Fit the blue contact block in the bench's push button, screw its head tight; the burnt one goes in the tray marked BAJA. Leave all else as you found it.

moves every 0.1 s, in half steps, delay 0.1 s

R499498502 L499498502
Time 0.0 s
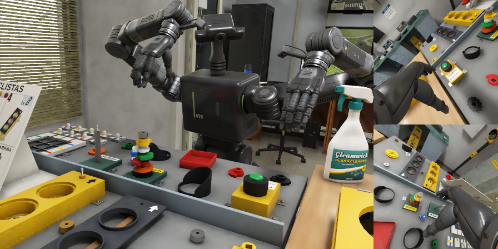C515 R479529475500600500436500423096t515488623i521606624m504606625r487607622l472604602e438501546 L569546435500600500564500577096t515512623i521394624m504394625r487393622l472396602e647522493

B498496495
B494487484
B488474468
B482462453
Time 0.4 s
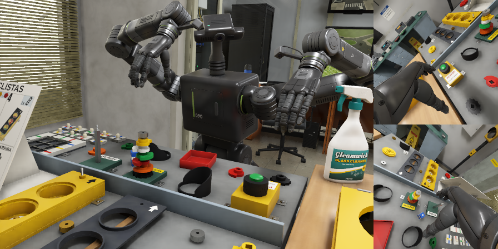C515 R473529481500600501432500426096t515488623i521606624m504606625r487607622l472604602e435501556 L562547437500600501568500574096t515512623i521394624m504394625r487393622l472396602e642521493

B476452441
B473447434
B472444430
B472446432
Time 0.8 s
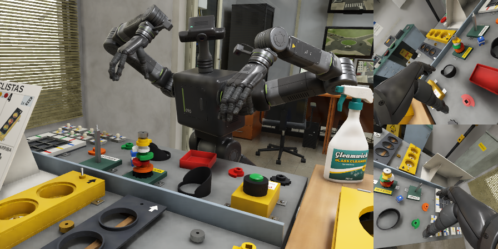C515 R449529520500600500420500440096t515488623i521606624m504606625r487607622l472604602e426501598 L528546460500600500580500560096t515512623i521394624m504394625r487393622l472396602e618521498

B474450436
B479458446
B484467458
B490479474
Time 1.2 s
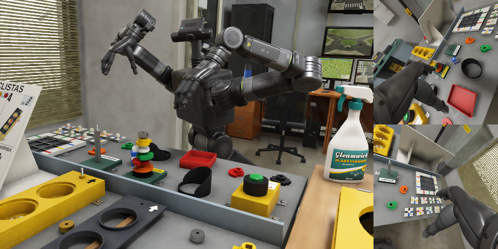C515 R436529555500600500411500454096t515488623i521606624m504606625r487607622l472604602e426501635 L503546483500600500589500546096t515512623i521394624m504394625r487393622l472396602e598522506

hold
hold
hold
hold
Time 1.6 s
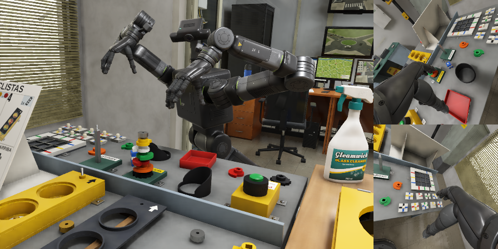C515 R435529557500600500410500456096t515488623i521606624m504606625r487607622l472604602e426501639 L501546484500600500590500545096t515512623i521394624m504394625r487393622l472396602e597522507

hold
hold
L498496506
hold
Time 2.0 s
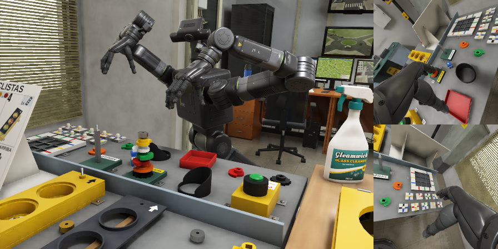C515 R435529558500600500410500456096t515488623i521606624m504606625r487607622l472604602e426501640 L501546485500600500590500544096t515512623i521394624m504394625r487393622l472396602e596522507

hold
hold
hold
hold
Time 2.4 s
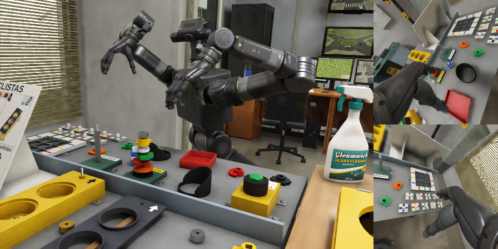C515 R435529558500600500410500456096t515488623i521606624m504606625r487607622l472604602e426501640 L501546485500600500590500544096t515512623i521394624m504394625r487393622l472396602e596522507

hold
Li501500500r500511501l500502501
Li502500500m501500500r500542494l502524507
Li502500500m502500500r502563467l506554496
Lr503551448l507561468
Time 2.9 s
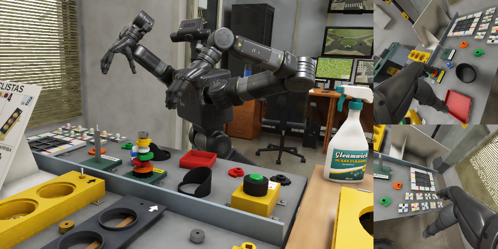C515 R435529558500600500410500456096t515488623i521606624m504606625r487607622l472604602e426501640 L501546485500600500590500544096t515512623i522395624m505394625r487422620l473411608e596522507

Ll505539455
Ll501511465
Ll500499483
Li501502501r500500495
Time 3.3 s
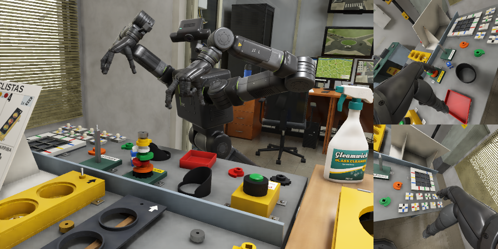C515 R435529558500600500410500456096t515488623i521606624m504606625r487607622l472604602e426501640 L501546485500600500590500544096t515512623i523394624m506394625r490460571l478461564e596522507

L507500491500498500500t500494501i501509501m500506500l501500497
L515504475500494500500t500489501i500514501m500512500
L531508450500486500500t500489501i500512500m500512500
L544512425500480500500t500494500i500503500m500505500
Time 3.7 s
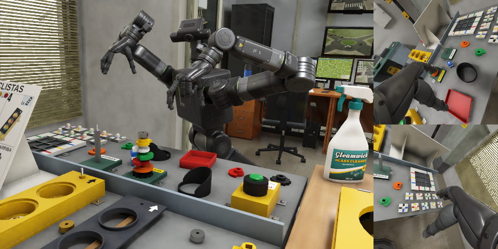C515 R435529558500600500410500456096t515488623i521606624m504606625r487607622l472604602e426501640 L503547482500600500589500547085t515504624i524406626m506402625r490460567l479461560e598522508

L555514409500478500500t500494500i500502500m500505500
L559516402498476499500t500494501i500503500m500503500l500500499
L561516403498476499500t500483501i499510500m500509500r500500498l500500498
L559518402498474499500t500496500i500501500m500502500r500500499l500500499
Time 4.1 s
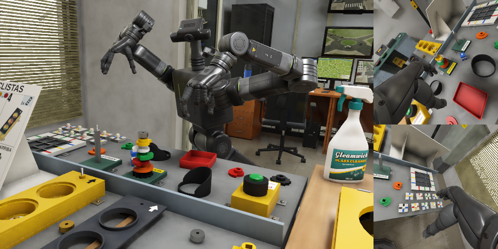C515 R435529558500600500410500456096t515488623i521606624m504606625r487607622l472604602e426501640 L513550464500600500580500559072t515496625i524411626m506409625r490460566l479461559e601523511

L559518402498474499500t500503499i500497500l500500501
L559518402498476499500r500499501l500500501
L559516402501476498500
L559516402500476500500
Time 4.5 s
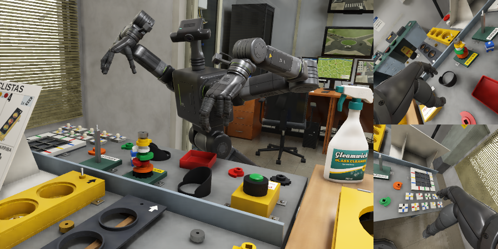C515 R435529558500600500410500456096t515488623i521606624m504606625r487607622l472604602e426501640 L525554445500600500570500572070t515496624i524410626m506410625r490460566l479461559e600524510

L559516402498474499500
L559518402498474499500
L555520408499476498500
L551522415498478499500
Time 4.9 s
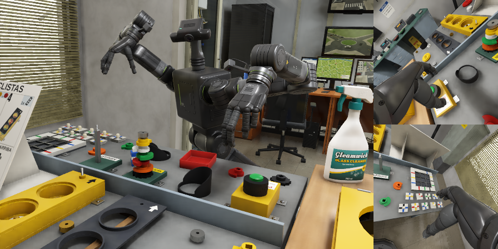C515 R435529558500600500410500456096t515488623i521606624m504606625r487607622l472604602e426501640 L536558425500600501557500582072t515496624i524410626m506410625r490460566l479461559e596526505

L537528436498484499500
L521536462498490499500
L508530486
L503516497
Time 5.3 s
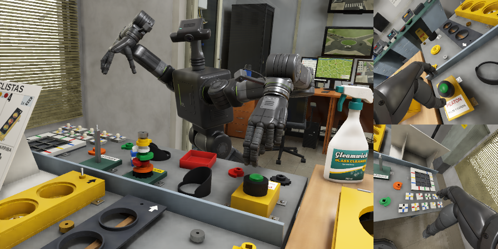C515 R435529558500600500410500456096t515488623i521606624m504606625r487607622l472604602e426501640 L543564414500600501549500587072t515496624i524410626m506410625r490460566l479461559e594528501

hold
hold
hold
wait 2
L499494504
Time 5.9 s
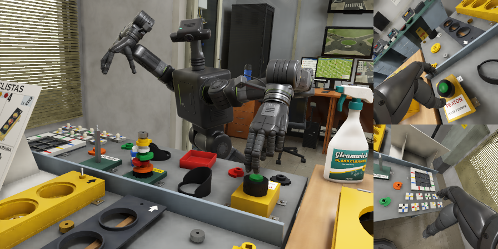C515 R435529558500600500410500456096t515488623i521606624m504606625r487607622l472604602e426501640 L543565414500600500548500587072t515496624i524410626m506410625r490460566l479461559e594528501

hold
L499494504
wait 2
L499500502t500498500m500501500
L501512504m501500500
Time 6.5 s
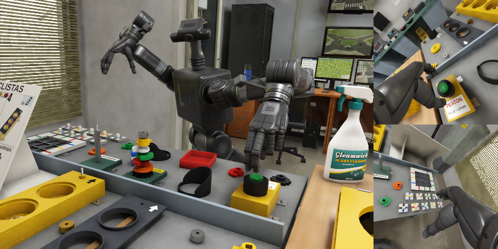C515 R435529558500600500410500456096t515488623i521606624m504606625r487607622l472604602e426501640 L543565414500600500548500587071t515496624i524410626m506410625r490460566l479461559e594528502

L501528504t500489500i500504500m500505500r500500499l500500499
L501540504t500497500i500501500m500502500r499500500l501500500
L499546502t500495500i500502500m500503500l501500500
L499542502t500503500i500502500l500500501
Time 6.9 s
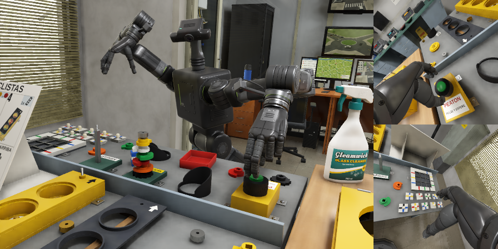C515 R435529558500600500410500456096t515488623i521606624m504606625r487607622l472604602e426501640 L543571414500600500548500588062t515490624i524412626m506413625r490460566l479461559e595529502

L499536502t500498500i500502500m500503500
L499522502t500496500i500507500m500505500
L499512502500498500500i500511500m500505500r501500500
L499502502500496500500t500496500i500505500m500505500
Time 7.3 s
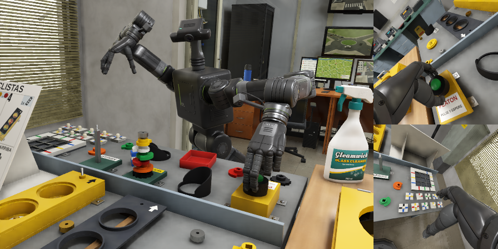C515 R435529558500600500410500456096t515488623i521606624m504606625r487607622l472604602e426501640 L543578414500600500548500588056t515488624i523417626m506417625r490460566l478461560e595530502

L499500504500490500500t500501500i500500499m500505500
L501498504500478500500t501491499i500504499m500504499r500500499l500500499
L501498502500464500500t502471494i499515498m500513497r500500497l500500497
L501498502500440500500t504455485i498524496m499523493l501500497
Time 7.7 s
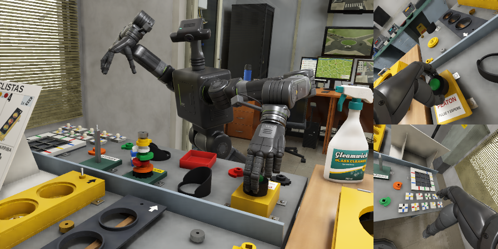C515 R435529558500600500410500456096t515488623i521606624m504606625r487607622l472604602e426501640 L543578414500600500540500592051t515486624i524420625m506419625r490460566l478461559e595528503

L501496502501420498500t504454484i498524495m499524492r500500497
L501496502501404498500t504457485i497525495m499525493r500500497l501499497
L501498502500396500500t503462488i498522496m500521494
L501498502498394499500t502468491i498518497m500518495r500500497
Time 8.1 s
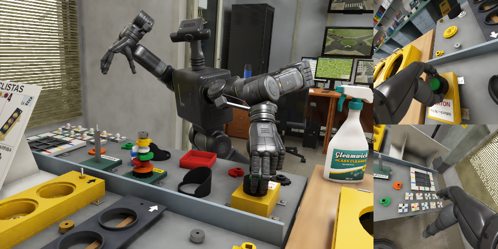C515 R435529558500600500410500456096t515488623i521606624m504606625r487607622l472604602e426501640 L543578414500600500488500599048t516484624i524421625m506420625r491460562l479460556e589522499

L501496502500396500500t501477495i498513498m500513497l500500498
L501496502500410500500t500490499i499505500m499506499r500500499l500500499
L503498503500428500500t500499500i499500500m499500500r500500501l500500501
L503496505500440500500t500501500i500499500m500499500
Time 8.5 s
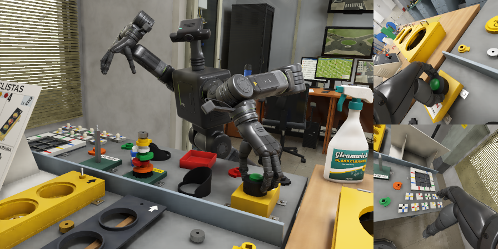C515 R435529558500600500410500456096t515488623i521606624m504606625r487607622l472604602e426501640 L543578414500600500431500572050t515485624i524421625m507420625r491460560l479460554e579529490

L503496503500448500500i500498500m500498500
L507496491500466500500t500501500i500498500m500498500r500500501e465532476
L508494477500488500500t500503500i500496500m500496500e474500489
L512486466500506500500t501509500i500492500m500492500r500500502l500500502e481482495
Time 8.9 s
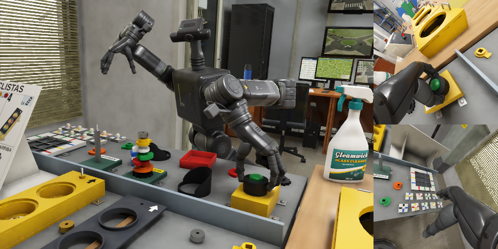C515 R435529558500600500410500456096t515488623i521606624m504606625r487607622l472604602e426501640 L544578413500600500413500549058t514490624i524418625m506417625r491460561l479460555e572535485

L518482459500514500500i499494500m500494500l500501503
L524480459498518499500t501501500i499498500m500498500r499500502
L529484464498520499500t500495500m500501500r499500502l500501502
L534486474498522499500t498491500i500501500r500500502l500500502
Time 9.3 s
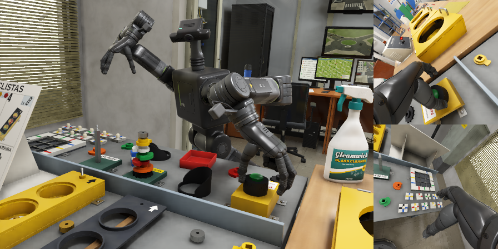C515 R434529558500600500410500456096t515488623i521606624m504606625r487607622l472604602e426501640 L546576405500600500417500556076t519503624i524412625m507411625r490460564l479461558e571533485

L537488486500522500500t494489500r500500502
L537488500500522500500t489489500
L535488514500522500500t488491501
L529490529500524500500t484497500
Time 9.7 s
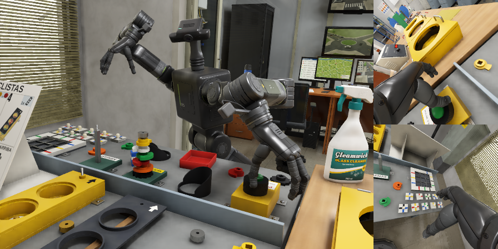C515 R435529557500600500410500456096t515488623i521606624m504606625r487607622l472604602e426501640 L552575401500600500424500565061t529488624i524413625m506412625r490460566l478461560e576534487

L516494538500524500500t482505500
L499496541500524500500t485510499
L483500539502524501500t489513499
L470502531502522501500t495513500
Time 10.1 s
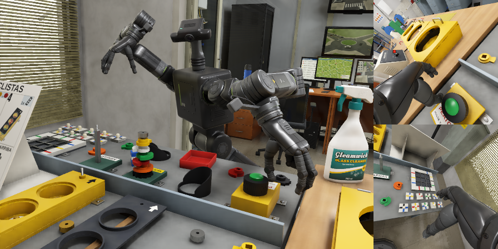C515 R435529558500600500410500456096t515488623i521606624m504606625r487607622l472604602e426501640 L556574408501600500434501575058t508485623i524413625m506412625r490460566l478461560e583526494

L465500521500520500500t501511500
L460498509500520500500t504507501
L457496498499520502500t507505501
L457496484499520502500t509502501
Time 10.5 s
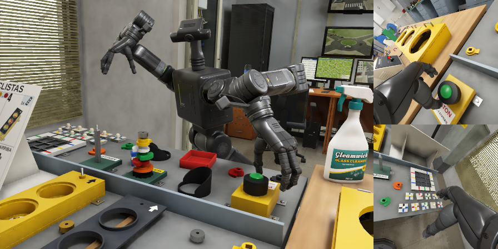C515 R435529558500600500410500456096t515488623i521606624m504606625r487607622l472604602e426501640 L549574411501600500445500583071t504498623i524413625m506412625r490460566l478461560e584526494

L464498473500518500500t511499501
L475498464500518500500t511495501
L489500459500518500500t509492501
L505502460498518499500t506490501
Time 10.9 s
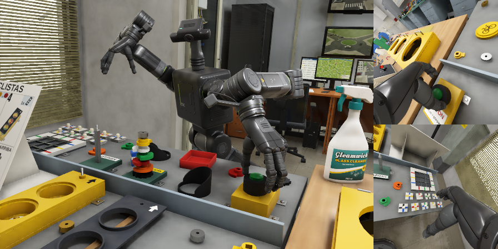C515 R435529558500600500410500456096t515488623i521606624m504606625r487607622l472604602e426501640 L542574406500600501456499590075t515502624i524413625m506412625r490460566l478461560e580531490

L519502464498518499500t502489501
L528502473499518498500t498488500
L535500485499520498500t493487500
L539500501497520497500t489489500
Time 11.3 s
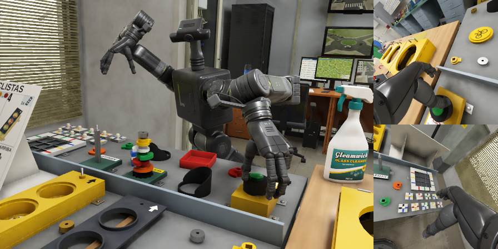C515 R434529558500600500410500456096t515488623i521606624m504606625r487607622l472604602e426501640 L543574399499600501467499594068t529495624i524413625m506412625r490460566l478461560e579533489

L540500513497520497500t486495501
L529502516499514498500t486504501
Lt487509501
Lt490513500
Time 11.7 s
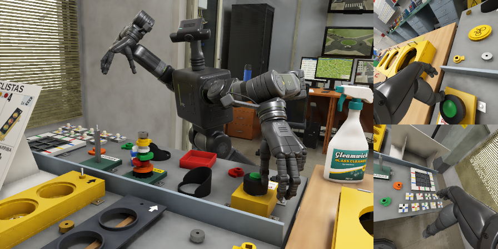C515 R435529558500600500410500456096t515488623i521606624m504606625r487607622l472604602e426501640 L550573400500600500477500597053t517480624i524413625m506412625r490460566l478461560e584529493

Lt493515500
Lt498515500
L498502506t502515500
L500500516500506500500t506513500
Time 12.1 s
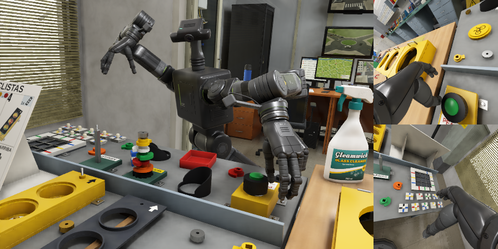C515 R435529558500600500410500456096t515488623i521606624m504606625r487607622l472604602e426501640 L550574400500600500477500597062t505490624i524413625m506412625r490460566l478461560e584529494

L500500529500512500500t510511500
L493498540500518500500t512510500
L484498541499518502500t513507500
L471498537499518502500t514504501
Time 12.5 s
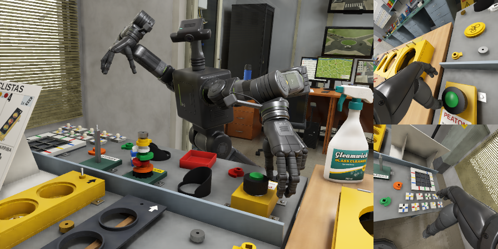C515 R435529558500600500410500456096t515488623i521606624m504606625r487607622l472604602e426501640 L550574405501600500486500599072t508499623i524413625m506412625r490460566l478461560e589525498

L463500527500518500500t512499501
L454502514500518500500t510496501
L454502502500518500500t506494501
L456500487500518500500t504492501
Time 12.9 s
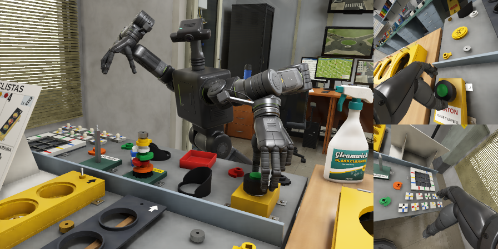C515 R435529558500600500410500456096t515488623i521606624m504606625r487607622l472604602e426501640 L543574409500600500499500600075t519503624i524413625m506412625r490460566l478461560e589526498

L465500478500518500500t501491501
L476498468500518500500t499490500
L487498465500518500500t497489500
L502498465498518499500t495489500
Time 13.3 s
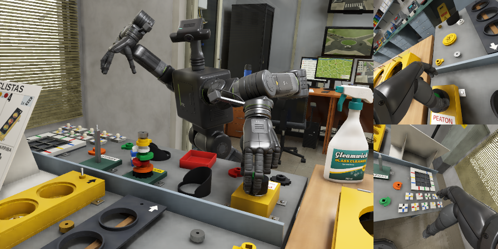C515 R435529558500600500410500456096t515488623i521606624m504606625r487607622l472604602e426501640 L536574405500600501511499599071t523498624i524413625m506412625r490460566l478461560e584531493

L517498468498520499500t492491500
L529496477498520499500t490494500
L539498488498520499500t488499500
L540498505498520499500t486505500
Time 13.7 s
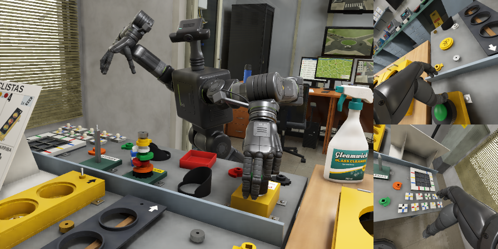C515 R434529558500600500410500456096t515488623i521606624m504606625r487607622l472604602e426501640 L538574399500600501523499597055t522482624i524413625m506412625r490460566l478461560e582534491

L538498519498520499500t488511500
L536500533498520499500t491516501
L536504543500520500500t498506501i500501500m500502500
L522508556500520500500t506500501i500507500m500507500
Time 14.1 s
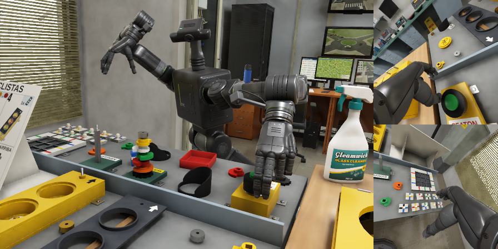C515 R435529558500600500410500456096t515488623i521606624m504606625r487607622l472604602e426501640 L545574402500600500535500594059t507486624i524413625m506412625r490460566l478461560e589531496

L504512566500518500500t507496501i500511500m500511500
L486512558500516500500t506497500i500501500m500502500
L473508542500512500500t506481497i499507499m500507498r500500498l501500498
L477502523500504500500t505466491i499513498m499513496r500500497
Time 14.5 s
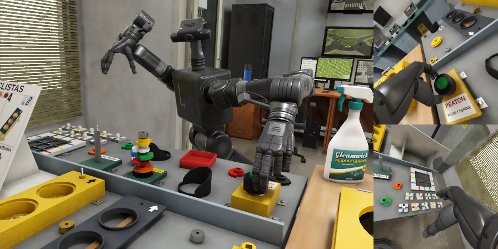C515 R435529558500600500410500456096t515488623i521606624m504606625r487607622l472604602e426501640 L546576412500600499546500589050t512484624i524419626m506419625r490460566l478461560e595528503

L485500510502496501500t507460487i499523496m499518495l501500497
L488500507502480501500t509464489m500516496r500500497
L488498507502462501500t510467490i499522496r500500497l501500497
L490498507500438500500t511472493i498516498m500512497
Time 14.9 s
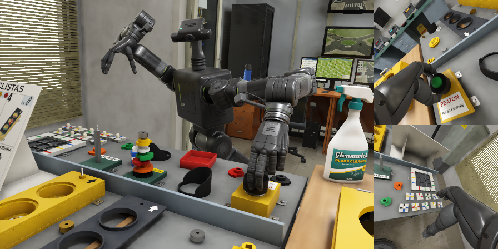C515 R435529558500600500410500456096t515488623i521606624m504606625r487607622l472604602e426501640 L545576414500600499540500592045t508480624i524418625m506422625r490460562l479461556e595526503

L488500505502420501500t512479496i498513499m500509498r500500497l500500498
L488500505500406500500t512487498i499509499m500505499l500500498
L487500503499392502500t510491499i500507500m501503500r500499497l500500498
L487500501499382502500t509492499i500506500m501502500l500499498
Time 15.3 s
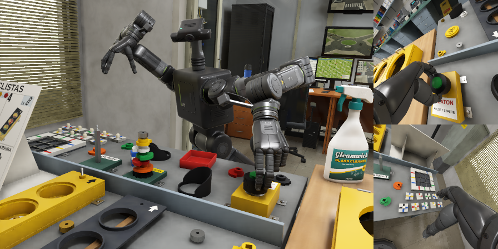C515 R435529558500600500410500456096t515488623i521606624m504606625r487607622l472604602e426501640 L545576415501600500488500599047t511481624i523417625m505421625r490460559l479461554e588519501

L488500497499382502500t508490499i500510500m501503500
L491502495500388500500t507483498i499513499m500506499r499499499l500499499
L493502496500404500500t508474495i499517498m500510498r499498499l500499499e429552441
L497502497500418500500t508471493m500511497l500499499e435534457
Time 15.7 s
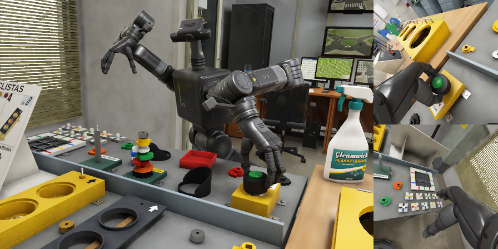C515 R435529558500600500410500456096t515488623i521606624m504606625r487607622l472604602e426501640 L543576415500600500424500565048t511483624i523418626m506422625r490459557l478460552e575525489

L499500498498426499500t509473494m500510498
L501498498498426499500t509476495i499514498m500508499r500499499e422480476
L502496499500422500500t509477495e401456482
L503494497500414500500t508478496i499512499m501506499e378456484
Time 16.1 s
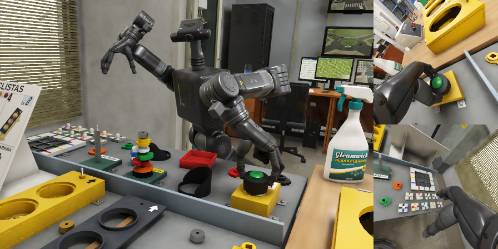C515 R435529558500600500410500456096t515488623i521606624m504606625r487607622l472604602e426501640 L543576415500600501402500521047t511483624i523419626m505423625r490457556l478459551e561523484

L501492496498426499500t507479496m501505499e388478485
L499492496496456499500t507479496i499510499m501503499
Lt503481496m500503499
L503494503498496499500t503480496i499512498m500505499
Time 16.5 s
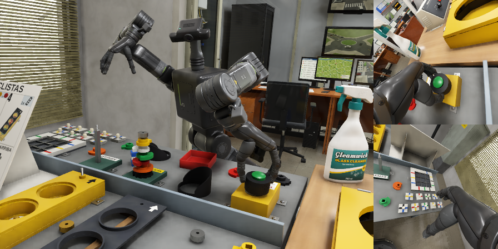C515 R434529558500600500410500456096t515488623i521606624m504606625r487607622l472604602e426501639 L543575414500600501402500481048t515483624i523418626m506422625r490457556l478459551e547520483

Lt503477495i499514498m500507499
L501494502t502475495i499516498m500508499
L501482504i499515498
L500466508t502477495m500507498
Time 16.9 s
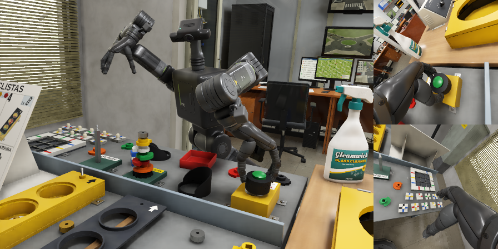C515 R435529558500600500410500456096t515488623i521606624m504606625r487607622l472604602e426501640 L543575414500600500402500481047t514482624i523418625m506423625r490457556l478459551e546520483

L499452510t502479496i500512499m500506499
L497446512500502500500t502481496i500511499m500505499
L493448523500510500500t501482497m500504499e510464517
L487454540500518500500t501484497e525444530
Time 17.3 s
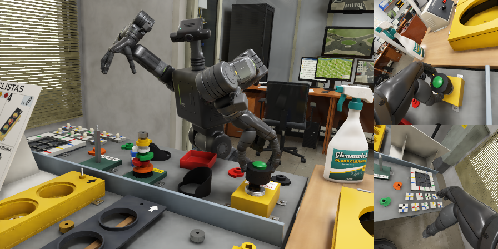C515 R435529558500600500410500456096t515488623i521606624m504606625r487607622l472604602e426501640 L542567415500600500402500481047t514482624i524417626m506423625r490457556l478459551e547515485

L482472564500530500500i498512499e550430545
L477490583500540500500e569438551
L470504598500548500500e579454551
L466510607500552500500m501504499e578466549
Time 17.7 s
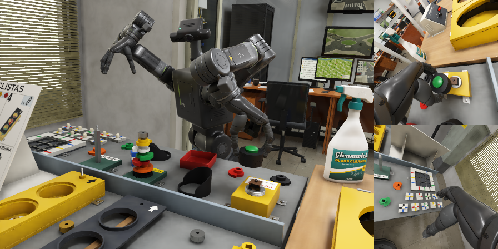C515 R435529558500600500410500456096t515488623i521606624m504606625r487607622l472604602e426501640 L538563427500600500400500503047t513482624i524417626m506422625r490457556l478459551e559503494

L464522604500552500500e567478544
L468540597502548501500e553490532
L475566574502538501500t501483497i499513499m500505499e534508512
L485588546502522501500e515522490
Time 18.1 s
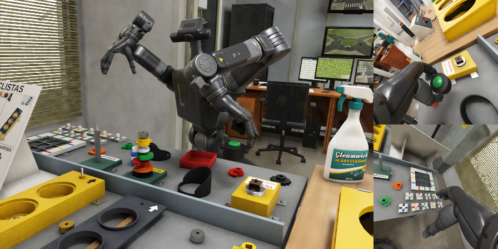C515 R435529558500600500410500456096t515488623i521606624m504606625r487607622l472604602e426501640 L532569446500600499406501535047t513482624i524417626m506422625r490457556l478459551e570500501

L493592523502510501500
L497580510
L499556504
L501540502
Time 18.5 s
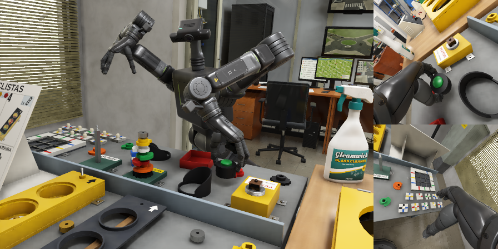C515 R435529558500600500410500456096t515488623i521606624m504606625r487607622l472604602e426501639 L531585450500600500409500542047t512482624i524418626m506422625r490457556l478459551e570506496

L501522502
hold
hold
hold
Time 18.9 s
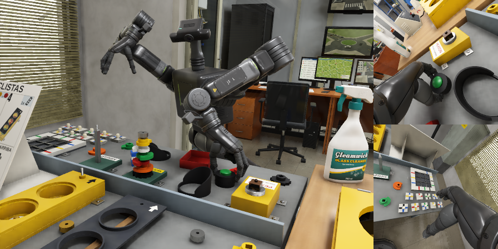C515 R435529558500600500410500456096t515488623i521606624m504606625r487607622l472604602e426501640 L531590450500600500409500542047t512482624i524418626m506422625r490457556l478459551e569507495

Lt502485497i498512499m500504499
L499498502t501493499i499506500m500502500
L499496502t500501500i501500500m500499500
Li500499500
L501496502t500501500i500498500m500498500
Lt500501500i499498500m500498500
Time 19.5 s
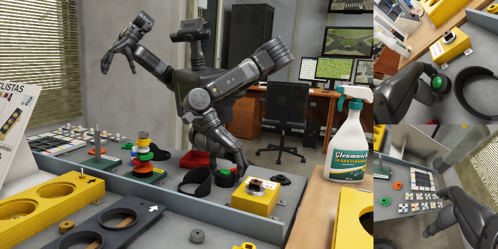C515 R435529558500600500410500456096t515488623i521606624m504606625r487607622l472604602e426501639 L531590450500600500409500542051t512484624i525416626m506421625r490457556l478459551e569507495

L501492502t500503500i500497500m500496500
L501478502t501510500i500492500m500493500r500501502l501502502
L499456502t502509500i500494500r500502506l501502505
L501428498t502506500i499498500m500496500r500501504l501502505
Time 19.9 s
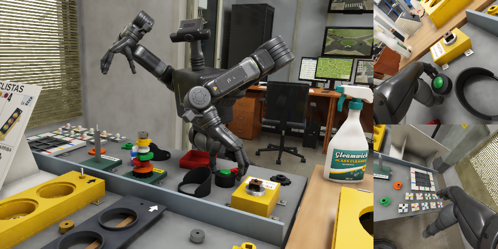C515 R435529558500600500410500456096t515488623i521606624m504606625r487607622l472604602e426501640 L531586450500600500409500542065t513492624i524409626m506414625r490458558l479460553e570506496

L504406493t502502500i499503500r500501503
L511408474500502500500i500504500r500502504l500500502
L520422450500504500500t501497500i500501500m500503500r500501505l500500504
L528450423500506500500t500491500i500505500m500509500
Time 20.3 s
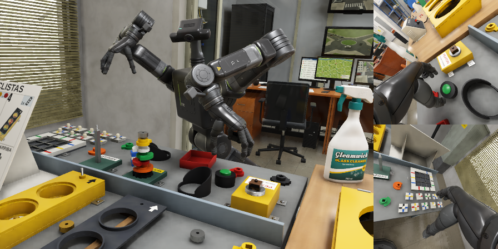C515 R435529558500600500410500456096t515488623i521606624m504606625r487607622l472604602e426501640 L532570445500600500410500543066t515493624i524412626m506414625r490460564l478461558e571501501

L533472403t500488500i500510500m500512500
L536488396498506499500t500490500i500511500m500505500
L538494396498506499500t500497500i500509500m500505500e478528469
L534500408498506499500t500498500e476528468
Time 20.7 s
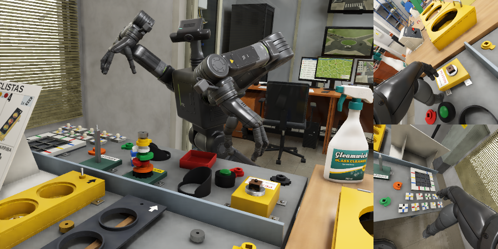C515 R435529558500600500410500456096t515488623i521606624m504606625r487607622l472604602e426501640 L539566426500600501411499546044t515482624i524423626m506423625r490460566l478461560e569505496

L528512423498504499500t501492499i499504499m500506499r500500499l500500499
L519532449t500499500i500501500m500501500r500500501l501500500
L510550472498502499500
L505550491r500500501
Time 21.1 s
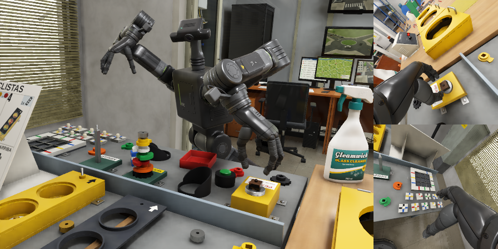C515 R435529558500600500410500456096t515488623i521606624m504606625r487607622l472604602e426501640 L543572414500600501412500548038t515480624i524426626m506427625r490460566l479461560e565511491

L502540501t500498500i500503500m500502500
L501522504t500491500i500509500m500508500
L501510502t500488500i500512500m500512500
Lt501490498i500505499m500504499r500500499l500500499
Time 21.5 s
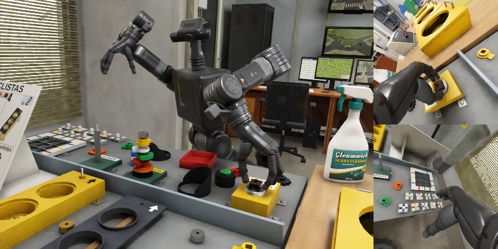C515 R435529558500600500410500456096t515488623i521606624m504606625r487607622l472604602e426501640 L543578414500600500412500548025t515473625i524433626m506433625r490460566l479461560e566513490

Lt500501500i500503500m500501500l499500500
Lt501488497i499508498m500506498l500500499
Lt503473490i498516495m499514495r500500497l500500498
Lt505460481i497522491m499519491l501499497
L499490504r500500497
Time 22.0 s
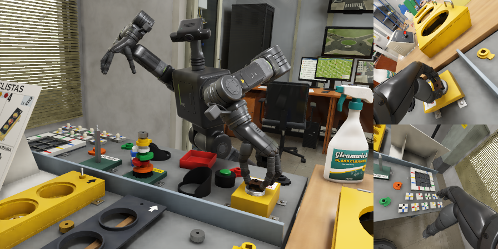C515 R435529558500600500410500456096t515488623i521606624m504606625r487607622l472604602e426501640 L543578413500600500412500548020t515472624i524436625m506436625r490460564l479461558e566514490

L501480504i497520492r500500497l501499497
L499464502t504464483m499517492
L501444502t504467485i496518493m499516493r500500497l500500498
L498428506t503470488i497516494m499514494r500499497l500500498
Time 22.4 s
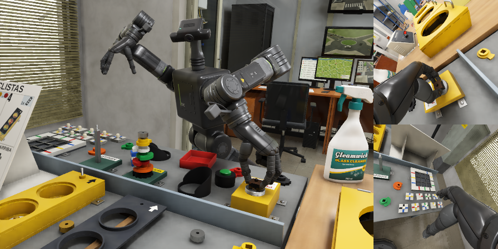C515 R435529557500600500410500456096t515488623i521606624m504606625r487607622l472604602e426501640 L543576413500600501412500548020t515471624i525437625m506436625r490460561l479460555e566512491

L497418512t503474490i497514495m500512495l500500498e493468517
L487420530498504499500t503477492i498513496m500511496r500499497l500499498e500464523
L476450556500506500500t503478493i498512496m500510496l500499498e513468527
L465486580502510501500t503479493m499510496r500499498e527472530
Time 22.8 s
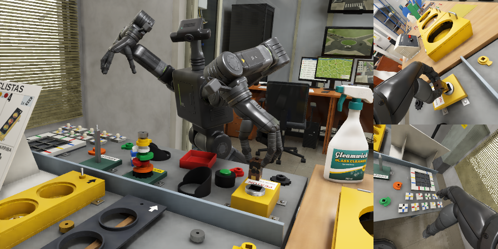C515 R435529558500600500410500456096t515488623i521606624m504606625r487607622l472604602e426501640 L542562417500600499413501549020t515471624i523436625m507436625r490459557l478459552e566505495

L456502596502512501500l500499499e530472533
L453504607502512501500t503477492r499499499e526472534
L450502611500512500500t503473491i498514496m499512495r499499499
L448502612500514500500t503472490i498515495m499513495
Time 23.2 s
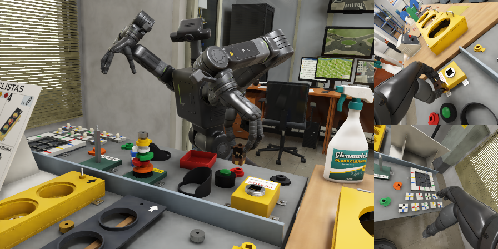C515 R435529558500600500410500456096t515488623i521606624m504606625r487607622l472604602e426501640 L533562435500600500417500556020t515471624i524436625m506436625r490458556l478458551e571500502

L448502612502514501500r500499500
L448502612502514501500t503473490
L448500610502514501500
L448500610502514501500
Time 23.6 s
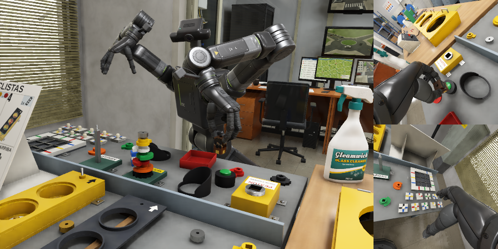C515 R435529558500600500410500456096t515488623i521606624m504606625r487607622l472604602e426501640 L523562455500600499422501563020t515471624i524436626m506436625r490457556l478458551e573496506

L448502610502512501500t503474491i498514495m500512495
L453514599502510501500
L463534579502508501500
L476550549502506501500t503475491
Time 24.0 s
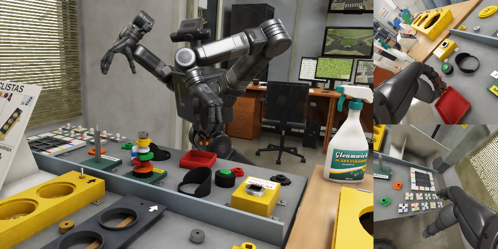C515 R435529558500600500410500456096t515488623i521606624m504606625r487607622l472604602e426501639 L514564475500600499427501569020t515471624i524436625m506436625r490457556l478458551e568492507

L489556526t503476491i498513496m499511495
L495542509
L499522504
Lt503475491
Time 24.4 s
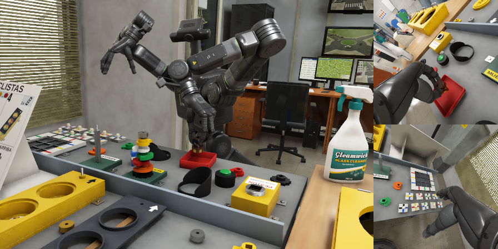C515 R435529558500600500410500456096t515488623i521606624m504606625r487607622l472604602e426501639 L512573479500600500429500570020t515471624i524436626m506436625r490457556l478458551e565494504

hold
hold
L501512502
L502526501
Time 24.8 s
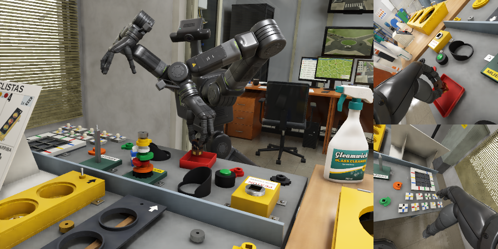C515 R435529558500600500410500456096t515488623i521606624m504606625r487607622l472604602e426501640 L512574479500600500429500570020t515471624i524436626m506436625r490457556l478458551e565494503

L501538502
L499536502
L501530502500502500500
L501522502e491504493
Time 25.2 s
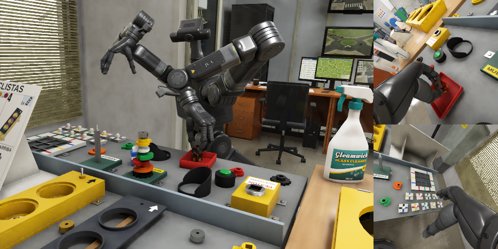C515 R435529558500600500410500456096t515488623i521606624m504606625r487607622l472604602e426501639 L512581479500600500429500570020t515471624i524436626m506436625r490457556l478458551e562497500

L501512502t503474491i497514495m500512495
hold
L499500502
hold
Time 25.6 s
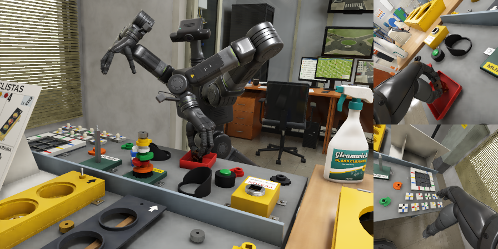C515 R435529558500600500410500456096t515488623i521606624m504606625r487607622l472604602e426501639 L512583479500600500429500571020t515472624i523436625m507436625r490457556l478458551e562497500

Lt503473490
L499498502t501486496i499507498m499506498
L499496502t501500500i500501500m500501500
Lt500501500i500499500m500499500
Lt500501500i500498500m500498500
Lt500501500i500498500m500498500
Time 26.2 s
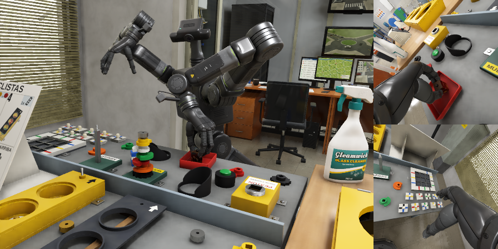C515 R435529558500600500410500456096t515488623i521606624m504606625r487607622l472604602e426501639 L512583479500600500429500571025t515474624i524434626m506434625r490457556l478458551e562497500

Lt500502500i500497500m500497500
L501484502t500508500i500492500m500492500r500502503l501502502
L501464502t500508500i500490500m500491500r500503504l501502503
L493442502m500493500r500500505l501502506
L479428502500504500500r500500503
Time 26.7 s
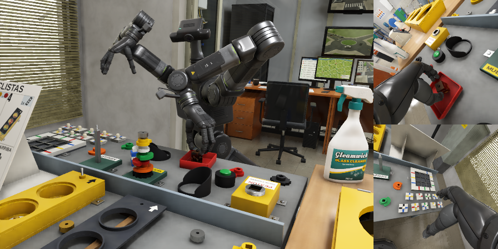C515 R435529558500600500410500456096t515488623i521606624m504606625r487607622l472604602e426501639 L511578479500600500429500571042t515482624i524425626m507425625r490459560l479460554e563495502

L452432501500512500500r500500502
L419456500500522500500r500500502l500500502e451492488
L392480499500528500500r500500502l500500502e425506471
L380494497500530500500r500500502e411508471
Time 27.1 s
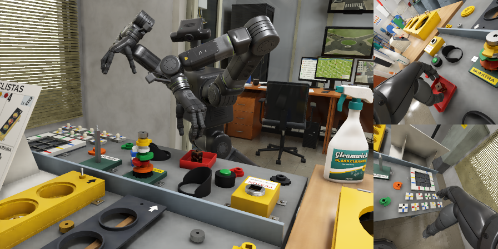C515 R435529558500600500410500456096t515488623i521606624m504606625r487607622l472604602e426501640 L498569479500600500439500579044t515483624i524423626m507424625r490459563l478461558e555492502

L378498499500532500500r500500502l500500502e410514473
L378498499499532502500e413522471
L384502500499530502500r500500502e419530471
L392506499499528502500r500501501e425534472
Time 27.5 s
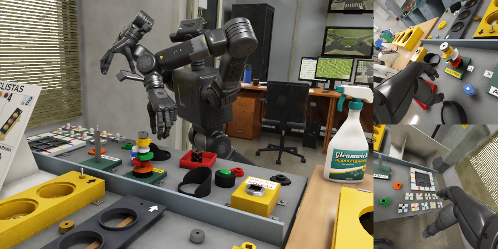C515 R435529558500600500410500456096t515488623i521606624m504606625r487607622l472604602e426501639 L475569478501600500456500590044t515483624i524423626m507424625r490459565l478461560e538496497

L415518499499522502500r500501501e437532480
L446530499499514502500e459530482
L477532500499508502500e477526485
L493518502
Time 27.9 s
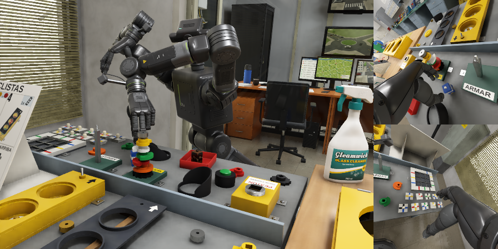C515 R434529558500600500410500456096t515488623i521606624m504606625r487607622l472604602e426501639 L462574478501600500466500594044t515483624i524423626m507424625r490460566l478461560e528501493

L501504502
hold
hold
L499514502
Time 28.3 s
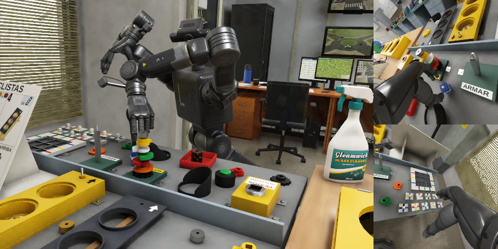C515 R435529558500600500410500456096t515488623i521606624m504606625r487607622l472604602e426501639 L462575478500600500467500594044t515483624i524423626m507424625r490460566l478461560e528502493

L498532499500502500500
L500542500
L499538502t500497500i500504500m500502500
L501526504t500491500i500509500m500508500
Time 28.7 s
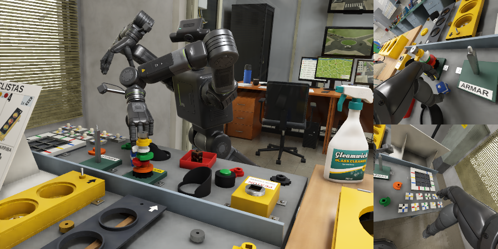C515 R435529558500600500410500456096t515488623i521606624m504606625r487607622l472604602e426501639 L462582477500600500467500594043t515482624i524424626m507424625r490460566l478461560e526504491

L501512504t500488500i500513500m500512500
L501502502t500489500i500508500m500511500
Lt500496500i500507500m500505500
Lt500497499i500504499
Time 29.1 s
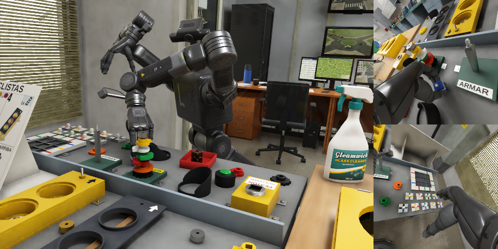C515 R435529558500600500410500456096t515488623i521606624m504606625r487607622l472604602e426501639 L462584478500600500467500595023t515473625i524435626m507435626r490460566l478461560e526505491

Lt501486495i499508497m499506497r500500498l501500498
Lt502475491i498512496m499511495r500500497
Lt503472489i498513495m499512494l501500497
Lt503473490i498514495m499513495r500500497l501500497
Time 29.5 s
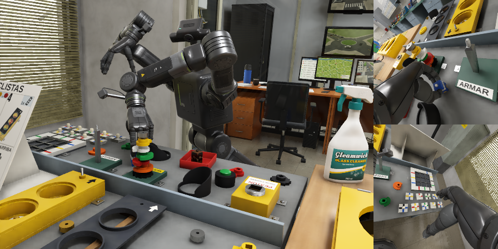C515 R435529558500600500410500456096t515488623i521606624m504606625r487607622l472604602e426501639 L462584478500600500467500595020t515471624i524436625m506436625r490460564l479461558e526505491

Li498515495r500500497
L503498503r500500497l501500498
Lr500500497l500500498
hold
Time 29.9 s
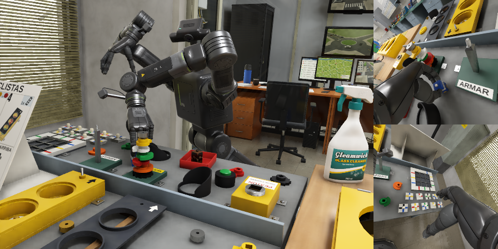C515 R435529558500600500410500456096t515488623i521606624m504606625r487607622l472604602e426501639 L462584478500600500467500595020t515471624i524436625m506436625r490460560l479461554e526505491

Lr500499497l500500498
hold
L499490502l500499498
L501480502
L499458502r499499499
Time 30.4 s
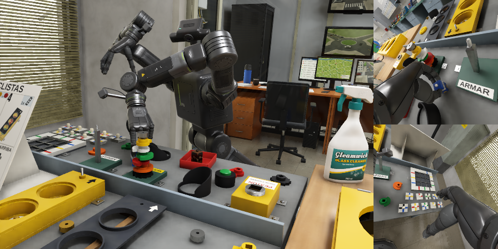C515 R435529558500600500410500456096t515488623i521606624m504606625r487607622l472604602e426501639 L462583478500600500467500594020t515471624i524436625m506436625r490459557l479460552e526504491

L501436502
L505416504r500499499l500499499
L514406502500498500500
L536416498500492500500
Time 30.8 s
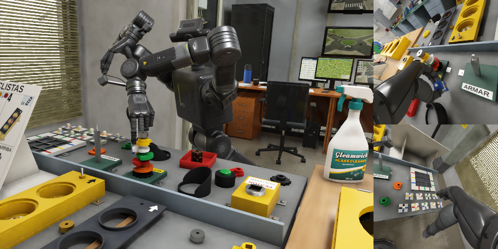C515 R435529558500600500410500456096t515488623i521606624m504606625r487607622l472604602e426501639 L463569478500600500467500594020t515471624i524436625m506436625r490458556l478459551e531500494

L567444490498486499500m500513494r499499499e568502494
L597474482498480499500e585518487
L612492471500478500500e593516493
L613498461500476500500e594506506
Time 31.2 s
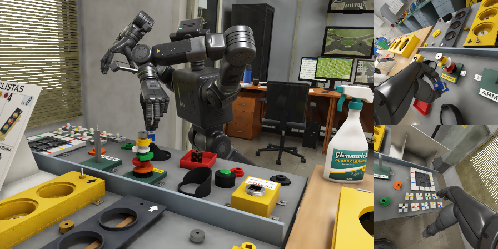C515 R435529558500600500410500456096t515488623i521606624m504606625r487607622l472604602e426501639 L479562474499600500456500590020t515471624i524436625m506436625r489457556l478459551e546501493

L610500450501474498500e584494520
L603500438501474498500e571498520
L596498425499474498500e566514510
L590498415498474499500e556528499
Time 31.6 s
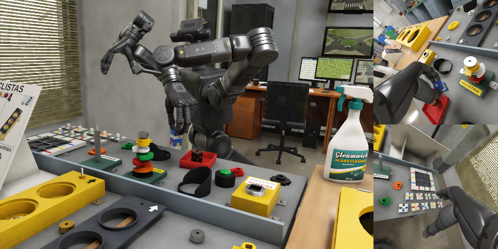C515 R435529558500600500410500456096t515488623i521606624m504606625r487607622l472604602e426501640 L499562462499600501442499582020t515471624i524436625m506436625r489457556l478459551e561502496

L586498410498474499500
L584498407498476499500
L586496410499476498500
L586496410499474498500
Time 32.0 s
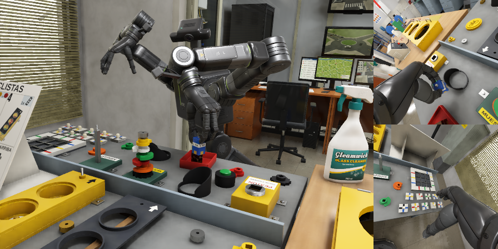C515 R435529558500600500410500456096t515488623i521606624m504606625r487607622l472604602e426501640 L515563445499600501430499571020t515471624i524436625m506436625r489457556l478459551e570508495

L586496410499474498500
L584496409498476499500
L586496408498476499500
L583498411498476499500
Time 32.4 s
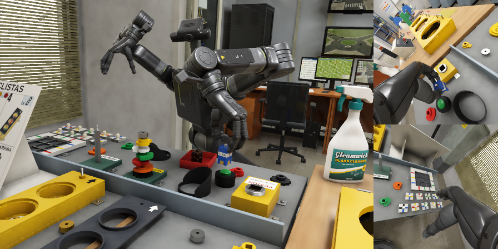C515 R435529558500600500410500456096t515488623i521606624m504606625r487607622l472604602e426501640 L531562427499600501419499559020t515471624i524436625m506436625r489457556l478459551e572512493

L577502418496478499500e482514484
L560512436497482497500
L538524461499488498500
L519526483498494499500
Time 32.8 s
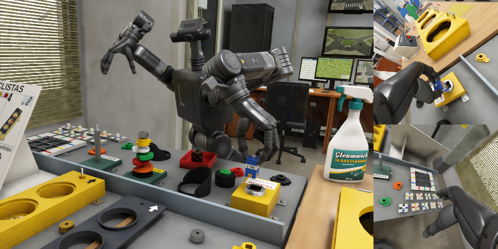C515 R435529558500600500410500456096t515488623i521606624m504606625r487607622l472604602e426501640 L542565414500600501413499549020t515471624i524436625m506436625r489457556l478459551e568515490

L507516496
hold
hold
hold
L500502500497498495500
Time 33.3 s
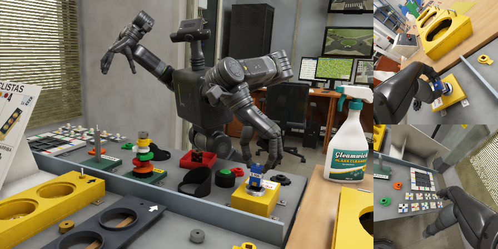C515 R435529558500600500410500456096t515488623i521606624m504606625r487607622l472604602e426501640 L543568414500600500412500548020t515471624i524436625m506436625r489457556l478459551e569517490

L498510499496498493500
L498514501
L499514504499498498500
L501512504
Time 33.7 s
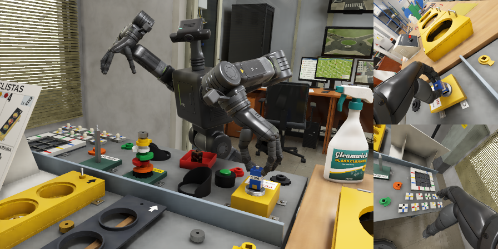C515 R435529558500600500410500456096t515488623i521606624m504606625r487607622l472604602e426501640 L543570413503600498412504547020t515471624i524436625m506436625r489457556l478459551e568517489

L501512502
L501510502
hold
hold
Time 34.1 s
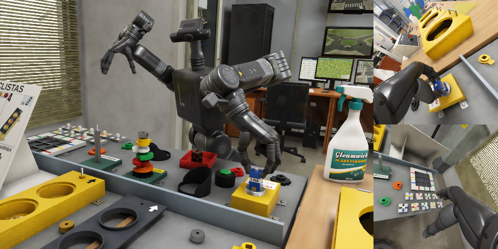C515 R435529558500600500410500456096t515488623i521606624m504606625r487607622l472604602e426501640 L543571413503600498412504546020t515472624i524437625m506436624r489457556l478459551e568518489

L502520501t504471490i497515495r500499500
L501532502
L501542502t505470489
L501540502
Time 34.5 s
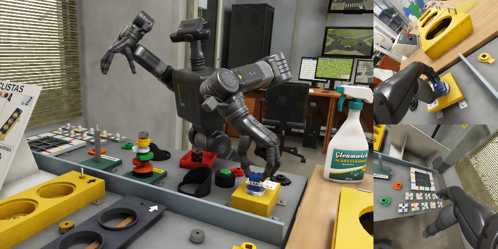C515 R435529558500600500410500456096t515488623i521606624m504606625r487607622l472604602e426501639 L543575413503600498411504546020t515472624i523437625m506437624r490457556l478459551e568519488

L501540502
L501538502
L501530502
Lt503470489m499513495
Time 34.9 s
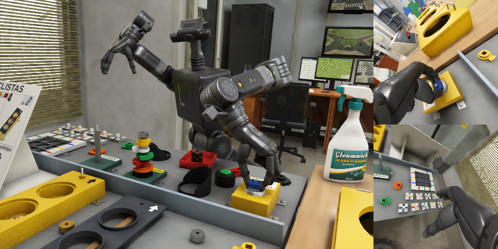C515 R435529558500600500410500456096t515488623i521606624m504606625r487607622l472604602e426501639 L543578413503600497411504546020t515472624i523437625m506436624r490457556l478459551e568521488

hold
Lt503470488i498516494
hold
L501514502t504469488m500514495
L501498502
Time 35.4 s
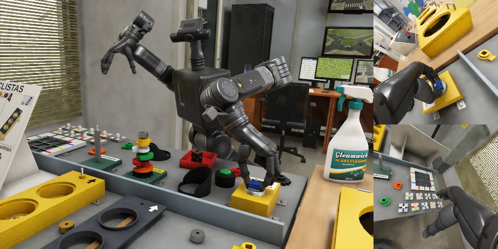C515 R435529558500600500410500456096t515488623i521606624m504606625r487607622l472604602e426501639 L543579413503600497411504546020t514471624i523437625m505436624r490457556l478459551e568521488

L499492502t504468487i499517494m500514494
L499492502
hold
Lt504469488i497516495
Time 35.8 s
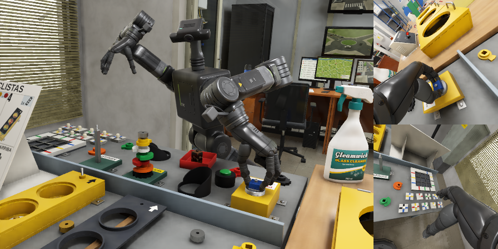C515 R435529558500600500410500456096t515488623i521606624m504606625r487607622l472604602e426501640 L543578413503600499411504546020t515472624i524437625m506437624r490457556l478459551e568521488

Lt503470489i497515495m500513495
Lt502477492i498511496m500510496
L501496504t501492498i500504499m500503499
L501498504t500501500i501500500m499500500
Lt500501500i501499500m500499500
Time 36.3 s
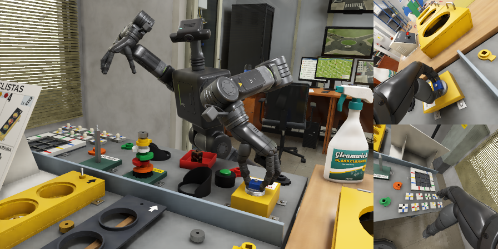C515 R435529558500600500410500456096t515488623i521606624m504606625r487607622l472604602e426501640 L543578413503600498411504546022t515472624i524436626m506436625r490457556l478459551e568521488

L499498502t500502500i500498500m500499500
Lt500502500m500498500
L501496502t500505500i500494500m500494500r500501501l500501501
L501478502t500510500i500489500m500488500r500500503l501502503
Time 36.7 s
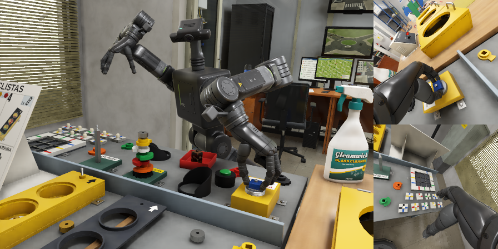C515 R435529558500600500410500456096t515488623i521606624m504606625r487607622l472604602e426501640 L543578413503600498412504546027t515475624i524434626m506433625r490457556l478459551e568521488

L500456506t500514500i500485500m500484500r500501505l501502505
L495438517t500516500i500483500m500483500r501503505l501501503e499468512
L490438535499498502500t500514500i500486499m500487500r500502505l500500502e503464518
L480460565501496502500r500501504l500500502
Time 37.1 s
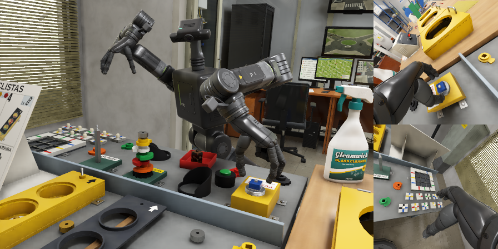C515 R435529558500600500410500456096t515488623i521606624m504606625r487607622l472604602e426501640 L542570415503600498411504546061t515491624i524416626m506415625r490459561l479461555e569515490

L468488591501496502500t500504500r500499503
L461506608501496502500i500499500r500500502e521464529
L462512614501496502500r500500502l501500502e514458531
L463522608503496503500e503456528
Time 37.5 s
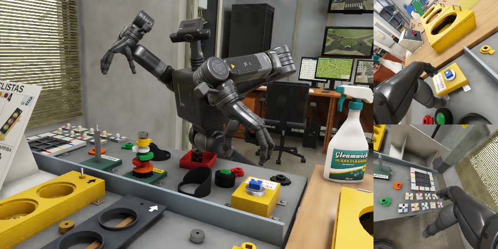C515 R435529558500600500410500456096t515488623i521606624m504606625r487607622l472604602e426501640 L536568431502600498410502544072t515497624i524410625m506410625r490459565l478461557e573509496

L467534595503496503500e496468520
L478544562l500500501e492486506
L490548537
L496532513
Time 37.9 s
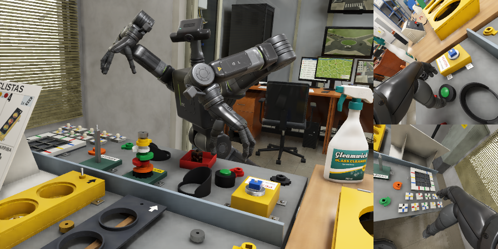C515 R435529558500600500410500456096t515488623i521606624m504606625r487607622l472604602e426501639 L531575447500600499409501542072t515497624i524410625m506410625r490459566l479461559e572506498

hold
hold
hold
hold
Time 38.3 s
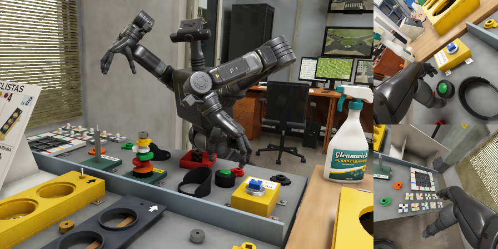C515 R435529558500600500410500456096t515488623i521606624m504606625r487607622l472604602e426501640 L531578448500600500409500542072t515497624i524410625m506410625r490459566l479461559e572506497

L499512502t500499500i500502500
L499526502t501490501i499506501m500505500r500500499l500500499
L499538502t500498500i500503500m500502500r500501500l501500500
L499540502t500493500i500504500m500504500r500500499
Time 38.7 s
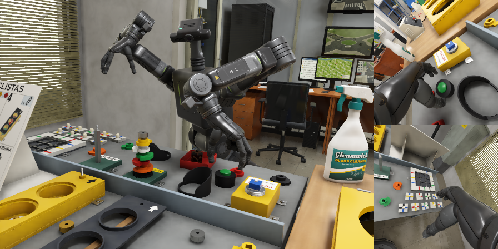C515 R435529558500600500410500456096t515488623i521606624m504606625r487607622l472604602e426501640 L530581448500600500409500542065t515493625i524413626m506412625r490460566l478461559e571508496

L499540502t501483498i499509499m500509499r500500497l500499498
L501534502t500498500i500502500m500503500r500499500l500500501
L501522502i500505500m500505500r500500501l500500501
L501512504t500493499i500504500r500500501
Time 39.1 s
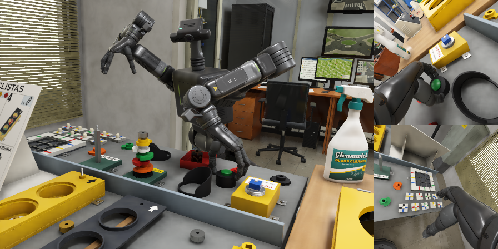C515 R435529558500600500410500456096t515488623i521606624m504606625r487607622l472604602e426501640 L530589447500600500409500542054t515486624i523418625m506417625r490459565l479461559e571511494

Lt501476496i499512499m500510498r500500498l500500498
Lt503464491i499516498m500515497r500500497
Lt503465491i499518497m500516496r500500497l501500497
Lt503465490i498520496m500518495r500500497l501499497
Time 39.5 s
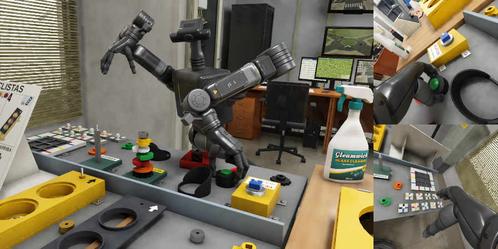C515 R435529558500600500410500456096t515488623i521606624m504606625r487607622l472604602e426501640 L530590448500600500409500542049t515484624i524420625m506420625r490460563l479461558e571512493

Lr500500497
L501490502t503468492i498518497m500516496r500500497l500500498
L501476502t502471493i499515498m500514497r500500497l500500498
L501454502t502475495i499513499m500511498l500500498
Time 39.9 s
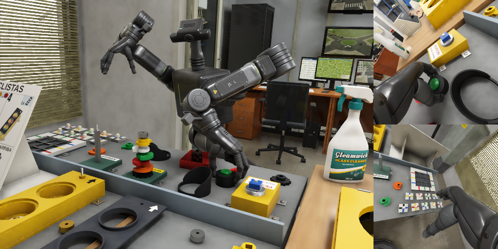C515 R435529558500600500410500456096t515488623i521606624m504606625r487607622l472604602e426501640 L530589448500600500409500542049t515484624i524420625m506420625r490460560l479460554e571511494

L499430502t502479496i499511499m500510498r500499497l500499498
L501410496500496500500t502482497i499510499m500509498l500499498
L506396485500492500500t501483497
L517408463500480500500r499499499l500499499e475458516
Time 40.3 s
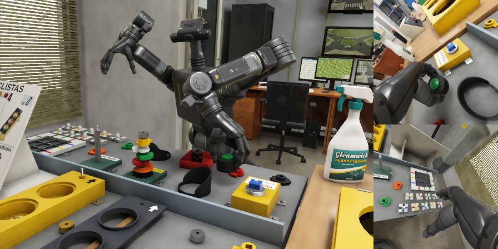C515 R435529558500600500410500456096t515488623i521606624m504606625r487607622l472604602e426501640 L531573446500600500408500540050t515485624i524420625m506420625r490459557l478459552e572505498

L527434435500464500500t501478496i498513498m500511498e449466498
L534462410500450500500t502474495i498515498m500513497r499499499e430494474
L538482394500444500500t502472494r500498499e422526453
L539494399500446500500i499515498
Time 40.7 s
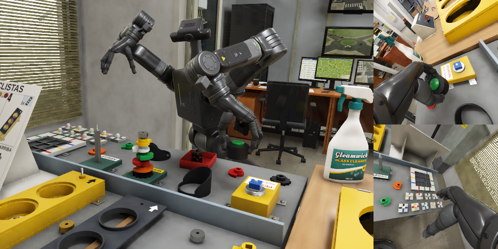C515 R435529558500600500410500456096t515488623i521606624m504606625r487607622l472604602e426501640 L536564431500600501401500512050t515485624i524420625m506420625r490458556l478458551e560503494

L536496410498452499500
L533500426498458499500t502473494
L525512449498470499500
L515524469498482499500
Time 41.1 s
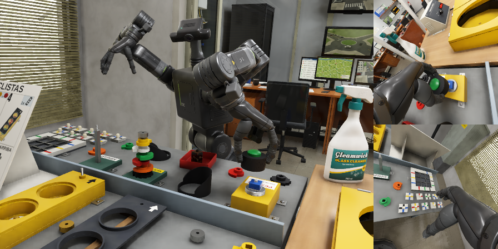C515 R435529558500600500410500456096t515488623i521606624m504606625r487607622l472604602e426501640 L542565415500600501401500484050t515485624i524420625m506420625r490457556l478458551e545513485

L508522488t502474494i498514498
hold
hold
Lt502475495m499512497
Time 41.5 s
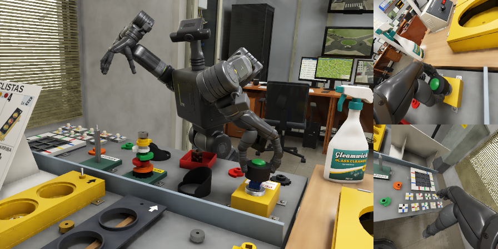C515 R435529558500600500410500456096t515488623i521606624m504606625r487607622l472604602e426501640 L543569413500600501402500481050t515485624i524420625m506420625r490457556l478458551e543516484

L501496504498500499500
Lt502476495m500511497
Li499513498
Lt502477496
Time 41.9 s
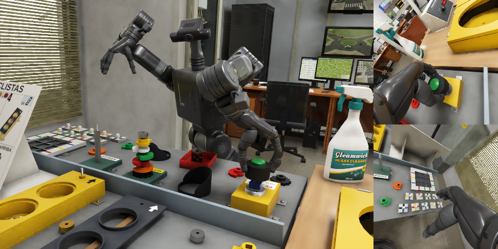C515 R435529558500600500410500456096t515488623i521606624m504606625r487607622l472604602e426501640 L543569413500600500402500481050t515485624i524420625m506420625r490457556l478458551e543516484

L501502502m500510498
L501514502
L499526502
L499532502t502475495m500511498
R501498502 L501530502499500502500
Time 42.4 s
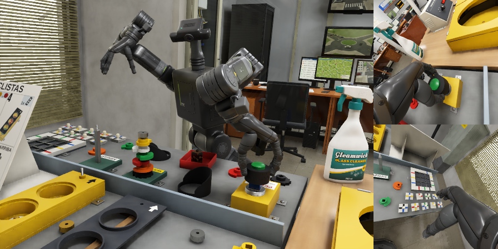C515 R435529558500600500410500456096t515488623i521606624m504606625r487607622l472604602e426501640 L543572413501600500402501481050t516485625i524421625m506420625r490457556l478458551e543518483

L501524502
L501516504
hold
hold
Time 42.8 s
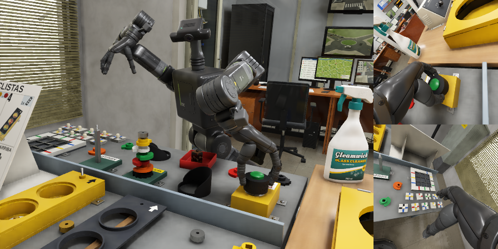C515 R435529558500600500410500456096t515488623i521606624m504606625r487607622l472604602e426501640 L543577413500600500402500481050t514485624i524421625m506420625r490457556l478458551e544519483

L502502501
hold
L502502501500502500500
L502502501500516500500
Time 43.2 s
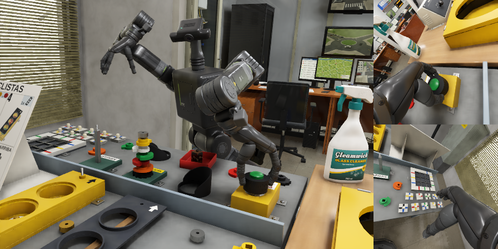C515 R435529558500600500410500456096t515488623i521606624m504606625r487607622l472604602e426501639 L543577413500600500402500481050t514485624i524421625m506420625r490457556l478458551e544519483

L501502502500538500500
L501500502499566502500e568462525
L502500501499588502500
L501500502500602500500
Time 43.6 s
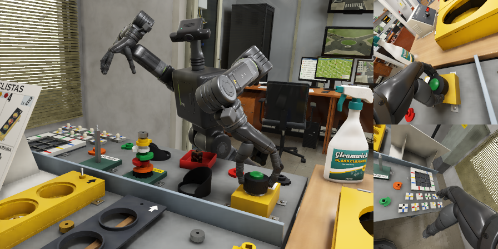C515 R435529558500600500410500456096t515488623i521606624m504606625r487607622l472604602e426501639 L543577413500600500402500518050t514485624i524421625m506421625r490457556l478458551e555513487

L501500502500606500500
L499500502500608500500t504475495e595484546
L499500502500606500500t503480497i499510499m500508498
L499500502500608500500t501492500i500504500m500503500
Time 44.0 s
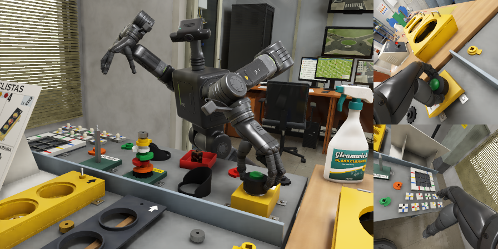C515 R435529558500600500410500456096t515488623i521606624m504606625r487607622l472604602e426501639 L543577414500600501437500577050t516485624i524421625m506421625r490457556l478458551e573510495

L502500501499602502500t499500500i500499500m500499500
L512496495498568501500t499501500i500499500m500498500
L526492489498526499500t499501500i500498500m500497500
L535486479498498499500t499500500i500497500m500497500
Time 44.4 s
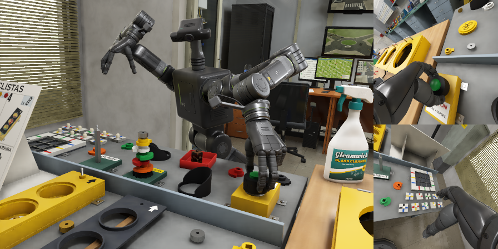C515 R435529558500600500410500456096t515488623i521606624m504606625r487607622l472604602e426501640 L545577413500600500479500598057t516492625i524420625m506419625r490457556l478458551e584511501

L539482472500486500500t499501499i500494500m500495500r500501501l500500501
L535480466500482500500t500500499i500494500m500494500r500502504l501502503
L529480464500482500500t502496500m500496500r500501503l501502505
L516486465498482499500t505494500r500502506l500501504e475510478
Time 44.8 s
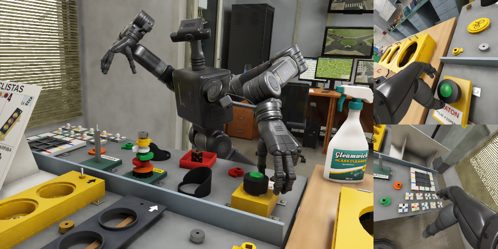C515 R435529558500600500410500456096t515488623i521606624m504606625r487607622l472604602e426501640 L552575407500600501471499596070t509498623i524413625m506413625r490458559l479460554e583513499

L505488466498482501500t508493501r500501504l500500502e472512475
L492490469499480502500t509493501r500500504l500500502
L483492472499480502500t511495501r500500502
L474494480499480502500t513499501r500500502l500500502
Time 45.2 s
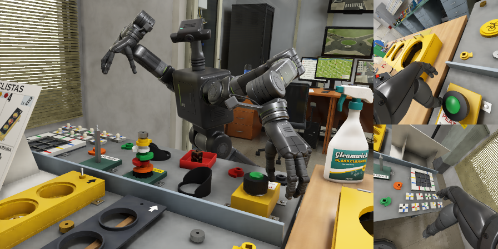C515 R435529558500600500410500456096t515488623i521606624m504606625r487607622l472604602e426501640 L553574401500600500461500592059t509487624i524413625m506413625r490459564l478460557e578516495

L470498489500480500500t513504501r500500502
L466498501500480500500t511509501r500500502l500500502
L470500510500480500500t506512500l501500501
L473498522499480502500t503514500r500501501
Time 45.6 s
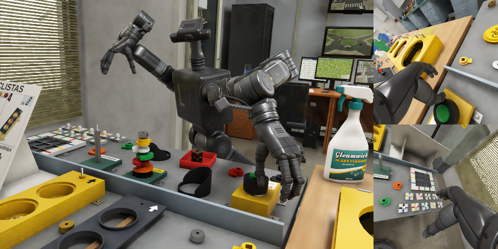C515 R435529558500600500410500456096t515488623i521606624m504606625r487607622l472604602e426501640 L547574399500600500451500587057t523485624i524413625m506413625r490459566l478460559e572517491

L479498529500482500500t498515500l501501501
L488496536500482500500t495513499
L497498539502482501500t493510499
L508498540502482501500t491506499
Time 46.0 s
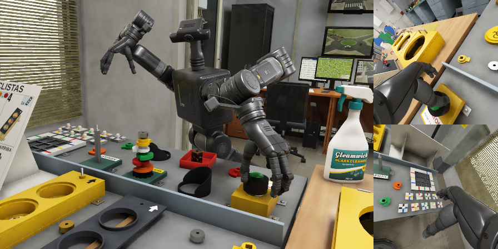C515 R434529558500600500410500456096t515488623i521606624m504606625r487607622l472604602e426501640 L543574404500600500441500581071t525499624i524413625m506413625r490460566l479461560e571514492

L516496540500484500500t489502500
L526496534500484500500t489498500
L534496528500484500500t490495500
L539498517500482500500t492492500
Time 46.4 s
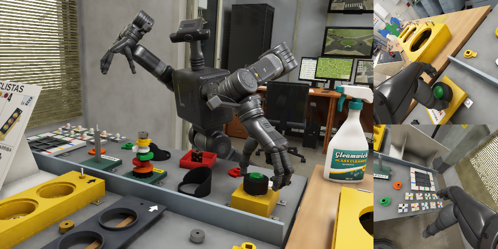C515 R435529558500600500410500456096t515488623i521606624m504606625r487607622l472604602e426501640 L547574411499600500433499574076t515503624i524413625m506413625r490460566l479461560e574511495

L542498508501482498500t494490500
L540498497501484498500t498489500
L537498488500484500500t502489501
L529498479498484499500t506490501
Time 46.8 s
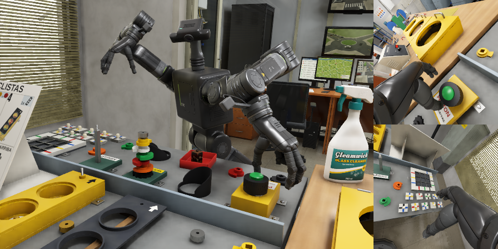C515 R435529558500600500410500456096t515488623i521606624m504606625r487607622l472604602e426501639 L554574411500600501426499567069t505497623i524413625m506413625r490460566l479461560e575511496

L520498474498482499500t509491501
L506498471498482499500t510493501
L496498472500482500500t511496501
L484500475498482499500t512501501
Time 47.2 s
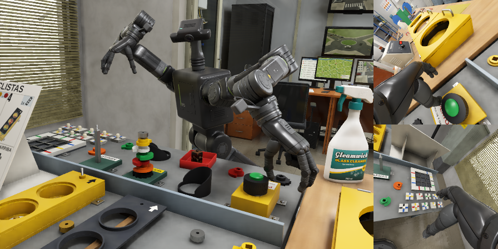C515 R435529558500600500410500456096t515488623i521606624m504606625r487607622l472604602e426501639 L557574406500600501419500558056t509484624i524413625m506413625r490460566l479461560e571514492

L476500481498482499500t512506501
L472502490498482501500t508509501
L469502500499482502500t505511501
L468502510500482500500t501514500
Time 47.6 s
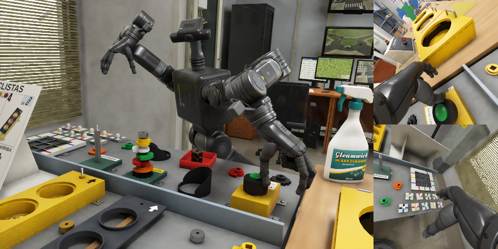C515 R435529558500600500410500456096t515488623i521606624m504606625r487607622l472604602e426501640 L553574403500600500413500549056t523484624i524413625m506413625r490460566l479461560e564516488

L467502520500484500500t497515500
L475500530500484500500t493513499
L481498536500484500500t492511499
L492498529t490507499
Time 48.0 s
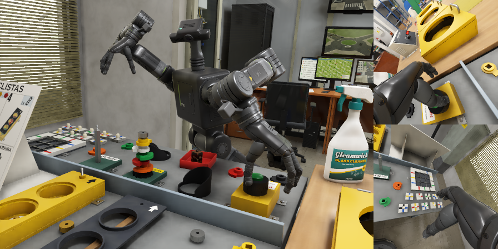C515 R434529558500600500410500456096t515488623i521606624m504606625r487607622l472604602e426501640 L547575407500600500408500539072t524499624i524413625m506413625r490460566l479461560e561515488

Lt488501500
Lt490497500
Lt491494500
Lt492492500
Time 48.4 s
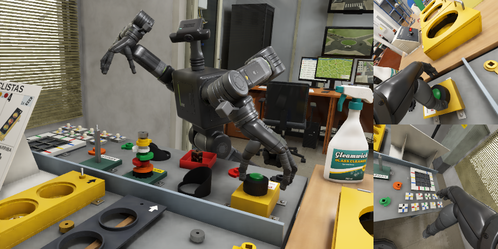C515 R435529558500600500410500456096t515488623i521606624m504606625r487607622l472604602e426501640 L547575408500600500407500537075t516503624i524413625m506413625r490460566l479461560e561515488

L506498510500498500500t493491500e498494501
L507498525500492500500t493490500e505490505
L512498537500486500500t494488500
L522500539501484498500t494487500
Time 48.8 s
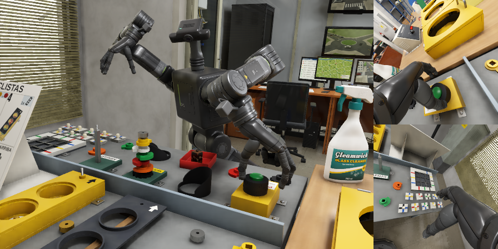C515 R434529558500600500410500456096t515488623i521606624m504606625r487607622l472604602e426501640 L547575412499600500405499533073t513501624i524413625m506413625r490460566l479461560e562513489

L530500533501484498500t496486500
L535500524501484498500t499485500
L537500515500484500500t504485501
L538498505500482500500t508487501
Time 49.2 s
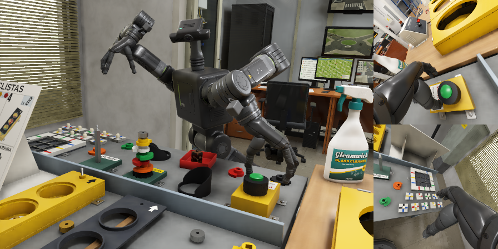C515 R435529558500600500410500456096t515488623i521606624m504606625r487607622l472604602e426501639 L553575417500600500403500523066t505493623i524413625m506413625r490460566l479461560e566512491

L535498495500482500500t510490501
L529498485501482498500t511495501
L521500479499484498500t512499501
L511500474498484499500t512503501
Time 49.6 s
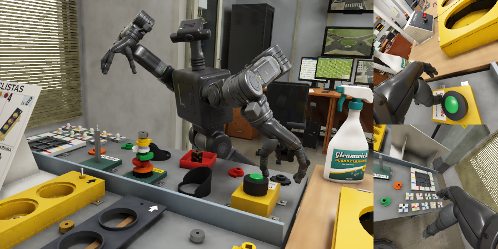C515 R435529558500600500410500456096t515488623i521606624m504606625r487607622l472604602e426501639 L559575415500600501401500512054t511482624i524413625m506413625r490460566l479461560e565514490

L501500473498482499500t511507501
L491500474500482500500t507510501
L481500478500482500500t504511500
L473500486500484500500t501513500
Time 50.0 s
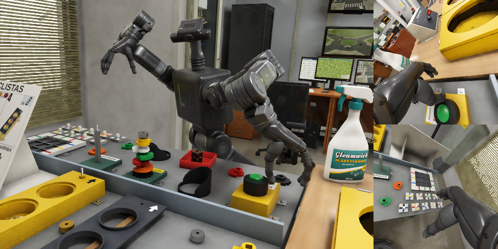C515 R435529558500600500410500456096t515488623i521606624m504606625r487607622l472604602e426501640 L558575410500600500400500501056t521484624i524413625m506413625r490460566l479461560e557518485

L467500493500484500500t498514500
L459500497500484500500t495514500
L453504503500484500500t492498500i500506500m500505500
L445512511498484499500t492493500i500511500m500511500
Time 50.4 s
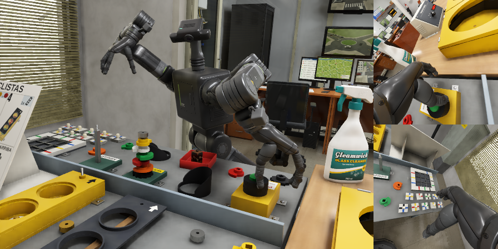C515 R435529558500600500410500456096t515488623i521606624m504606625r487607622l472604602e426501640 L551575408500600500401500490066t521494625i524414625m506414625r490460566l479461560e546522482

L450516523500486500500t494489500i500505500
L465512534499488502500t496504500i500505500m500505500
L482506534t498497500i500501500m501500500r500500499l500500499
L493500523499500502500t500480497i499510499m500510498r500500498l500500498
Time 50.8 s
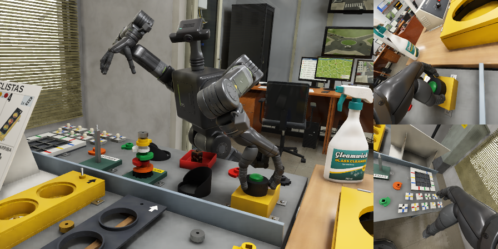C515 R435529558500600500410500456096t515488623i521606624m504606625r487607622l472604602e426501640 L543578413500600500402500482054t516490625i524422625m506420626r490460566l479461560e545521482

L497498510500514500500t503459489i498519496m499519494r500500497l500500497
L499498504500532500500t504452483i497525494m499524492r500500497l501500497
L501498504500554500500t502458486i498522495m499521493r500500497
L503498505500578500500t500466490i498518496m500518494r500500497l501499497e580472527
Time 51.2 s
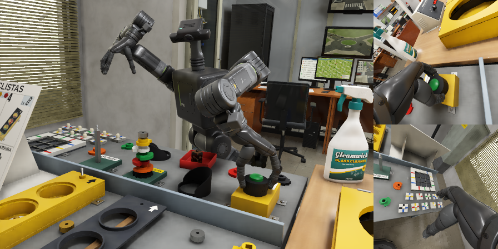C515 R434529558500600500410500456096t515488623i521606624m504606625r487607622l472604602e426501640 L543578413500600500400500500048t517484625i524422625m506421625r490460563l479461556e552518484

L503498505500594500500t499473493i499514497m500514496r500500497
L503498505500604500500t498482497i499510499m500510498r500500497l500500498
L501498504500608500500t497489499i500506500m500506499r500500497l500500498e593484545
L501498504500610500500t496493499i500504500m501503499l500500498
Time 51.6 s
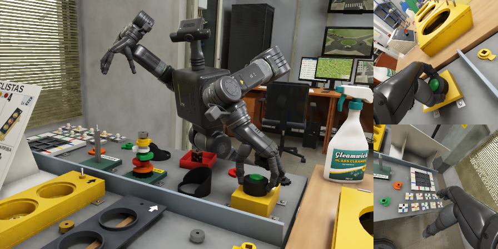C515 R435529558500600500410500456096t515488623i521606624m504606625r487607622l472604602e426501640 L543578413500600500420500560050t518486625i524422625m506421625r491460559l479461554e570513492

L501498504500610500500t494494499i500503499r500499498l500499498
L501500502500610500500t492490498i500507499m501505499
L501498502500604500500t495482497i499511498m500510498r499498499l500499500
L501498502498594499500t497471494i499517498m500515497l500499500
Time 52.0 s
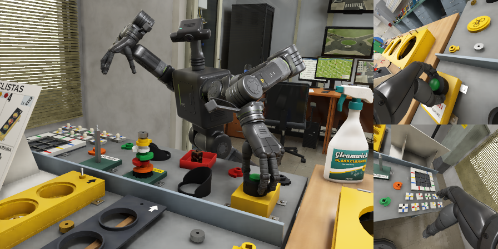C515 R435529558500600500410500456096t515488623i521606624m504606625r487607622l472604602e426501640 L543579414500600501478499598050t516486624i524421625m506421625r490459557l479460552e584513500

L499496502498578499500t499468492i498518497m500516496
L498496501498564499500t496466491i498521496m501517495r500499499l500499499
L495498503500550500500t492468492i499520496m502515496
L497498503500530500500t489471493i500519497m502514497r500499499
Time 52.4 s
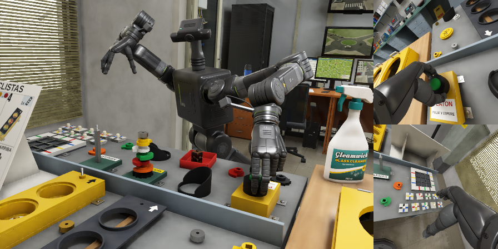C515 R435529558500600500410500456096t515488623i521606624m504606625r487607622l472604602e426501640 L543579413500600500520500598048t523485624i523421625m505423625r490458557l478458551e591518503

Lt486474494i500515498m502512497r500499499
Lt484478495i501513498m502510498
Lt484481496i501511498m502508498
Lt489485498i501509499m501506499
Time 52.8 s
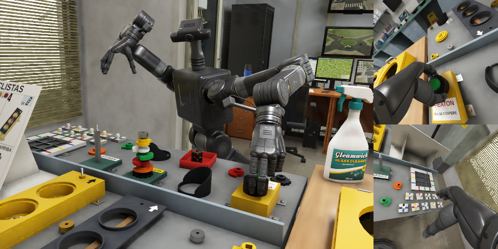C515 R435529558500600500410500456096t515488623i521606624m504606625r487607622l472604602e426501640 L543579414500600500525500597049t521486624i524422625m505422625r490457556l478458551e591519503

Lt497494499i499503500m501504499
L504502501t503500500i498498500m500501500
Lt502501500i498498500m500501500
Lt501502500i499497500m500499500
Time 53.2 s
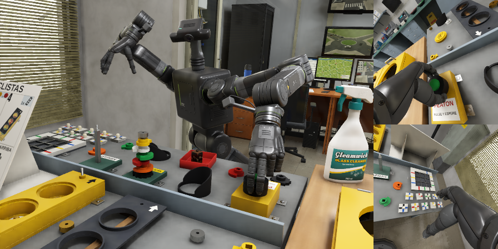C515 R435529558500600500410500456096t515488623i521606624m504606625r487607622l472604602e426501640 L543579413500600500526500597052t523487624i523420625m505421625r490457556l478458551e591519503

Lt500502500i500497500m500498500
Lt499505500i500495500m500496500r500500501
L499480504t496509500i500491500m500491500r500501502l500501501
L499458504t494512500i500487500m501487500r500502506l501502505
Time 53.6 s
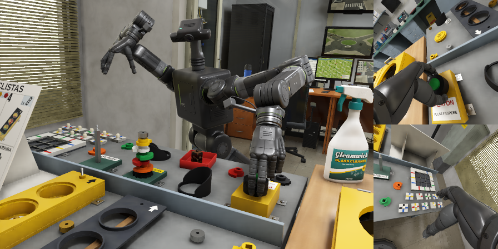C515 R435529558500600500410500456096t515488623i521606624m504606625r487607622l472604602e426501640 L543579414500600501526499596062t522492624i523414625m505416626r490458557l478458551e591519503

L498424506t494509500i501491500r500501504l500502504
L497400510t496504500l500500504e495476509
L492388527t497501500r500502503l500501504
L484396549r500502504l501501504
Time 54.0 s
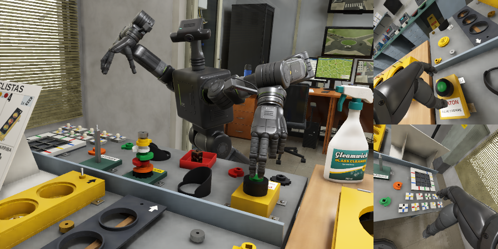C515 R435529558500600500410500456096t515488623i521606624m504606625r487607622l472604602e426501640 L543562415500600500526500596080t516501624i524405625m506406626r490459561l478460557e591515506

L482418557
L483442551r500500502
L491470533r500499501
L496486515r500499501
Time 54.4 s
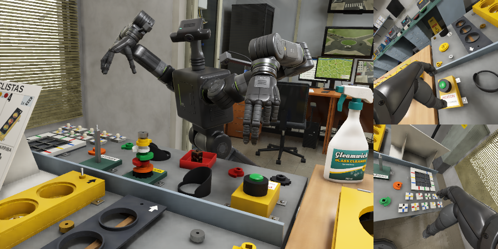C515 R435529558500600500410500456096t515488623i521606624m504606625r487607622l472604602e426501640 L540550425500600500526500596080t515501625i524405625m506406626r490461565l479461559e593509511

L499496504
hold
hold
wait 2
L498498501
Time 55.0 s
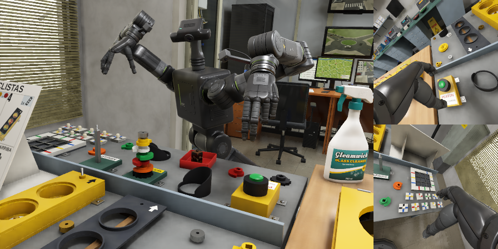C515 R435529558500600500410500456096t515488623i521606624m504606625r487607622l472604602e426501640 L540550425500600500526500596080t515501625i524405625m506406626r490460566l479461559e593509511

hold
hold
hold
hold
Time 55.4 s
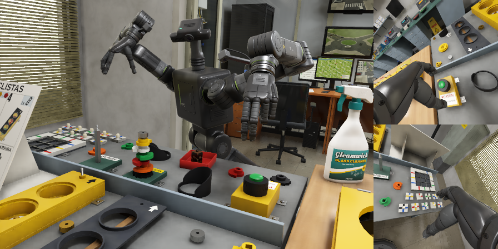C515 R435529558500600500410500456096t515488623i521606624m504606625r487607622l472604602e426501640 L539550425500600500526500596080t515501625i524405625m506406626r490460566l479461559e593509511

hold
hold
hold
hold
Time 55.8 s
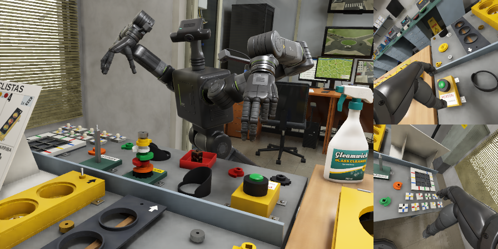C515 R435529558500600500410500456096t515488623i521606624m504606625r487607622l472604602e426501640 L539550425500600500526500596080t515501625i524405625m506406626r490460566l479461559e593509511

hold
hold
hold
hold
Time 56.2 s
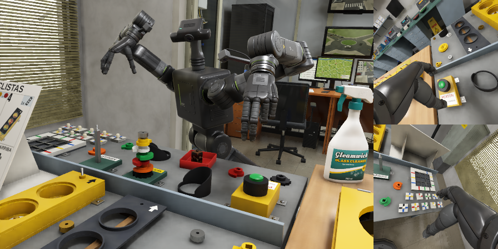C515 R435529558500600500410500456096t515488623i521606624m504606625r487607622l472604602e426501640 L539550425500600500526500596080t515501625i524405625m506406626r490460566l479461559e593509511

done
